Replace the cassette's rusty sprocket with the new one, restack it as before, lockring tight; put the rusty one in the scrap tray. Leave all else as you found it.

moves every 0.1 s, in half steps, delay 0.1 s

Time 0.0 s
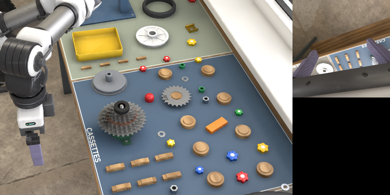C544 R444703421500600501482499598110e460666507

hold
R506496509500504500500
R518492520497510501500
R537490542497518501500
R554494564500526500500e486510569
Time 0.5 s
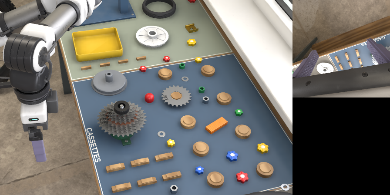C544 R448702426500600500489500599110e460668512

R566500579500528500500e476506581
R572504585501528498500e466500585
R574508586501530498500e467506580
R574512586501530498500e461498575
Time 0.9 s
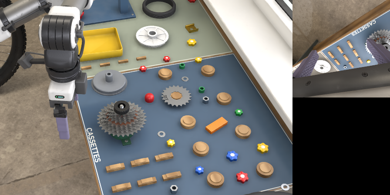C544 R463702443500600500511500599110e454669529

R572520585500530500500e463506567
R571526584500530500500e469518558
R570536581501530498500e469516554
R566544579501530498500e473520547
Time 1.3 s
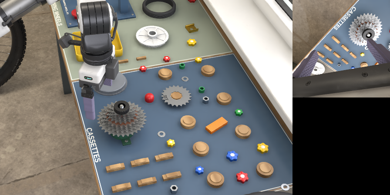C544 R478708461499600500532501595110e447672542

R560556570501530498500e483538539
R550570557501528498500e490550531
R533568537501526498500
R516552519501520498500
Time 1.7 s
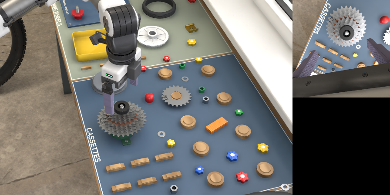C544 R488721473500600500551500586110e444681549

R506532506500514500500
R502514501500506500500
hold
R498500499
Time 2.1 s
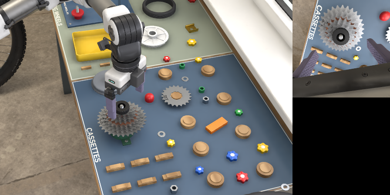C544 R489725474500600500556500583110e444683550

hold
hold
R495508504500508500460
R492520509500520500460
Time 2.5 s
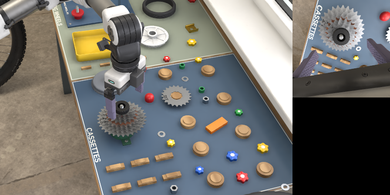C544 R489726474500600500558500582110e444684551

R490528513500530500460
R488530511500534500500
R488526509500532500460
R493518507501524498460
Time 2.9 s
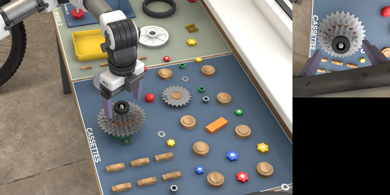C544 R486732476500600500575500566076e442688553

R495510504500514500460
R499504502500504500467
R500500500
hold
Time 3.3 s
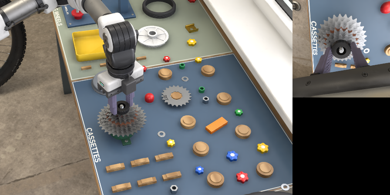C544 R486733477500600500579500562041e442689554

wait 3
R500500500500454500500
R500500500499408502500
R500500500499386502500
R500500500499386502500
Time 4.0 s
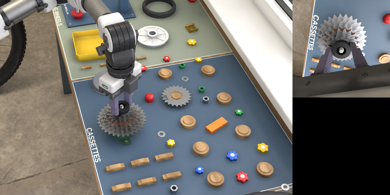C544 R486733477500600500547500588041e441686554

R500500500499386502500
R500498500499386502500
R500498500499386502500
R500498500499388502500
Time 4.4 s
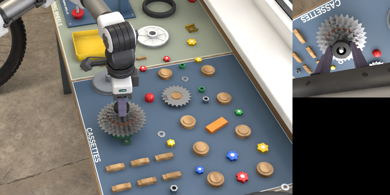C544 R486733477500600500467500594041e440681554

R500498500500388500500
R500498500500386500500
R500498500500386500500
R500498500499388502500
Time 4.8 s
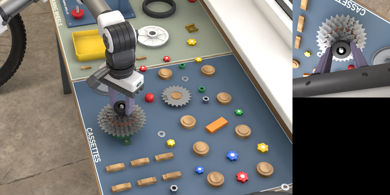C544 R486733477500600500408500540041e439675553

R499498502499388502500
R499498502500386500500
R499498502499386502500e493476496
R499498502499388502500e500500500
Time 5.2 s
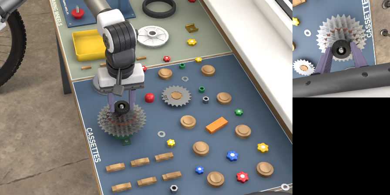C544 R486733477500600500409500460041e437669552

R497498501499388502500
R497498501499386502500e500502500
R497498501499386502500e502508501
R498498499499388502500
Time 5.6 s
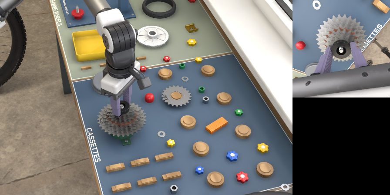C544 R486733477501600500468501405041e437670552

R498498499499388502500e502504501
R498500499497388501500e501506503
R498500499496388502500e499500502
R498498499497386501500e501506503
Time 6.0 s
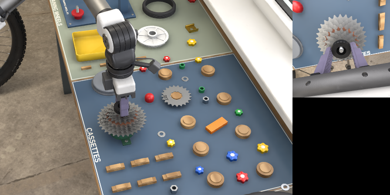C544 R486733477500600501547500412041e437669552

R498498499497386501500
R498498499499388502500e499502502
R498498499499388502500e502506501
R498498499500394500510
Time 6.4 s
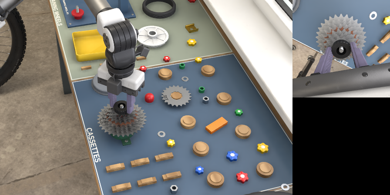C544 R486733477500600500597500474041e437669553

R498500499500432500500
hold
R499500497499496502500
hold
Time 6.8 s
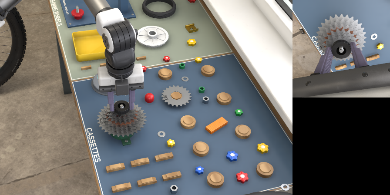C544 R486733477500600500599500514047e437667552

R500500500
R499500502500508500500
R500500500500546500500
R500500500501588498500e506532509
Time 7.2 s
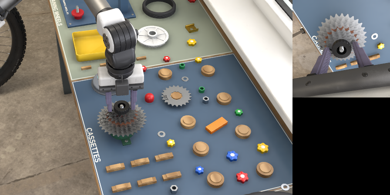C544 R486733477500600500600500509051e437668552

R500500500501608498500
R502500501500612500500
R500500500500612500500
R500500500500614500500
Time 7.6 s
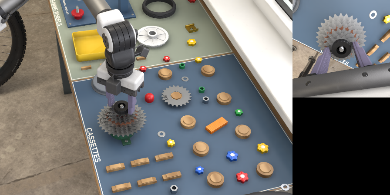C544 R486733477500600500577500437051e439675553

R500500500501614498500
R500500500501612498500e507534504
R500500500498612499500
R500500500500612500500
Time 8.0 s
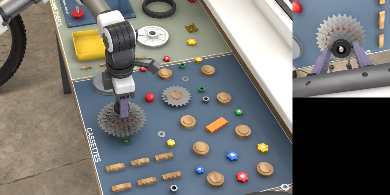C544 R486733477500600500506500400051e440682554

R500500500501612498500
R500500500501614498500
R500500500500614500500
R500500500500612500500
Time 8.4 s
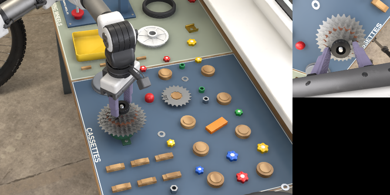C544 R486733477500600500431500428051e441686554

R500500500501612498500
R500500500501612498500e499502502
R500500500500614500500e497488501
R500500500500614500500
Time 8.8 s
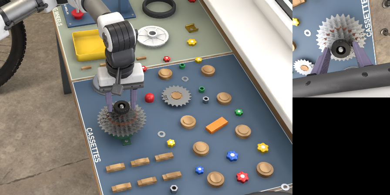C544 R486733477500600500400500501051e441687554

R500500500501612498500
R500502500501612498500
R500500500500612500500e501494498
R500500500500612500500e497486501
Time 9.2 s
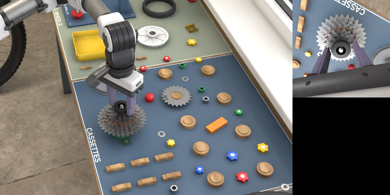C544 R486733477500600500433500574051e442689554

R500500500501614498500
R500500500501614498500
R500498500500612500500e504510498
R500500500500612500500e497486501
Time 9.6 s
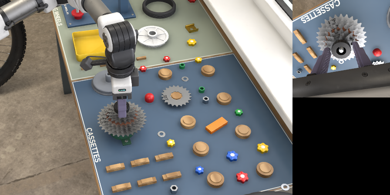C544 R486733477500600500509500600051e442689554

R500502500501612498500
R500500500501606498500
R500500500500568500500
R500500500500526500500
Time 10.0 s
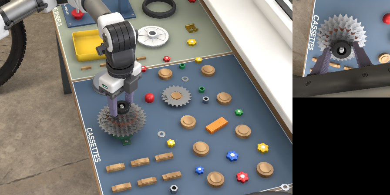C544 R486733477500600500576500565051e442689554

hold
R500500500500500500480
hold
hold
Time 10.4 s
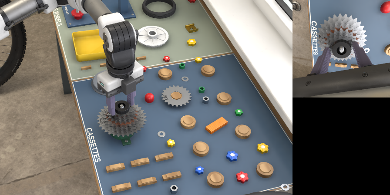C544 R486733477500600500579500561051e442689554

hold
hold
hold
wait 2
R498500499500454500500
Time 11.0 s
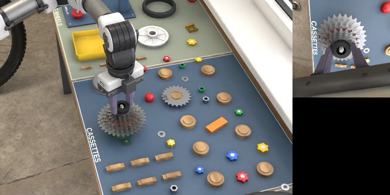C544 R486733477500600500579500562041e442689554

R498500499500408500500
R500500500499388502500
R500500500499386502500
R500500500499386502500
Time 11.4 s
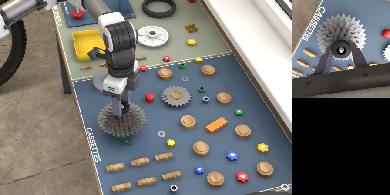C544 R486733477500600500517500598041e441685554

R500500500499388502500
R500500500499388502500
R500500500499386502500
R500500500500386500500
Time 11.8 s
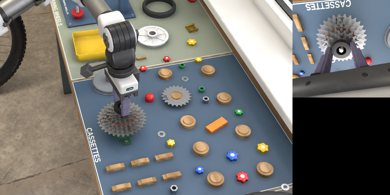C544 R486733477500600500440500580041e440680554

R500500500500388500500
R500500500499388502500
R500500500499386502500
R500500500499386502500
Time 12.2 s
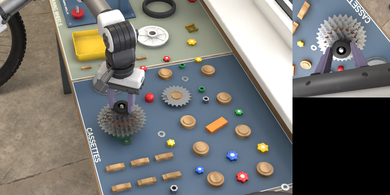C544 R486733477500600500401500510040e438674553

R500500500499388502500
R500500500499388502500e495482497
R498500499499386502500e498494499
R498500499499386502500
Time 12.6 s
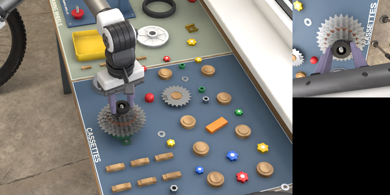C544 R486733477501600500425501434040e437670552

R498500499499388502500e502506501
R498500499499388502500
R498500499497386501500e501510503
R498500499497386501500e501514506
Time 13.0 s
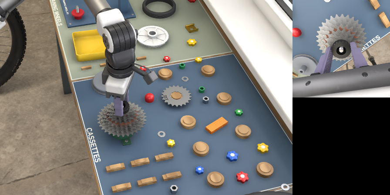C544 R486733477501600501498501400040e437669552

R498500499496388502500
R498500499497388501500e501506503
R498500499497386501500e499504502
R498500499497386501500e497498501
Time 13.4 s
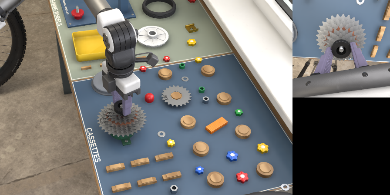C544 R486733477500600500572500430040e437670552

R498500499499388502500e501506503
R498500499499388502500
R498500499500394500510e495484497
R498500499500432500500
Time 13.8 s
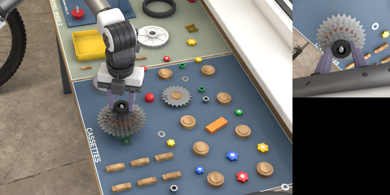C544 R486733477500600500600500503040e437668552

hold
hold
R502500501500508500500
R502500501500546500500
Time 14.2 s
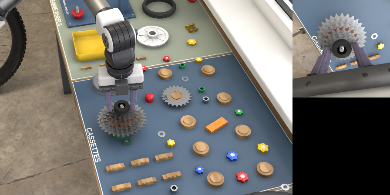C544 R486733477500600500599500512050e436668552

R500500500500586500500
R500500500500608500500
R500498500501612498500
R500500500501612498500
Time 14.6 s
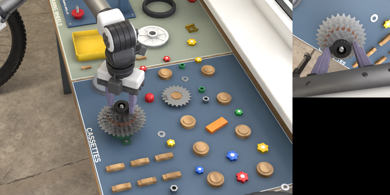C544 R486733477500600500583500445050e438673553

R500500500500614500500
R500500500500614500500e510536504
R500500500501612498500
R500500500501612498500
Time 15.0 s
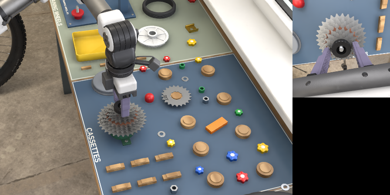C544 R486733477500600500516500401050e440680554

R500500500500612500500
R500502500500612500500
R500500500501614498500
R500500500501614498500
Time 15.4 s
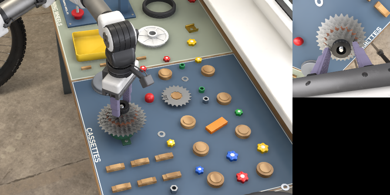C544 R486733477500600500439500421050e441685554

R500500500500612500500e504526500
R500500500500612500500
R500500500500612500500
R500500500501614498500e497486501
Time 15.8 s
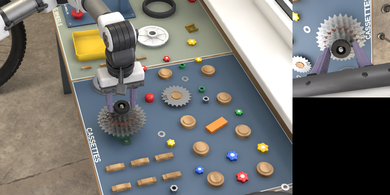C544 R486732477500600500400500491050e442689554

R500502500501614498500
R500500500500612500500
R500500500500612500500
R500500500500612500500e496488502
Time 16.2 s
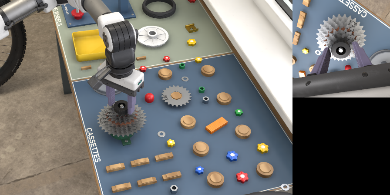C544 R486733477500600500426500567050e442689554

R498500499501612498500
R500500500501612498500
R500500500500614500500
R500500500500614500500e504508498
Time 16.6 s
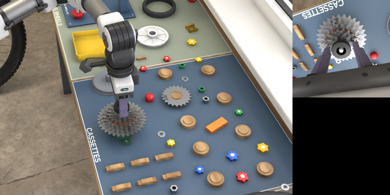C544 R486733477500600500499500600050e442689554

R500500500501612498500e498482499
R500500500501612498500
R500500500500606500500
R501500498500568500500
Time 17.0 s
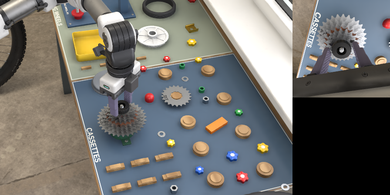C544 R486733477500600500571500570050e442689554

hold
R499500502500504500500
R499500502500500500480
hold
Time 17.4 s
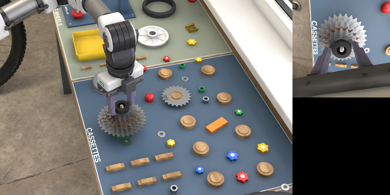C544 R486733477500600500579500562050e442689554

hold
hold
hold
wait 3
R500500500500454500500
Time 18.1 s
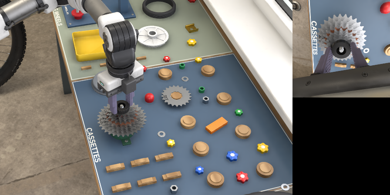C544 R486733477500600500579500562041e442689554

R500500500500408500500
R500500500499388502500
R500500500499388502500
R500500500499388502500
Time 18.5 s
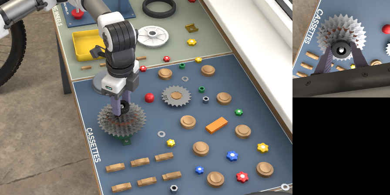C544 R486733477500600500527500596041e441685554

R500500500499388502500
R500500500499386502500
R500500500500386500500e491468499
R500500500500388500500
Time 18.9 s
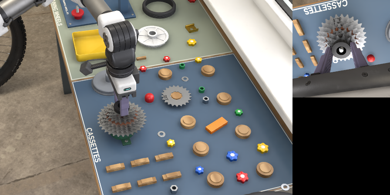C544 R486733477500600500448500585041e440680554

R500500500500388500500
R500500500499386502500
R500500500499386502500
R500500500500388500500
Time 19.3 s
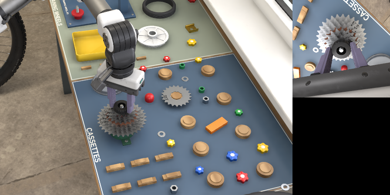C544 R486733477500600500402500520041e438673553

R499500502500388500500
R499500502499386502500e494490501
R499500502499386502500e499500502
R497500501499388502500e498496499
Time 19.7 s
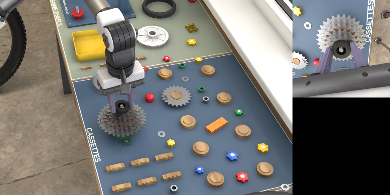C544 R486733477500600500419500442041e437670553

R498500499499388502500e502506501
R498500499499388502500
R497500501498386503500e501506503
R497500501497386501500e500508504
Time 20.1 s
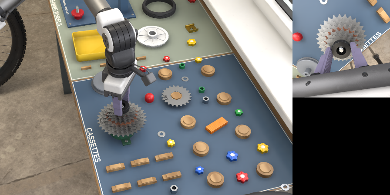C544 R486732477501600501487501401041e437669552

R498500499497388501500
R498500499497388501500e501508503
R498500499497388501500
R498500499497386501500e497498501
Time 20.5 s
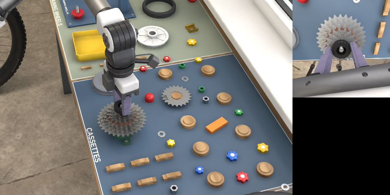C544 R486732477500600501564500423041e437669552

R498500499499386502500e501508503
R498500499499388502500
R498500499499396502510e495484497
R498500499500432500500
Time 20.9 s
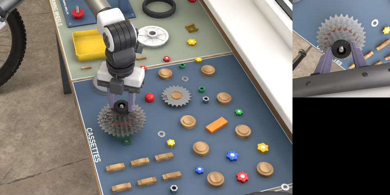C544 R486732477500600500600500494041e436667552

hold
hold
hold
hold
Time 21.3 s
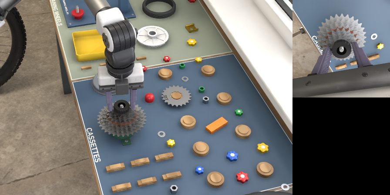C544 R486732477500600500599500514051e436666552

R501500498500508500500
R501500498500546500500
R500500500500586500500
R501500503500608500500
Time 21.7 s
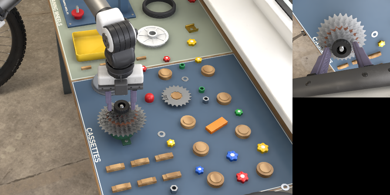C544 R486732476500600500600500492051e437669552

R500500500500612500500
R500500500501612498500e510538506
R500500500501612498500
R500500500500614500500
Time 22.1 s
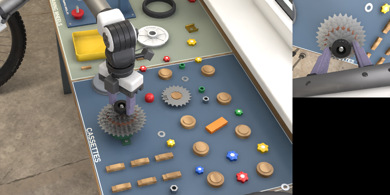C544 R486732477500600500563500422051e439677554

R500500500500614500500
R500500500501612498500
R500500500501612498500
R500500500500612500500
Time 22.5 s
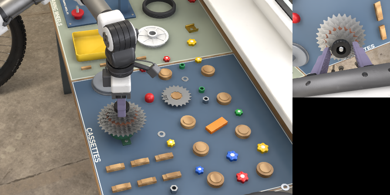C544 R486732477500600500486500401051e440682554

R500500500500612500500
R500500500500614500500e506530501
R500502500500614500500
R500502500500612500500
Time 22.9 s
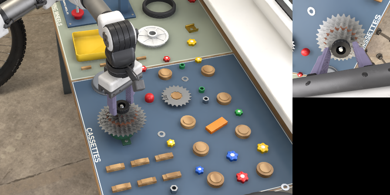C544 R486732477500600500417500444051e441687554

R500500500501612498500
R500500500499612497500e498490499
R500500500500612500500
R500498500500614500500
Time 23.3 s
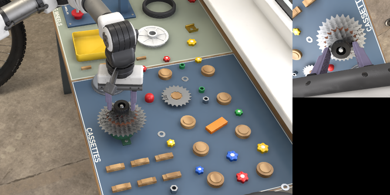C544 R486732477500600500402500521051e441688554

R500500500500614500500
R500502500501612498500e497488501
R500500500501612498500e493478503
R500498500501612498500
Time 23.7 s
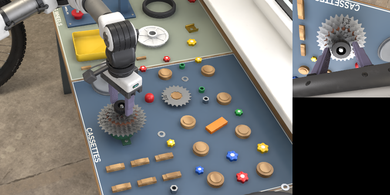C544 R486732477500600500449500586051e441687554

R500500500500614500500
R500500500500614500500e500498500
R500500500500612500500e497486501
R500500500501612498500
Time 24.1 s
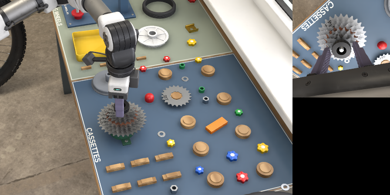C544 R486732477500600500529500596051e441687554

R500500500501606498500
R500500500500568500500
R500500500500526500500
hold
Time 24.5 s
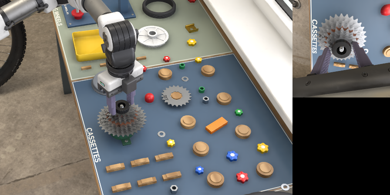C544 R486732477500600500579500562051e442689554

R500500500500498500480
hold
hold
hold
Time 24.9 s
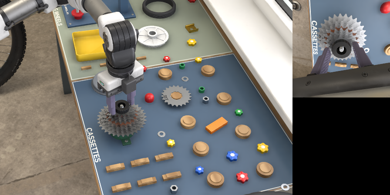C544 R486732477500600500578500562045e442689554

hold
hold
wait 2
R498500499500454500500
R498500499500408500500
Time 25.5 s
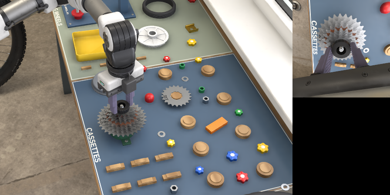C544 R486732477500600500576500565041e442688554

R498500499499388502500
R500500500499386502500
R500500500499386502500
R498500499499386502500
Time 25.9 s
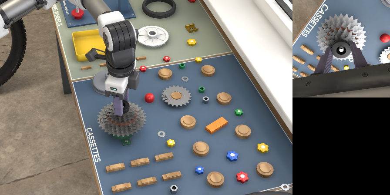C544 R486732477500600500506500600041e440683554

R498500499499384502500
R498500499499384502500
R500500500497386501500
R500500500499386502500
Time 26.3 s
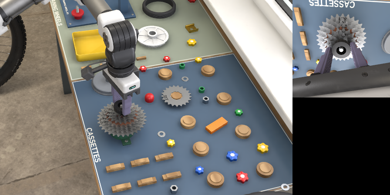C544 R486732477500600500430500571041e439678554

R500500500500386500500
R500500500500386500500
R500500500499386502500
R500500500499384502500
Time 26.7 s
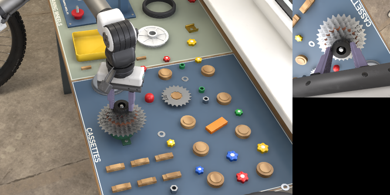C544 R486732477500600500400500497041e437671553

R498500499499384502500e498494499
R498500499499386502500e500500500
R498500499499386502500e502506501
R498500499499386502500e501506503
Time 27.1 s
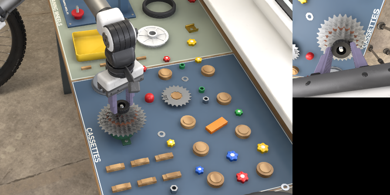C544 R486732477500600501435501424040e437669552

R498500499499386502500
R498500499497386501500e501506503
R498500499497386501500e500508504
R498498499497386501500e499502502
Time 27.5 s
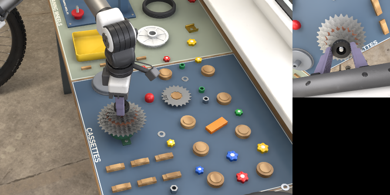C544 R486732477501600501513501401040e437669552

R498498499497384501500e499504502
R498496499497384501500
R498496499497386501500e500508504
R500496500499394502500e502510504
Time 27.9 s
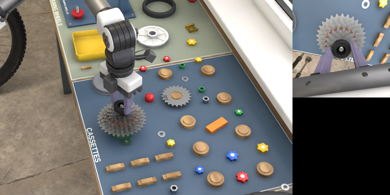C544 R486732477500600500583500444040e437669552

R500500500499432502500
R500500500500474500500
hold
hold
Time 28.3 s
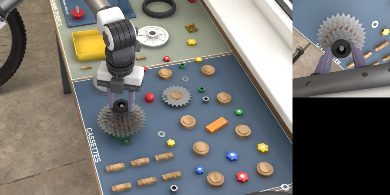C544 R486732477500600500598500481040e437669553

R502484501
R501470503500504500500
R505470522500524500500
R514480546501548498500
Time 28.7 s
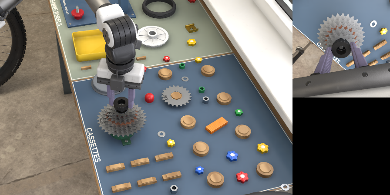C544 R486728477500600500597500478041e436668553

R523492573501574498500
R529502591501594498500
R531516599500604500500
R529528601503606499500e471558539
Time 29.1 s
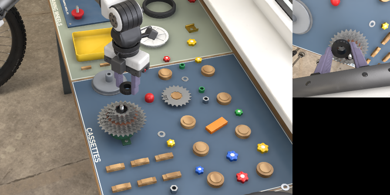C544 R491727493500600499570499428041e429676561

R528544595503606499500
R525558586501606498500
R520572566501606498500
R514578546501602498500
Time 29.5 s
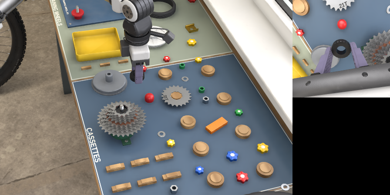C544 R496737512500600500500500400041e425688567

R509568524501586498500
R503554511501566498500
R499540502501538498500
R500530500500514500512
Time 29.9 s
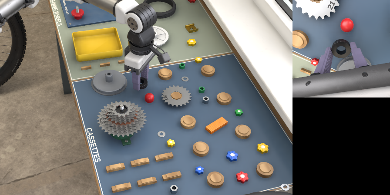C544 R498750517500600500446500416041e424695569

R501516498
R501506498
hold
hold
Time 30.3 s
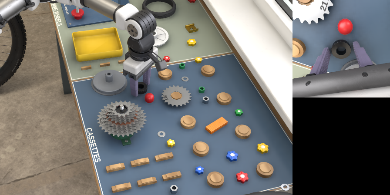C544 R498753517500600500444500417053e424697569

hold
R500484500
R500466500500500500536
R498446496500498500500
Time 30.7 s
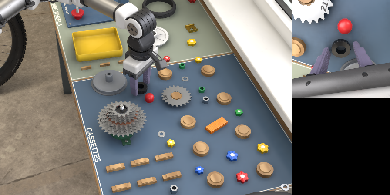C544 R498750517500600500444500417053e424695569

R496434488
R491428466
R483428445500498500500
R478438425
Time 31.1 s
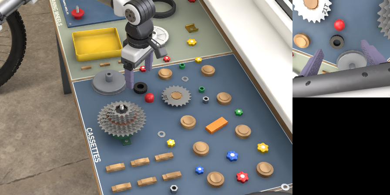C544 R496736510500600500446500416089e426687567

R474452413500498500500
R474468406e538480469
R472478405499496502500e543488465
R471490407
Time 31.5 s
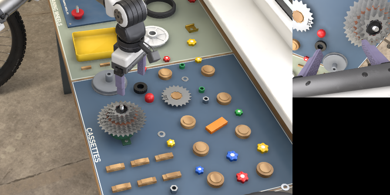C544 R490728491500600500447500415089e433682560

R473498415
R481506436500498500500
R489510460
R495508481
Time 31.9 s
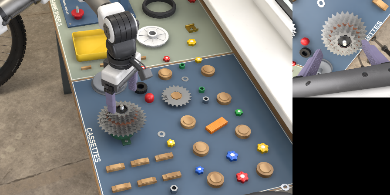C544 R486728477500600500449500414089e440680554

R499504494
hold
hold
R500512500
R500524500
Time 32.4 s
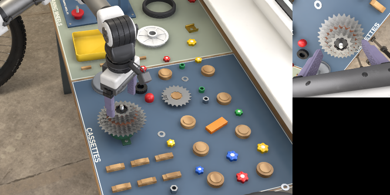C544 R486729477500600500448500414089e440681554

R502534501
R502536501
R500530500
R500520500
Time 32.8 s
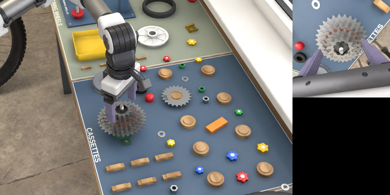C544 R486736477500600500448500414089e440684554

R500510500
hold
hold
R500500500500500500480
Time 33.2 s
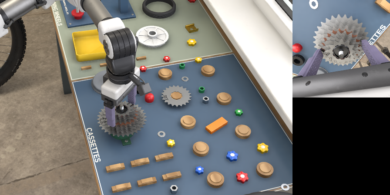C544 R486738477500600500448500414089e440685555

hold
hold
hold
hold
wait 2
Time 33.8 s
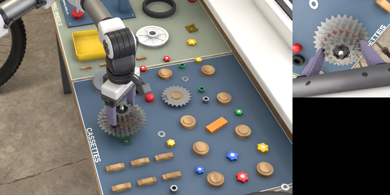C544 R486738477500600500448500414078e440685555

hold
R500490500
R500482500
R500476500
R500478500
R500476500
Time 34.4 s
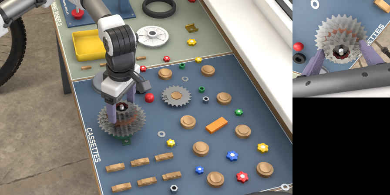C544 R486734477500600500448500414078e440683554

R502476501
R503478502
R509480501
R524486503
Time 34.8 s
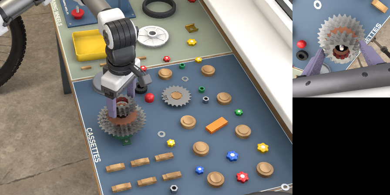C544 R486730477500600500449500414078e440680554

R542492505
R560496509
R571498511
R575500511
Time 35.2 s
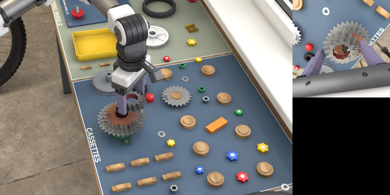C544 R496728478500600500448500414078e444680550

R577502512
R580504512
R580506512
R578508511
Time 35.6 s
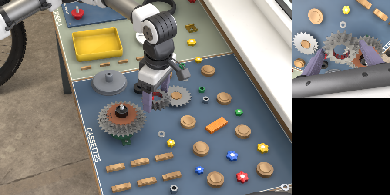C544 R513729481499600500448499414078e450682542

R575512511
R569516510
R559522508
R537528504
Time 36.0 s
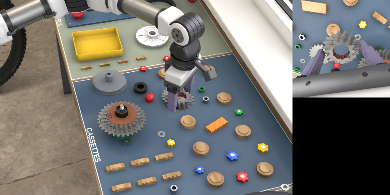C544 R528732483499600500448499414078e456684534

R518536502
R506546501
R502550501
R500544500
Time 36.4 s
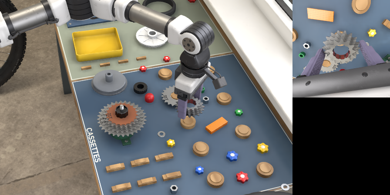C544 R532740483500600500448500414078e457688533

R500530500
R500514500
hold
hold
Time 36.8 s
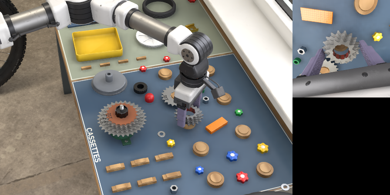C544 R532746483500600500448500414078e457690534

hold
R500500500
R501504503
R501508503
R501510503
R500510500
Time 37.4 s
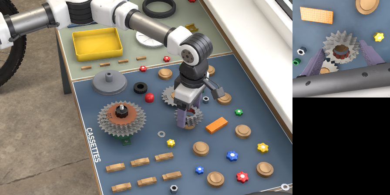C544 R532747484500600500448500414078e457691534

R500510500
R500510500
R500510500
R500508500
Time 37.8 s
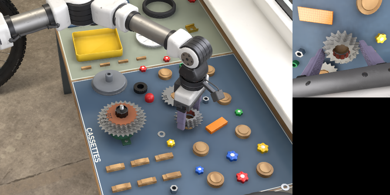C544 R532750484500600500448500414078e457692534

R500506500
R500506500
R500506500
R500506500
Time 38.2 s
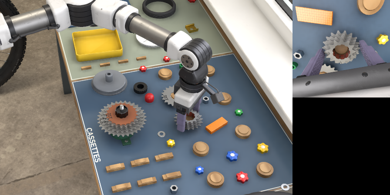C544 R532751484500600500448500414078e457693534

R500506500
R500506500
R500500500
hold
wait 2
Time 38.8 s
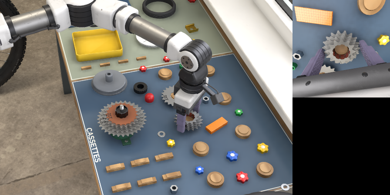C544 R532752484500600500448500414078e457693534

hold
hold
R500500500500500500510
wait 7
R500484500
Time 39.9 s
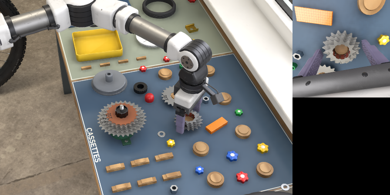C544 R532752484500600500448500414088e457693534

R498464499500498500508
R489444498500490500500
R479432496500480500500
R455428493500468500500
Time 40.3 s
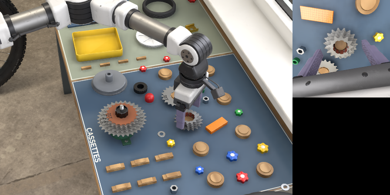C544 R531743484500600500453500412091e456688535

R431432490500460500500
R411446487499456502500
R403460485499456502500
R397474483499456502500
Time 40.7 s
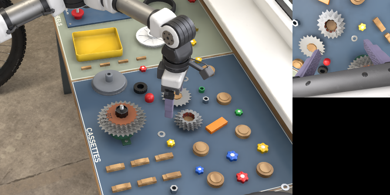C544 R515730481501600500480500402096e448680544

R395482484499456502500
R399492485499456502500
R408500485501456503500
R429508489501464503500
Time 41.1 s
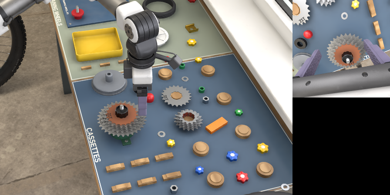C544 R494727478501600500512500401096e440674552

R455512493499474502500
R479508496499486502500
R494504499499494502500
hold
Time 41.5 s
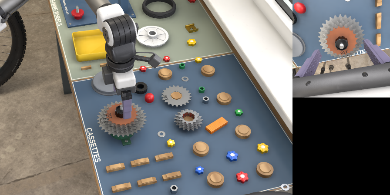C544 R486729477500600500528500404096e438673553

hold
R500514500
R500528500
R500538500e505522503
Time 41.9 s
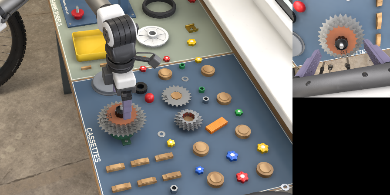C544 R486731477500600500528500404096e438675553

R500540500e504524505
R500534500e503518502
R500522500e504514500
R500510500e502508501
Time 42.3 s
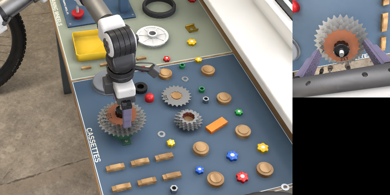C544 R486738477500600500528500404096e439679554

R500504500
hold
R500500500500500500480
hold
hold
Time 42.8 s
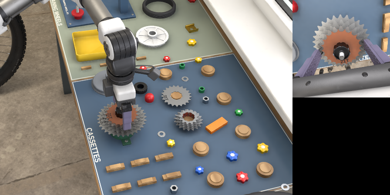C544 R486739477500600500528500404096e439679554

hold
hold
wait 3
R500496500
R500490500
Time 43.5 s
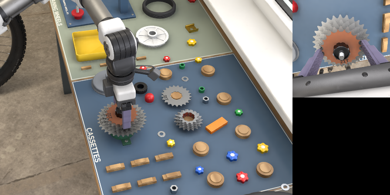C544 R486739477500600500528500404087e439679554

R500486500
R500480500
R500480500
R500478500
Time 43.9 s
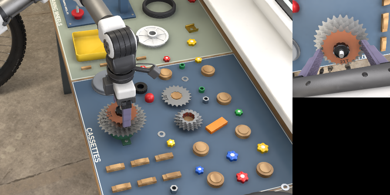C544 R486737477500600500528500404087e439678554

R500482500
R500486500
R500488500
hold
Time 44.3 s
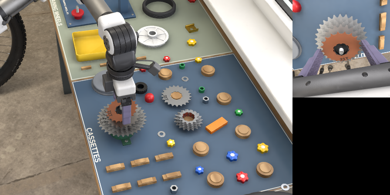C544 R486734477500600500528500404087e439677554

R502494501
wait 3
R502496504
R501496506
R499496509
R498496511
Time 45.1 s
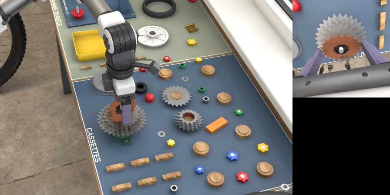C544 R486734477500600499528500404087e438677554

R500498512
R499498513
hold
R499494513
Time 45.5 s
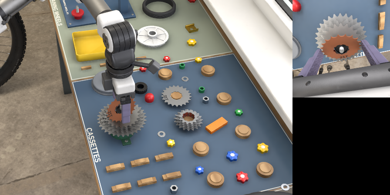C544 R486734477500600498528498404087e438677555

R500488512
R502482508
R504474505
R505472503
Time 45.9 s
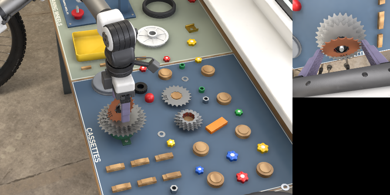C544 R485732477499600498528499404087e438676554

R504474498
R500488496
R499500497
hold
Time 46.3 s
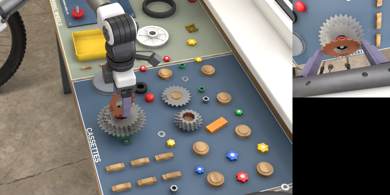C544 R486728477500600500528500404087e438674553

hold
R495494516500494500500
R490488536500486500500
R483486565500480500500
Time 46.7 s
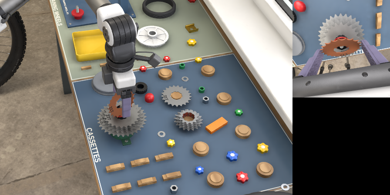C544 R485728479500600500531500405087e435673556

R479488588500476500500
R473492608500472500500
R468496619500472500500e404510560
R466500623500472500500
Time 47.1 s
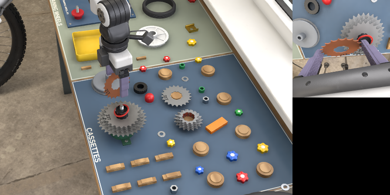C544 R480726498501600500548500412087e418673568

R466502623502472501500
R467506621501474503500
R469508622500474500500
R469510622500472500500
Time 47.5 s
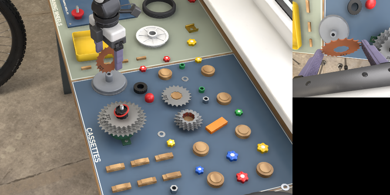C544 R473727524500600499564500423087e397676576

R467514621502472501500
R467520621502472501500e423522514
R468524619502474501500
R471532607500474500500
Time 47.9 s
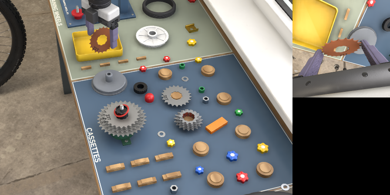C544 R467730550500600500579500438087e380680579

R477540587500474500500
R484540556502476501500
R494532529502482501500
R498518511
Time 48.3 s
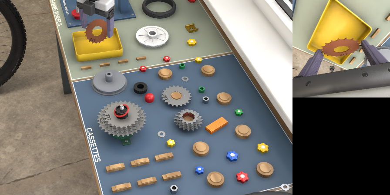C544 R462738565499600500588500453087e373684580

hold
R498500499501500498500
hold
R500500500
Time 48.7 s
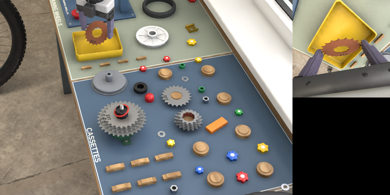C544 R462739566500600500589500455087e373685580

hold
R498502499
R494506499
R491508499
R493508500
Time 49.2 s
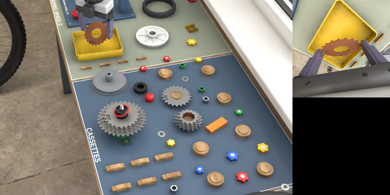C544 R461740566500600500589500455087e372685580

R497510501
R500510500
R500510500
R500510500
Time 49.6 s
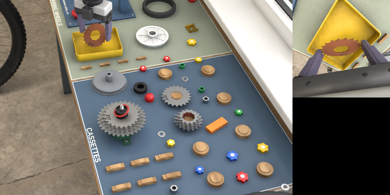C544 R461742566500600500589500455087e371686580

R500512500
R500512500
R500512500
R500512500
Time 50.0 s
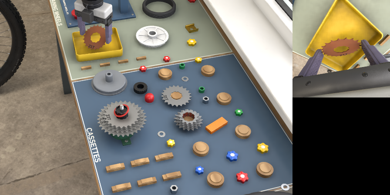C544 R461745566500600500589500455087e371687580

R500512500
R500510500
R500510500
R500510500
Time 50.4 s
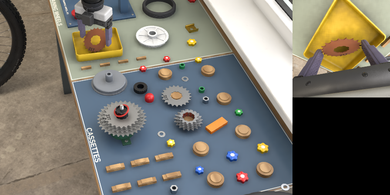C544 R460747566500600500589500455087e371688580

R500510500
R500512500
R500512500
R500512500
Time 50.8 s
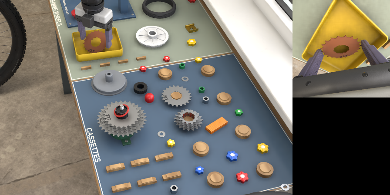C544 R461750566500600500589500455087e371689581

R500512500
R500510500
R500508500
R500508500
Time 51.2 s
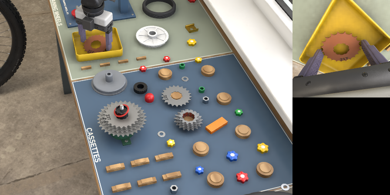C544 R461752566500600500589500455087e371690581

R500508500
R500508500
R500506500
R500506500
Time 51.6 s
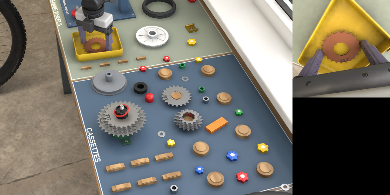C544 R460754566500600500589500455087e371691581

R500508500500500500510
R500500500500500500507
hold
hold
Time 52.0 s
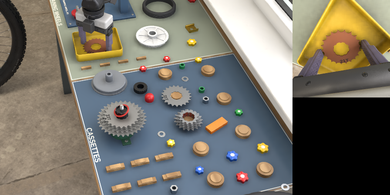C544 R460754566499600501589501455087e372691581

hold
hold
hold
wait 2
R500484500
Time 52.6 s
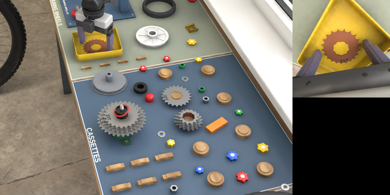C544 R460754566500600500589500455094e372691581

R500464500
R501448498500506500500
R503442492500512500500
R509436466500518500500
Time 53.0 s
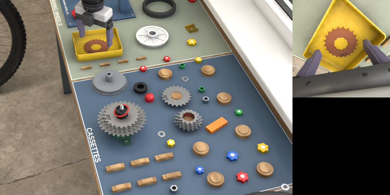C544 R461744566500600500587500452094e372686580

R517436438500522500461
R524444416500524500500
R527458404500524500500
R530468399500524500500
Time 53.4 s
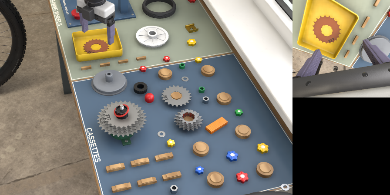C544 R465732550500600501578500438083e380679579

R529474396499524502500
R530480394499524502500e577490489
R531484392498524499500
R531488392498524499500
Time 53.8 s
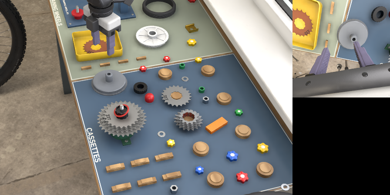C544 R472728527500600501566501425055e396676576

R530490391500526500500
R530494391500524500500
R531496392498524499500
R530498394498524499500
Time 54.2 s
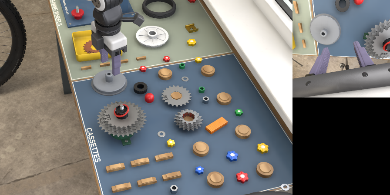C544 R478726504500600501551500414055e415673569

R530500394500524500500
R528504397500524500500
R527508406498524499500e577508444
R521512428498520499500e557514458
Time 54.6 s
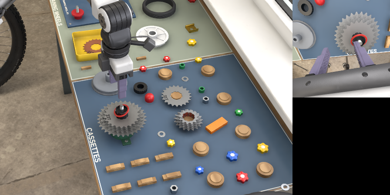C544 R484727483500600501535501406055e433672557

R512514454500516500500
R506508478
hold
hold
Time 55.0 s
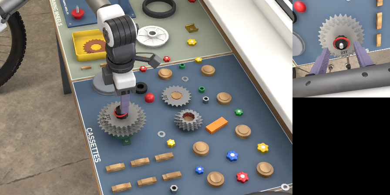C544 R486729477500600501528501404055e438673553

hold
R499512502
R497522501500502500500
R497524501
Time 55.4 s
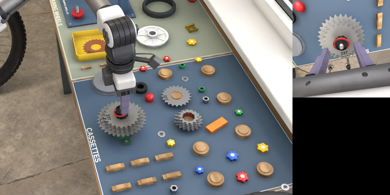C544 R486731477500600501528501404055e438674553

R499520502
R500518500
R500516500
R500510500
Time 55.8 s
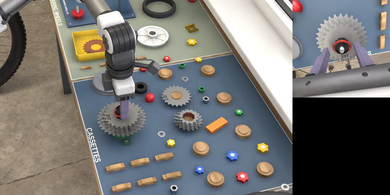C544 R486735477500600501528501404055e439676554

hold
hold
R500500500500500500479
hold
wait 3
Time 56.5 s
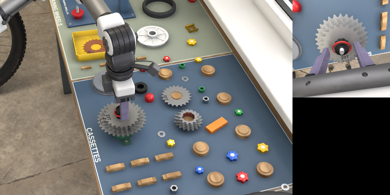C544 R486735477500600500528500404043e439676554

hold
hold
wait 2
R499502506502500501511
hold
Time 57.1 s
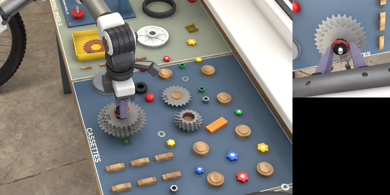C544 R486735476501600500527500404038e439676554

hold
R499502502
hold
hold
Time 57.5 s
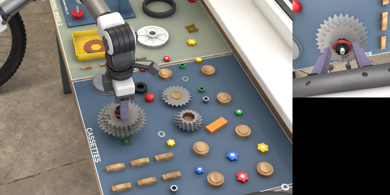C544 R486735477500600501528500404049e439676554

hold
R503504499
R503506499500500500487
R502506501
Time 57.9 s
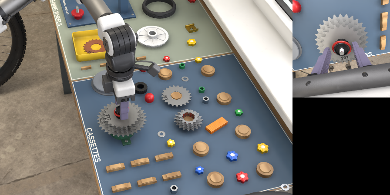C544 R486736477500600501527501404049e439677554

R500502500
hold
hold
hold
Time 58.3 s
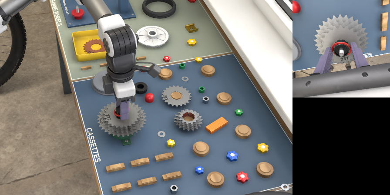C544 R486736477500600501527501404042e439677554

hold
R500500500500500500493
R500500500500500500504
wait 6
R502504501
R502506501
R502508501
R500510500
R499512502
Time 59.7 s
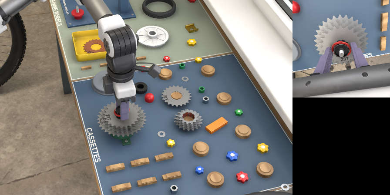C544 R486737477500600500527500404042e439677554

R499512502
R499508502
R499506502500500500510
R499504502500500500507
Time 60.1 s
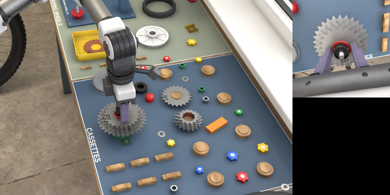C544 R486739477500600500527500404042e439678554

hold
hold
hold
hold
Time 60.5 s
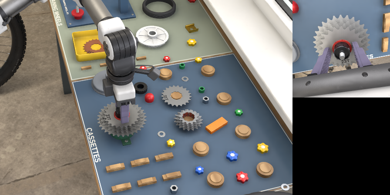C544 R486739477500600500528500404049e439678554

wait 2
R501482498
R501466498500502500540
R502452501500510500540
R504450505500518500540
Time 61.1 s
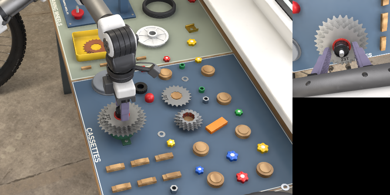C544 R486734477500600500526500403051e438675554

R522460518500528500540
R542476535500536500528
R566490553500538500500
R581500567500538500500
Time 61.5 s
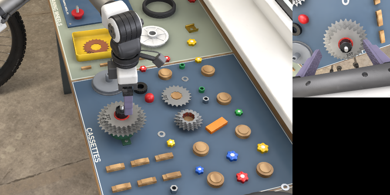C544 R492727482500600500504500400101e438676554

R590512572501540498500
R590520575501540498500
R590534572501540498500
R584548569501540498500
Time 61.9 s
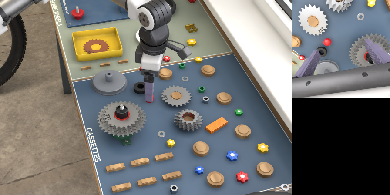C544 R511730497500600500476500403101e441681553

R570562555501540498500
R550568541501538498500
R528558522501532498500
R513542510501524498500
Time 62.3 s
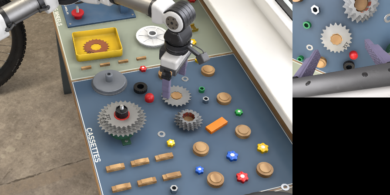C544 R524742508500600500450500413101e445689551

R502522501501514498500
hold
hold
R501500498
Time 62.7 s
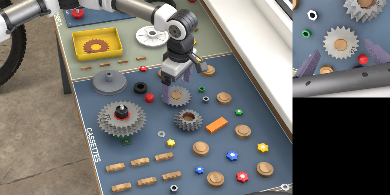C544 R524746508500600500443500418101e445690551

R501502498
R502514501
R501528503
R501530503
R499524502
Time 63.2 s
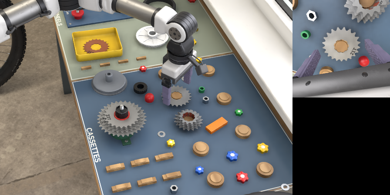C544 R525750508500600500443500418101e445693551

R499514502
hold
hold
R500500500500498500476
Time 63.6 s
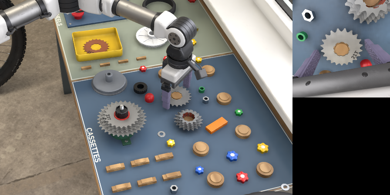C544 R525752509500600500443500418101e445694551

hold
R500500500500500500500
hold
hold
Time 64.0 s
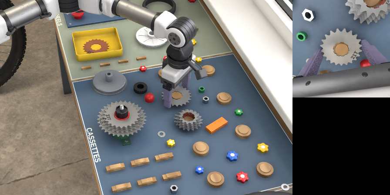C544 R525753509500600500443500418087e445694551

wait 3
R500484500
R497464498
R489438491
R477422481
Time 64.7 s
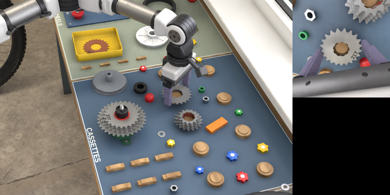C544 R524748508501600500443500418087e444690551

R458418465e490462505
R439426450e484470511
R427440439e485472509
R419456433e486474508
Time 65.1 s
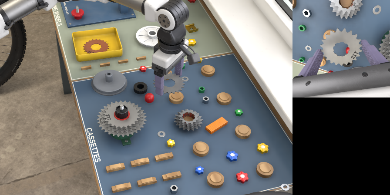C544 R514731500501600500443501418087e441683553

R414472430e486478508
R413482427
R417496430
R422506435
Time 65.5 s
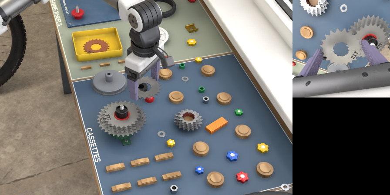C544 R496726485501600501443501418087e439678554

R444518454
R467524473499502502500
R487518487
hold
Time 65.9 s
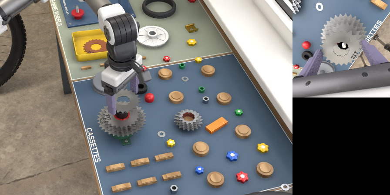C544 R486730477501600500443501418087e439679554

R500500500
hold
R502502501
R500512500
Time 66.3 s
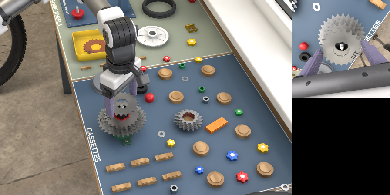C544 R486730477500600500442500418087e439679554

R498520499
R498522499500498500500
R500518500
R500512500
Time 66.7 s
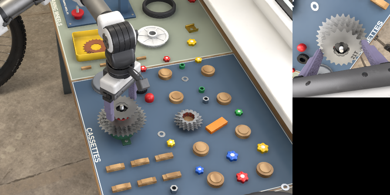C544 R486734477500600500443500418087e440681554

R497506501
hold
R499502497
hold
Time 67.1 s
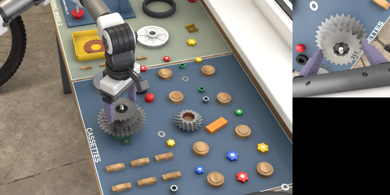C544 R486735477501600500443500418087e440681554

R504502498
hold
R503502502
R502500504
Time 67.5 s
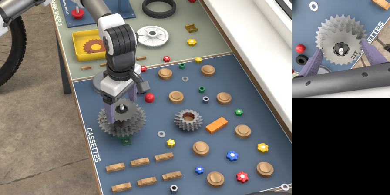C544 R486735477500600500443500418087e440682554

R500500504
hold
R497500501
hold
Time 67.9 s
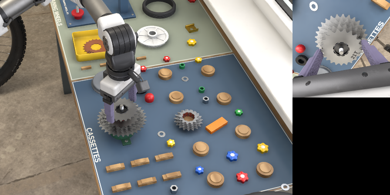C544 R486735477501600500443500418087e440682554

R500502500
hold
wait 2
R500502500
R500506500
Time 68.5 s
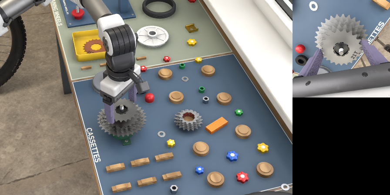C544 R486736477500600500443500418087e440682554

R500510500
R500510500
R500510500
R500510500
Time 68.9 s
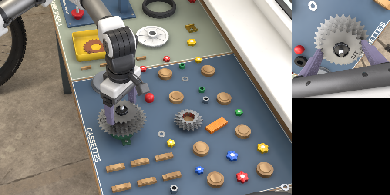C544 R486737477500600500443500418087e440683554

R500510500
R500508500
R500504500500500500510
R500502500500500500508
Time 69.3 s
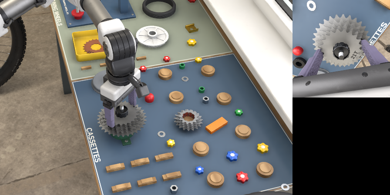C544 R486739477501600500443501418087e440683554

hold
hold
hold
hold
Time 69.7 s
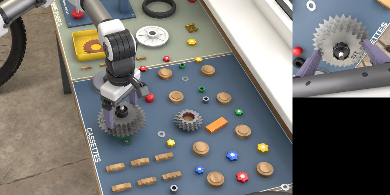C544 R486739477500600500443501418095e440683555

hold
hold
R500484500
R500466500
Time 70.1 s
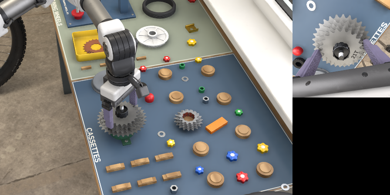C544 R486738477500600500443500418095e440683554

R502450501
R506448501
R530462505500498500500
R554480508500496500497
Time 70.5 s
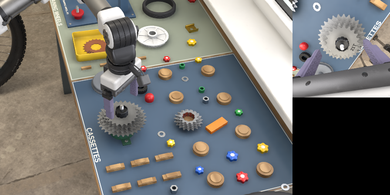C544 R488729477501600500444500417095e440678553

R579494513
R595502517500498500500
R603510517500498500500
R604518515501496498500
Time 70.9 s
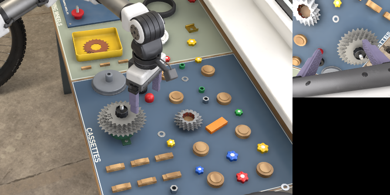C544 R507728480499600500445500416092e446679546

R601528515
R597538515499498497500
R583552514499498497500
R564560511501496498500
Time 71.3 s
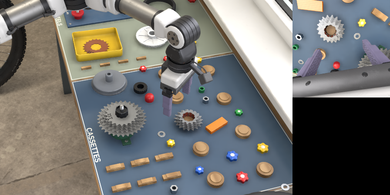C544 R527736483500600500447500415092e454684537

R539554505
R520542503
R506524501
hold
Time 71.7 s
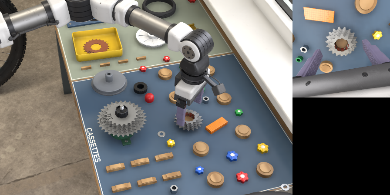C544 R532745484500600500448500414092e457689534

hold
hold
R500516500
R501530498
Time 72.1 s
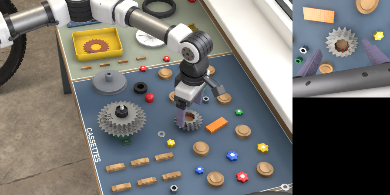C544 R532746484501600500448501415092e457689534

R499534497
R499526497
R500514500
hold
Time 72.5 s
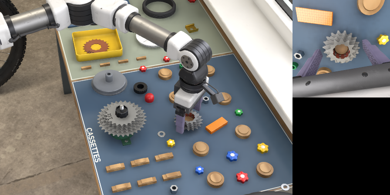C544 R532752484500600500448500415092e457692534

R500500500
R500500500500500500477
hold
hold
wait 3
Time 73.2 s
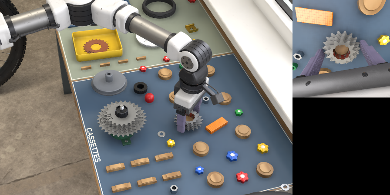C544 R532752484500600500448500415079e457692534

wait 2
R500486500
R497468501
R491446499
R480432497e492474509
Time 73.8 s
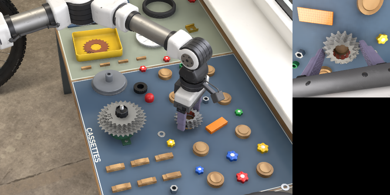C544 R532747484501600500448500414078e456689534

R464426494
R447430491
R432440488
R423450488
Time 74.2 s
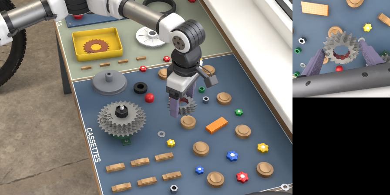C544 R523733482501600500448501414078e452682540

R416462488
R410474486
R408484485499500502500
R408492485
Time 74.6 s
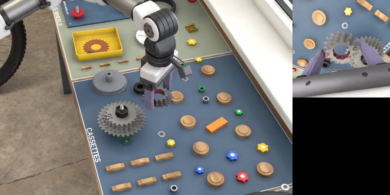C544 R505726480501600501448501415078e445678548

R414502487
R425510489
R449518492
R473522495
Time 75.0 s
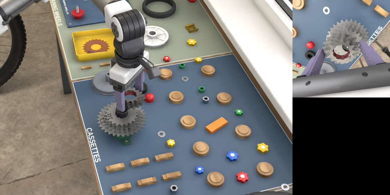C544 R488726477501600500448501415078e439677553

R489516498
hold
hold
hold
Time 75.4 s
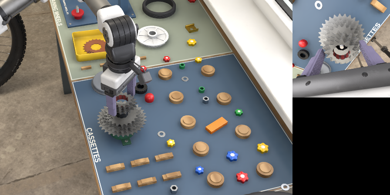C544 R486729477500600500448500414078e439678554

R498510499500498500500
R498520499
R500522500
R500518500
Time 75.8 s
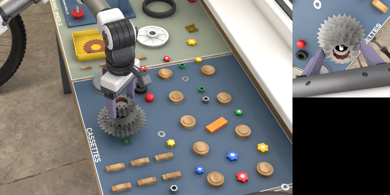C544 R486732477500600500449500414078e439679554

R500512500
R500508500
R499504502
R497502501
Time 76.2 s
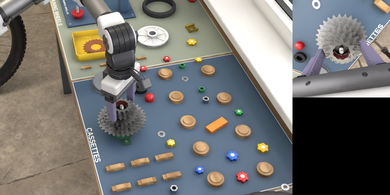C544 R486734477501600500449500414078e439680554

hold
R498502499
R499502497
R501502498
hold
R503502502
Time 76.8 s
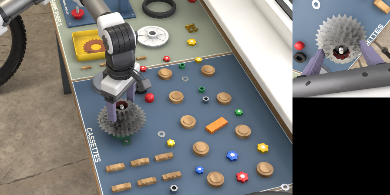C544 R486734477501600500449500414078e440680554

R502502504
R500502504
R497500505
R496500502
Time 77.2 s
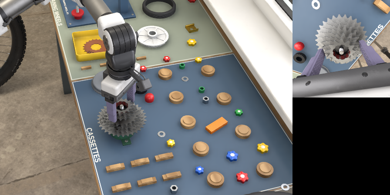C544 R486735477501600500449500414078e439681554

hold
R499502502
hold
hold
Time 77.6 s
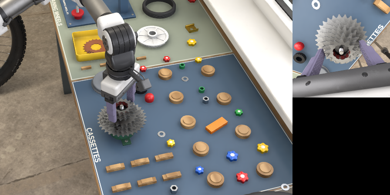C544 R486735477501600500449500414078e439681554

R499500502
hold
hold
R500504500
R500508500
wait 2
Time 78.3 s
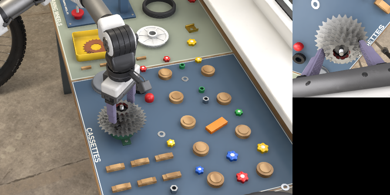C544 R486736477500600500449500414078e440681554

hold
R500504500
R501506498
R501506498
hold
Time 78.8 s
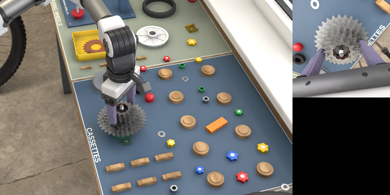C544 R486737476500600500449500414078e440682554

hold
R500498500
hold
R500502500
R499504502500500500510
R499504502500500500508
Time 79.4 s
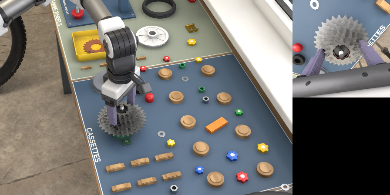C544 R486738477500600500449500414078e440682554

hold
hold
hold
hold
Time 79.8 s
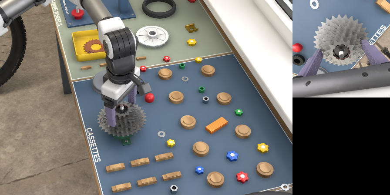C544 R486738477500600500449500414086e440682554

hold
hold
R500486500
R500476500500500500460
R500480500500500500460
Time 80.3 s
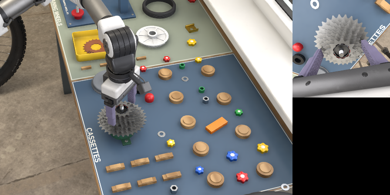C544 R486735477501600500449500414073e440681554

R500494500500500500472
hold
hold
hold
hold
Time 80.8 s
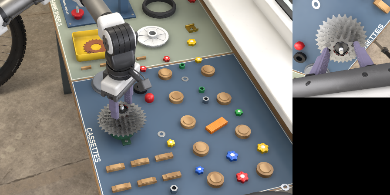C544 R486735477500600500449500414054e440680554

hold
R502500501
R501500503500502500510
R501500503500502500509
R501500503500500500500
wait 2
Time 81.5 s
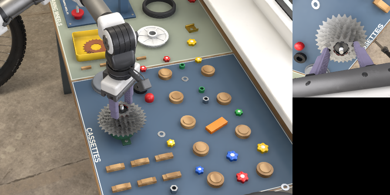C544 R486735477500600500448500414062e439680554

hold
hold
hold
R500484500
R501470503
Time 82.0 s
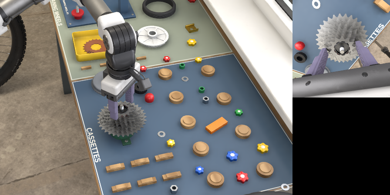C544 R486734477500600500448500414063e439680554

R504468517
R509476534e483498516
R519486561500502500500e474510526
R527496582500504500495
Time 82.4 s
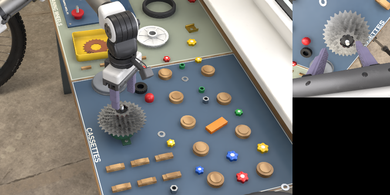C544 R488728484500600500448500415063e436679557

R530510596
R529520598500502500500
R527532597
R527542590501502498500
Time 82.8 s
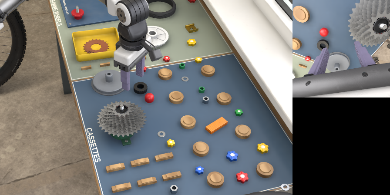C544 R494732504500600499446500416058e427683565

R523558573501504498500
R517566555
R509558531502502501500
R503542514
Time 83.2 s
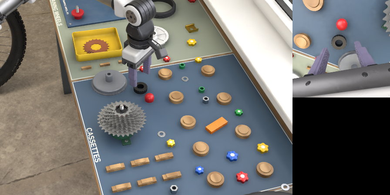C544 R498744517500600500445500417058e424690568

R501522503
hold
hold
hold
R500514500
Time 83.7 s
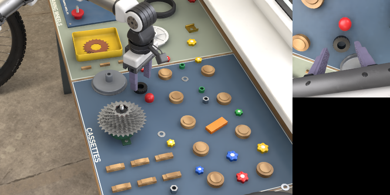C544 R498747517500600500445500417058e424691568

R500528500
R500530500
R500524500
R500514500
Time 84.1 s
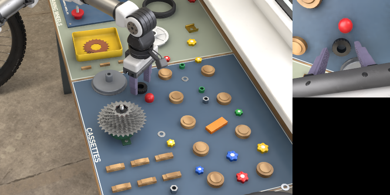C544 R498753517500600500445500417058e424694569

hold
hold
R500500500500500500472
hold
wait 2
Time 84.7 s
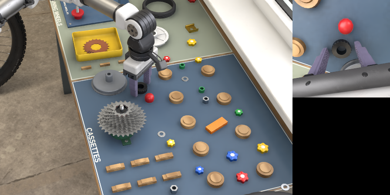C544 R498753517500600500445500417047e424694569

hold
hold
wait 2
R500482500500478500500
R499462497500452500500
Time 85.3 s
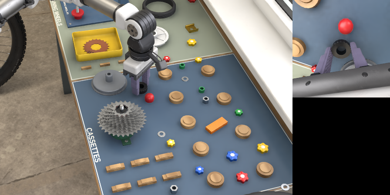C544 R498753517500600500446500416040e424694568

R496438491500426500500
R494422480500408500500
R489414460500400500500e507450488
R484418443499398502500
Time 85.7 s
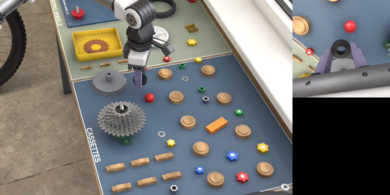C544 R497739514501600501500501400040e425684567

R480432426499396502500
R475446414499396502500
R472462408499396502500
R470476404497396501500
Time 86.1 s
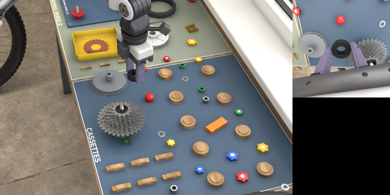C544 R492726498500600501568501427040e429672560

R472494405497396501500
R475506414499400502500e531466458
R482516442499416502500e530502474
R491522469500436500500e520518491
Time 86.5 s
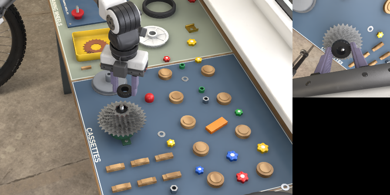C544 R487725479500600501600500491040e435666552

R497516489500464500500e510516499
Re503504499
R500500500
hold
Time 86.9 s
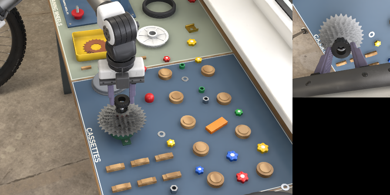C544 R486727477500600501599500513040e437668552

R500500500500498500500
R500504500498494499500
R500510500498492499500
R500512500500490500500
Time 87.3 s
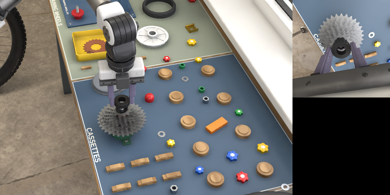C544 R486728477500600500599500517040e436668552

R500512500502488501500
R500512500500488500500
R500512500500490500500
R500508500500492500500
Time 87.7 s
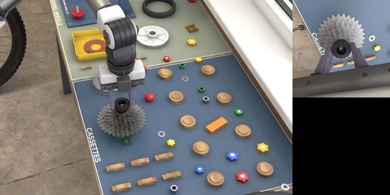C544 R486731477500600500597500525040e437668552

R501504498
R500504500
hold
R500504500
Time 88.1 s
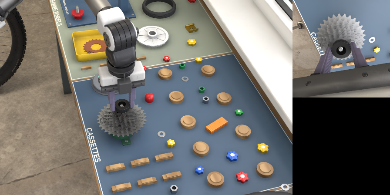C544 R486732477500600500596500526041e437668552

R502504501
hold
R500500500
R502500501
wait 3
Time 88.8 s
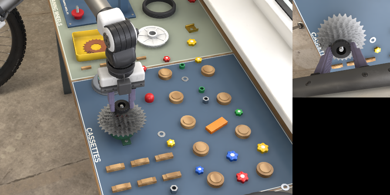C544 R486732477500600500596500526040e437668552

hold
R503500502500546500500
R503500502500592500500
R503500502501612498500
R503500502499614497500
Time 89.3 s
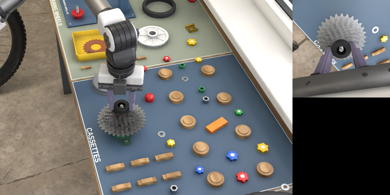C544 R486732477499600501597501475040e438672553

R503500502499614497500e507536507
R503500502499614497500
R502500501501614498500
R502500501499614497500
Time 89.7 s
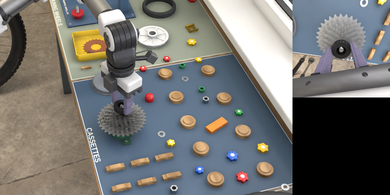C544 R486732477499600500547501412040e440679554

R502500501499614497500
R502500501499614497500e506532501
R502500501499614497500
R502500501499612497500
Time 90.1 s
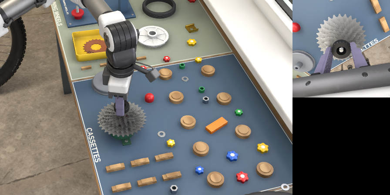C544 R486732477500600501467500406040e441685554

R502500501499612497500
R502500501499614497500
R502500501498614499500
R502500501500614500500e498502503
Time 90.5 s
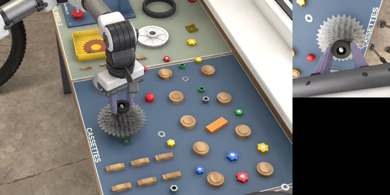C544 R486732477500600500408500460040e442689554

R502500504501614498500e496490502
R502500504499612497500
R503500502501612498500
R503500502501612498500e502510501
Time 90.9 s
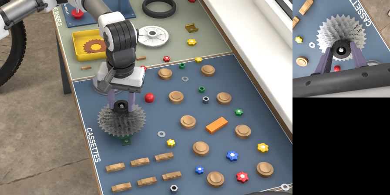C544 R486732477499600500408499540040e442689554

R503500502499614497500e494482501
R503500502499614497500
R503500502500612496500
R503500502500612496500
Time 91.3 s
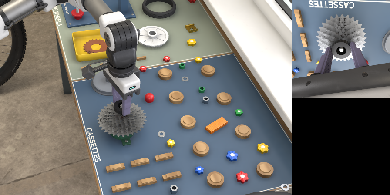C544 R486732477499600500466499594040e442688554

R503500502499614497500e495488504
R503500502499614497500
R503500502498614496500
R503500502499606497510
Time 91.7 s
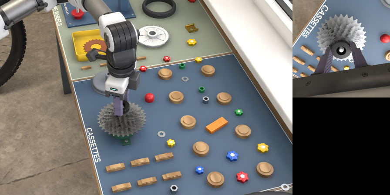C544 R486733477499600501547500588040e442688554

R503500502498566499500
R503500502498526499500
hold
hold
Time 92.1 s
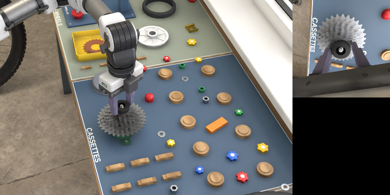C544 R486733477500600500571500570050e442690554

hold
R498500499500492500500
R498500499500454500500
R500500500500412500500
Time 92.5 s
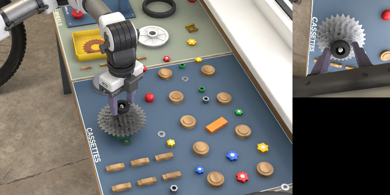C544 R486733477500600500561500579050e442689554

R500500500499392502500
R501500498499388502500
R500500500499386502500
R500500500500386500500
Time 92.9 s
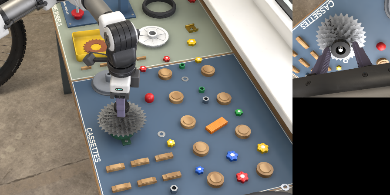C544 R486733477500600500485500599050e441685554

R500500500500388500500
R501500498499388502500
R500500500499388502500
R500500500499388502500
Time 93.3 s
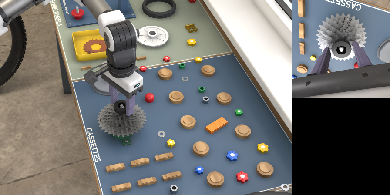C544 R486733477500600500417500556050e439679554

R500498500500388500500
R500500500500386500500
R499500502500386500500
R500500500500388500500
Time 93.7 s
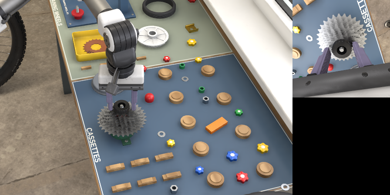C544 R486733477500600500403500477050e438673553

R500500500499388502500
R500500500497388501500e498494499
R502500501498386499500
R500500500500386500500e502504501
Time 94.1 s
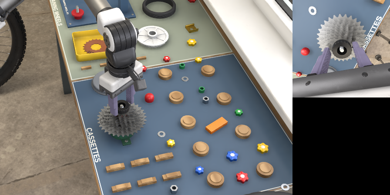C544 R486733477500600500450500413050e437669553

R500498500499388502500e503506499
R500500500499388502500
R500500500500388500500e501502498
R500500500500388500500e503506499
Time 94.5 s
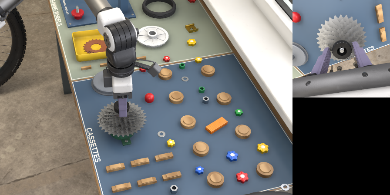C544 R486732477501600500529500404050e437669552

R500502500499386502500e501500498
R500498500499386502500e503504499
R500500500499388502500
R500500500499388502500
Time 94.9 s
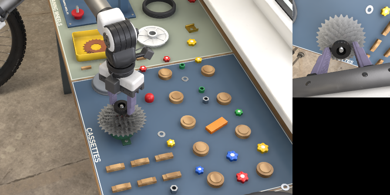C544 R486733477500600500590500457050e437669552

R500500500500386500500e492466490
R500500500500394500500
R500500500499434502500
R500500500499474502500
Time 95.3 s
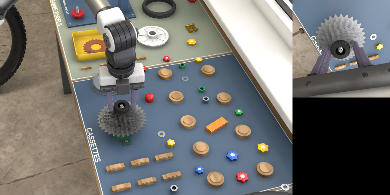C544 R486733477500600500597500524050e435663551

R500500500500496500500
R500500500500500500480
hold
hold
hold
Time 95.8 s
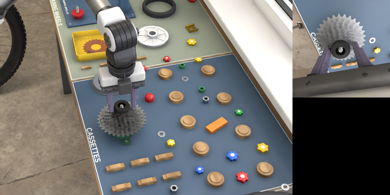C544 R486733477500600500596500527050e435663551

hold
hold
hold
hold
R502500501501546498500
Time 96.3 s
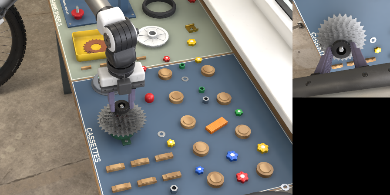C544 R486733477499600500596501526040e435663551

R503500502501592498500
R503500502501612498500
R503500502501612498500
R502500501500614496500e509538508
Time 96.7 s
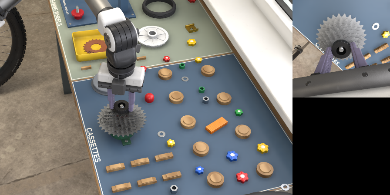C544 R486733477499600500594501465040e437669552

R502500501500614496500
R502500501499614497500
R502500501499612497500
R502500501499612497500
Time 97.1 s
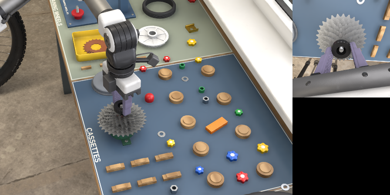C544 R486733477499600501537501407040e439676553

R502500501499612497500
R502500501498614496500e503534507
R502500501497614498500
R502500501498612499500
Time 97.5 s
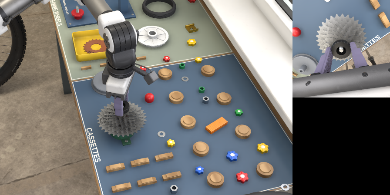C544 R486733477500600501457501410040e440682554

R502500501498612499500
R502500501498612499500
R502500501498614499500
R503500502498614499500
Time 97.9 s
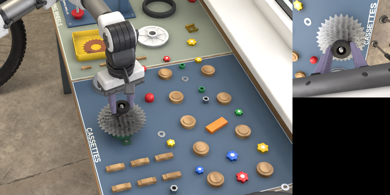C544 R486733477500600500405500469040e441687554

R503500502499612497500
R503500502499612497500e499504502
R503500502499612497500e497492501
R503500502499612497500
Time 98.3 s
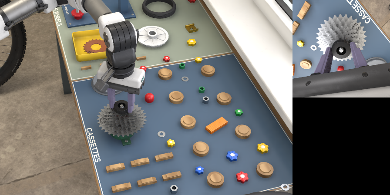C544 R486733477499600500413500549040e441688554

R503500502499612497500
R503500502499614497500e499506502
R503500502499614497500e496486502
R503500502499612497500
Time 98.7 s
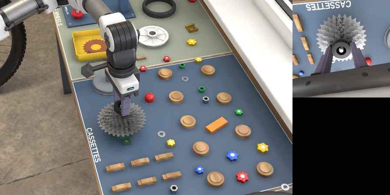C544 R486733477499600500477499597040e442688554

R503500502498612496500
R503500502498612496500
R503500502499606497510
R503500502498568499500
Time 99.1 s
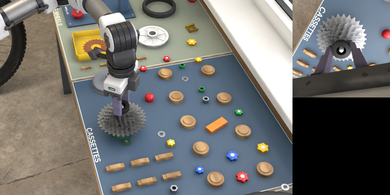C544 R486733477499600501555500584040e442690553

R503500502498526499500
hold
hold
hold
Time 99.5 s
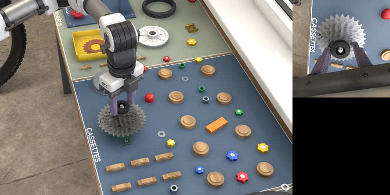C544 R486733477499600500571500571050e442691554

R498500499500492500500
R498500499500454500500
R500500500500412500500
R500500500500392500500
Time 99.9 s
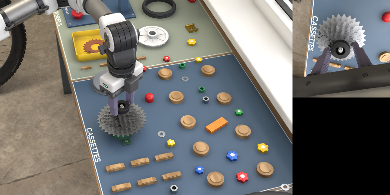C544 R486733477500600500554500584050e442690554

R500500500499388502500
R500500500499388502500
R500500500499386502500
R500500500500386500500
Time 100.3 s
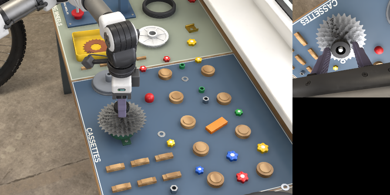C544 R486733477499600500475500597050e441685554

R500500500500388500500
R500500500500388500500
R501500498499388502500
R500500500499388502500
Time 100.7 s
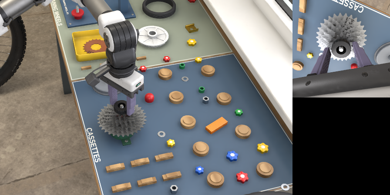C544 R486733477500600500412500548050e440680554

R500498500500386500500
R500498500500386500500
R500500500500388500500
R500500500497388501500
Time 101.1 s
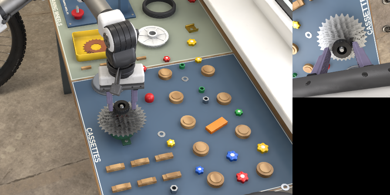C544 R486733477500600500405500468050e438673553

R500500500498388499500
R500500500500386500500e495486497
R500500500499386502500e501502498
R500500500499388502500
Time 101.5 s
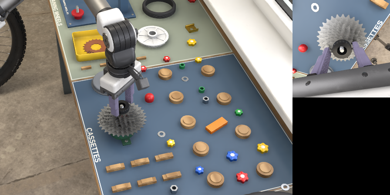C544 R486733477501600500460501409050e437670553

R500500500499388502500e500500500
R500500500500388500500e503506499
R502500501500388500500e501498498
R500498500500388500500e503504499
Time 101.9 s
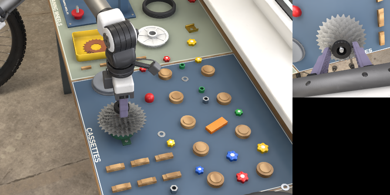C544 R486733477500600500539500408050e437669552

R498500499499386502500
R500502500499386502500e500500500
R502500501500388500500e500502500
R500500500499388502500
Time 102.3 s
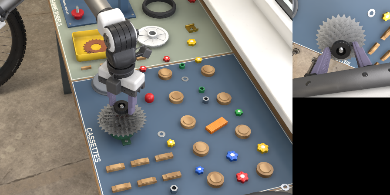C544 R486733477500600500594500466050e437670552

R500500500499394502500
R500498500500432500500
R500500500500474500500
hold
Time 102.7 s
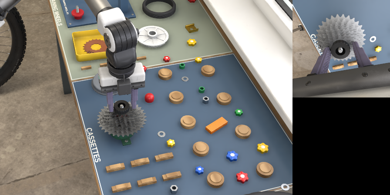C544 R486733477500600500597500526050e436665551

R500500500500500500480
hold
hold
hold
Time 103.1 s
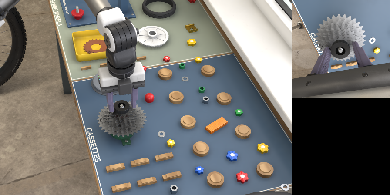C544 R486733477500600500596500527046e436665551

hold
hold
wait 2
R502500501500546500500e506520506
R502500501501592498500
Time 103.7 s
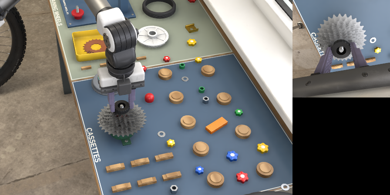C544 R486733477500600500597500523040e436667552

R502500501501612498500
R503500502501612498500
R503500502501612498500e509538508
R502500501499614497500
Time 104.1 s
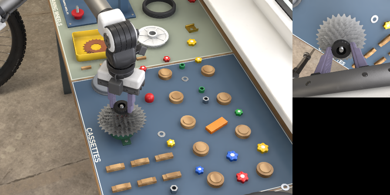C544 R486733477499600500584501446040e438674553

R502500501499614497500
R502500501499612497500
R502500501499612497500
R502500501499614497500
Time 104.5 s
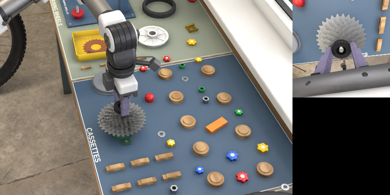C544 R486733477499600501518501402040e440680554

R502500501499614497500
R502500501498612496500
R502502501498612496500e502532504
R502502501498612499500
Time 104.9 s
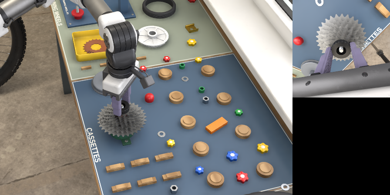C544 R486733477500600500440500420040e441685554

R502502501500614500500
R503502502501614498500
R503502502499612497500
R503502502499612497500e497492501
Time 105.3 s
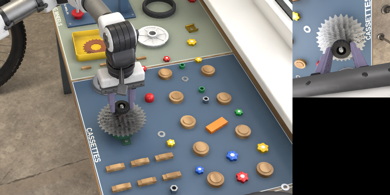C544 R486733477500600500401500490040e442690554

R503502502501612498500
R503502502501612498500
R503502502499614497500
R503500502499614497500e495492504
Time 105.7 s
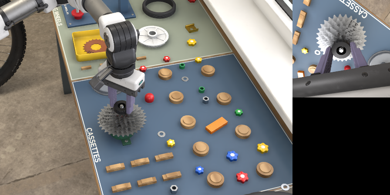C544 R486733477499600500424499566040e442690554

R503502502499612497500e492478505
R503502502499612497500
R503502502499614497500
R503502502498614496500
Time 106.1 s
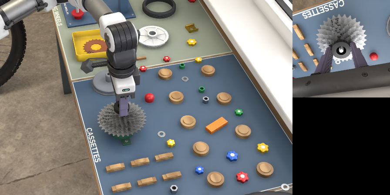C544 R486733477498600501497499600040e442688553

R503502502498612496500
R503502502498604496510
R503500502498566499500
R502500501498526499500
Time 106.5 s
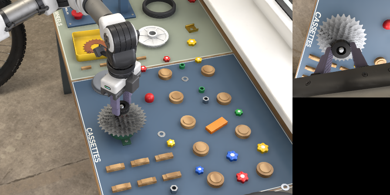C544 R486733477499600500567500574040e442692553

hold
hold
hold
R500500500500492500500
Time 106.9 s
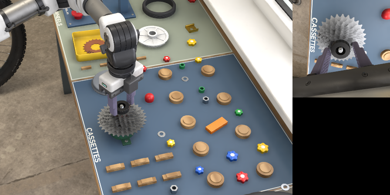C544 R486733477500600500571500571050e442692554

R500500500500454500500
R500500500500412500500
R500500500500392500500
R500500500499388502500
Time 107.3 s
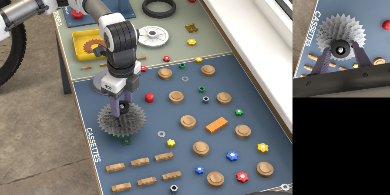C544 R486733477500600500535500594050e442689554

R500500500499388502500
R500500500499388502500e498488499
R500500500500386500500
R501502498500386500500
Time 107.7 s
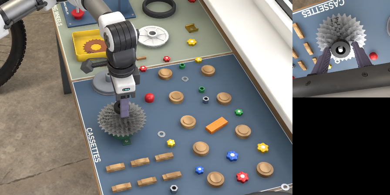C544 R486733477500600500456500590050e441686554

R500500500499388502500
R500500500499388502500
R500500500499388502500
R500500500500388500500
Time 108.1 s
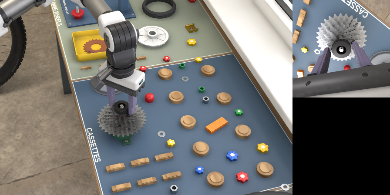C544 R486733477500600500404500529050e440680554

R500500500500386500500
R500498500500386500500
R502500501499388502500
R500500500497388501500
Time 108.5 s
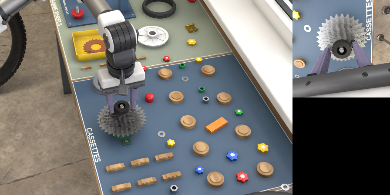C544 R486733477500600500414500449050e438674553

R500500500500388500500
R500500500500388500500
R500498500500386500500e498494499
R499500502499386502500e502506501
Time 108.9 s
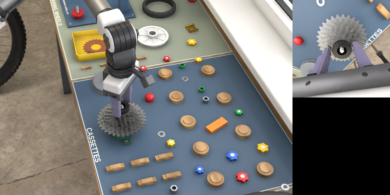C544 R486733477501600500479501402050e437669552

R500502500499388502500e500500500
R501500498500388500500e503504499
R500500500500388500500
R500500500499388502500e500500500
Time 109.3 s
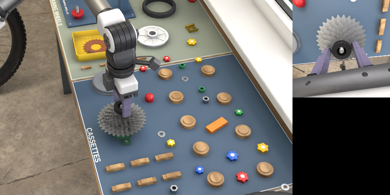C544 R486733477500600500557500418050e437669552

R500498500499386502500e502506501
R500500500499386502500
R500500500500388500500
R500500500500396500500
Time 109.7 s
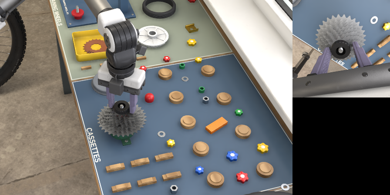C544 R486733477500600500599500486050e436667552

R500500500500432500500e496484495
hold
hold
R500500500500500500480
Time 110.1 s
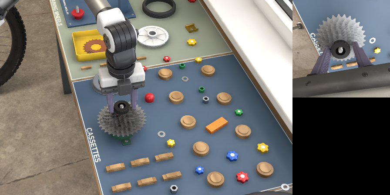C544 R486733477500600500596500526050e436665551

hold
hold
hold
hold
R503500499500500500500
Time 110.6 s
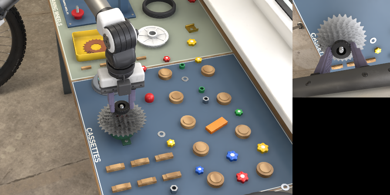C544 R486733477500600500597500526040e436665551

hold
hold
R503500499500544500500
R503500499500590500500
R503500499501610498500
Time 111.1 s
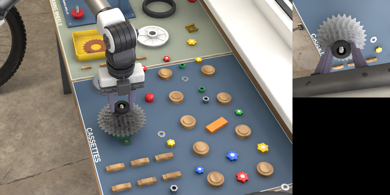C544 R486733477499600500600501506040e437667552

R502500501501612498500
R502500501501612498500
R502500501499610497500
R502500501499610497500e507536507
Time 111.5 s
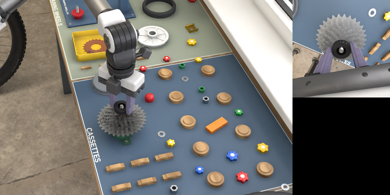C544 R486733477499600501573501432040e438673553

R502500501499610497500
R502500501499610497500
R502500501499610497500
R502500501499610497500
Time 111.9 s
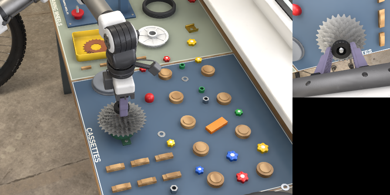C544 R486733477499600501502501400040e440680554

R502500501499610497500
R502500501499610497500e504534505
R502500501498610499500
R502500501498610499500
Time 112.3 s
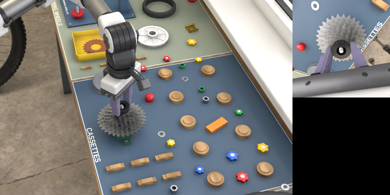C544 R486733477500600500429500429040e441686554

R501500503498610499500
R502500504498610499500
R502500504499610497500
R503500502499610497500e500502500
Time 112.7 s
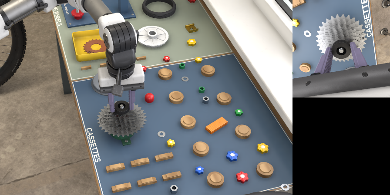C544 R486733476500600500400500502040e442690554

R503500502501610498500e496488502
R503500502499610497500
R503500502499606497500
R503500502499588497500
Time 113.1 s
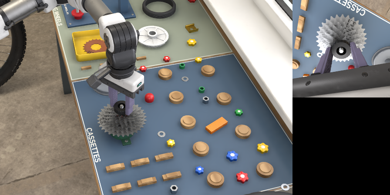C544 R486733477499600500432499573040e442690554

R503500502499568497500
R503500502499552497500
R503500502499544497500e495488504
R503500502499542497500e489468507
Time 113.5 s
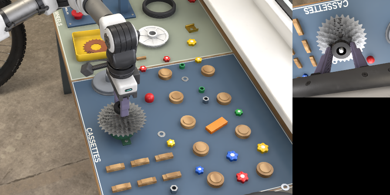C544 R486733477498600500472499596040e442690554

R503500502499540497500
R503500502499532497500
R500500500500498500500
hold
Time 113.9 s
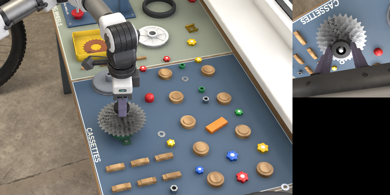C544 R486733477499600500494500600041e441687554

hold
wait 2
R500500500500498500516
R500498500499498497500
R500482500
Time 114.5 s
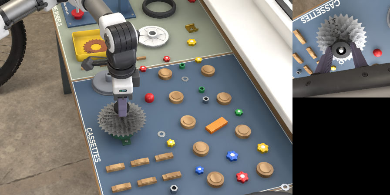C544 R486733477499600500489500599041e441687554

R500462500
R500442500
R500430500e493448493
R500436500e489438491
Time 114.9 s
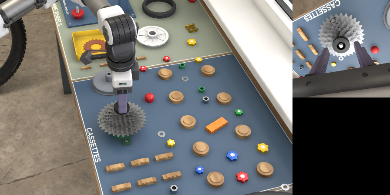C544 R486724477500600500488500599056e440680553

R500452500e490452494
R500476500
hold
hold
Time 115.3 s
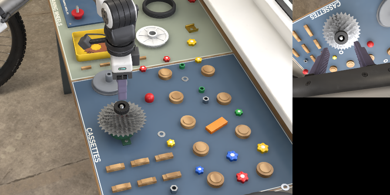C544 R486716477500600500488500599056e439674552

hold
hold
hold
hold
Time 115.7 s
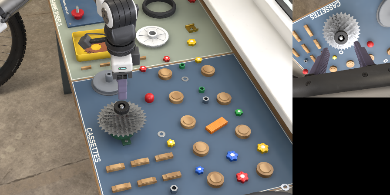C544 R486716477500600500488500599056e439674552

hold
hold
hold
hold
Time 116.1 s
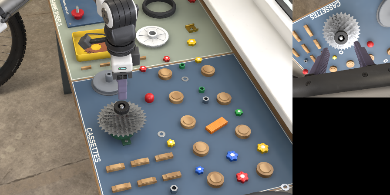C544 R486716477500600500488500599056e439674552

done
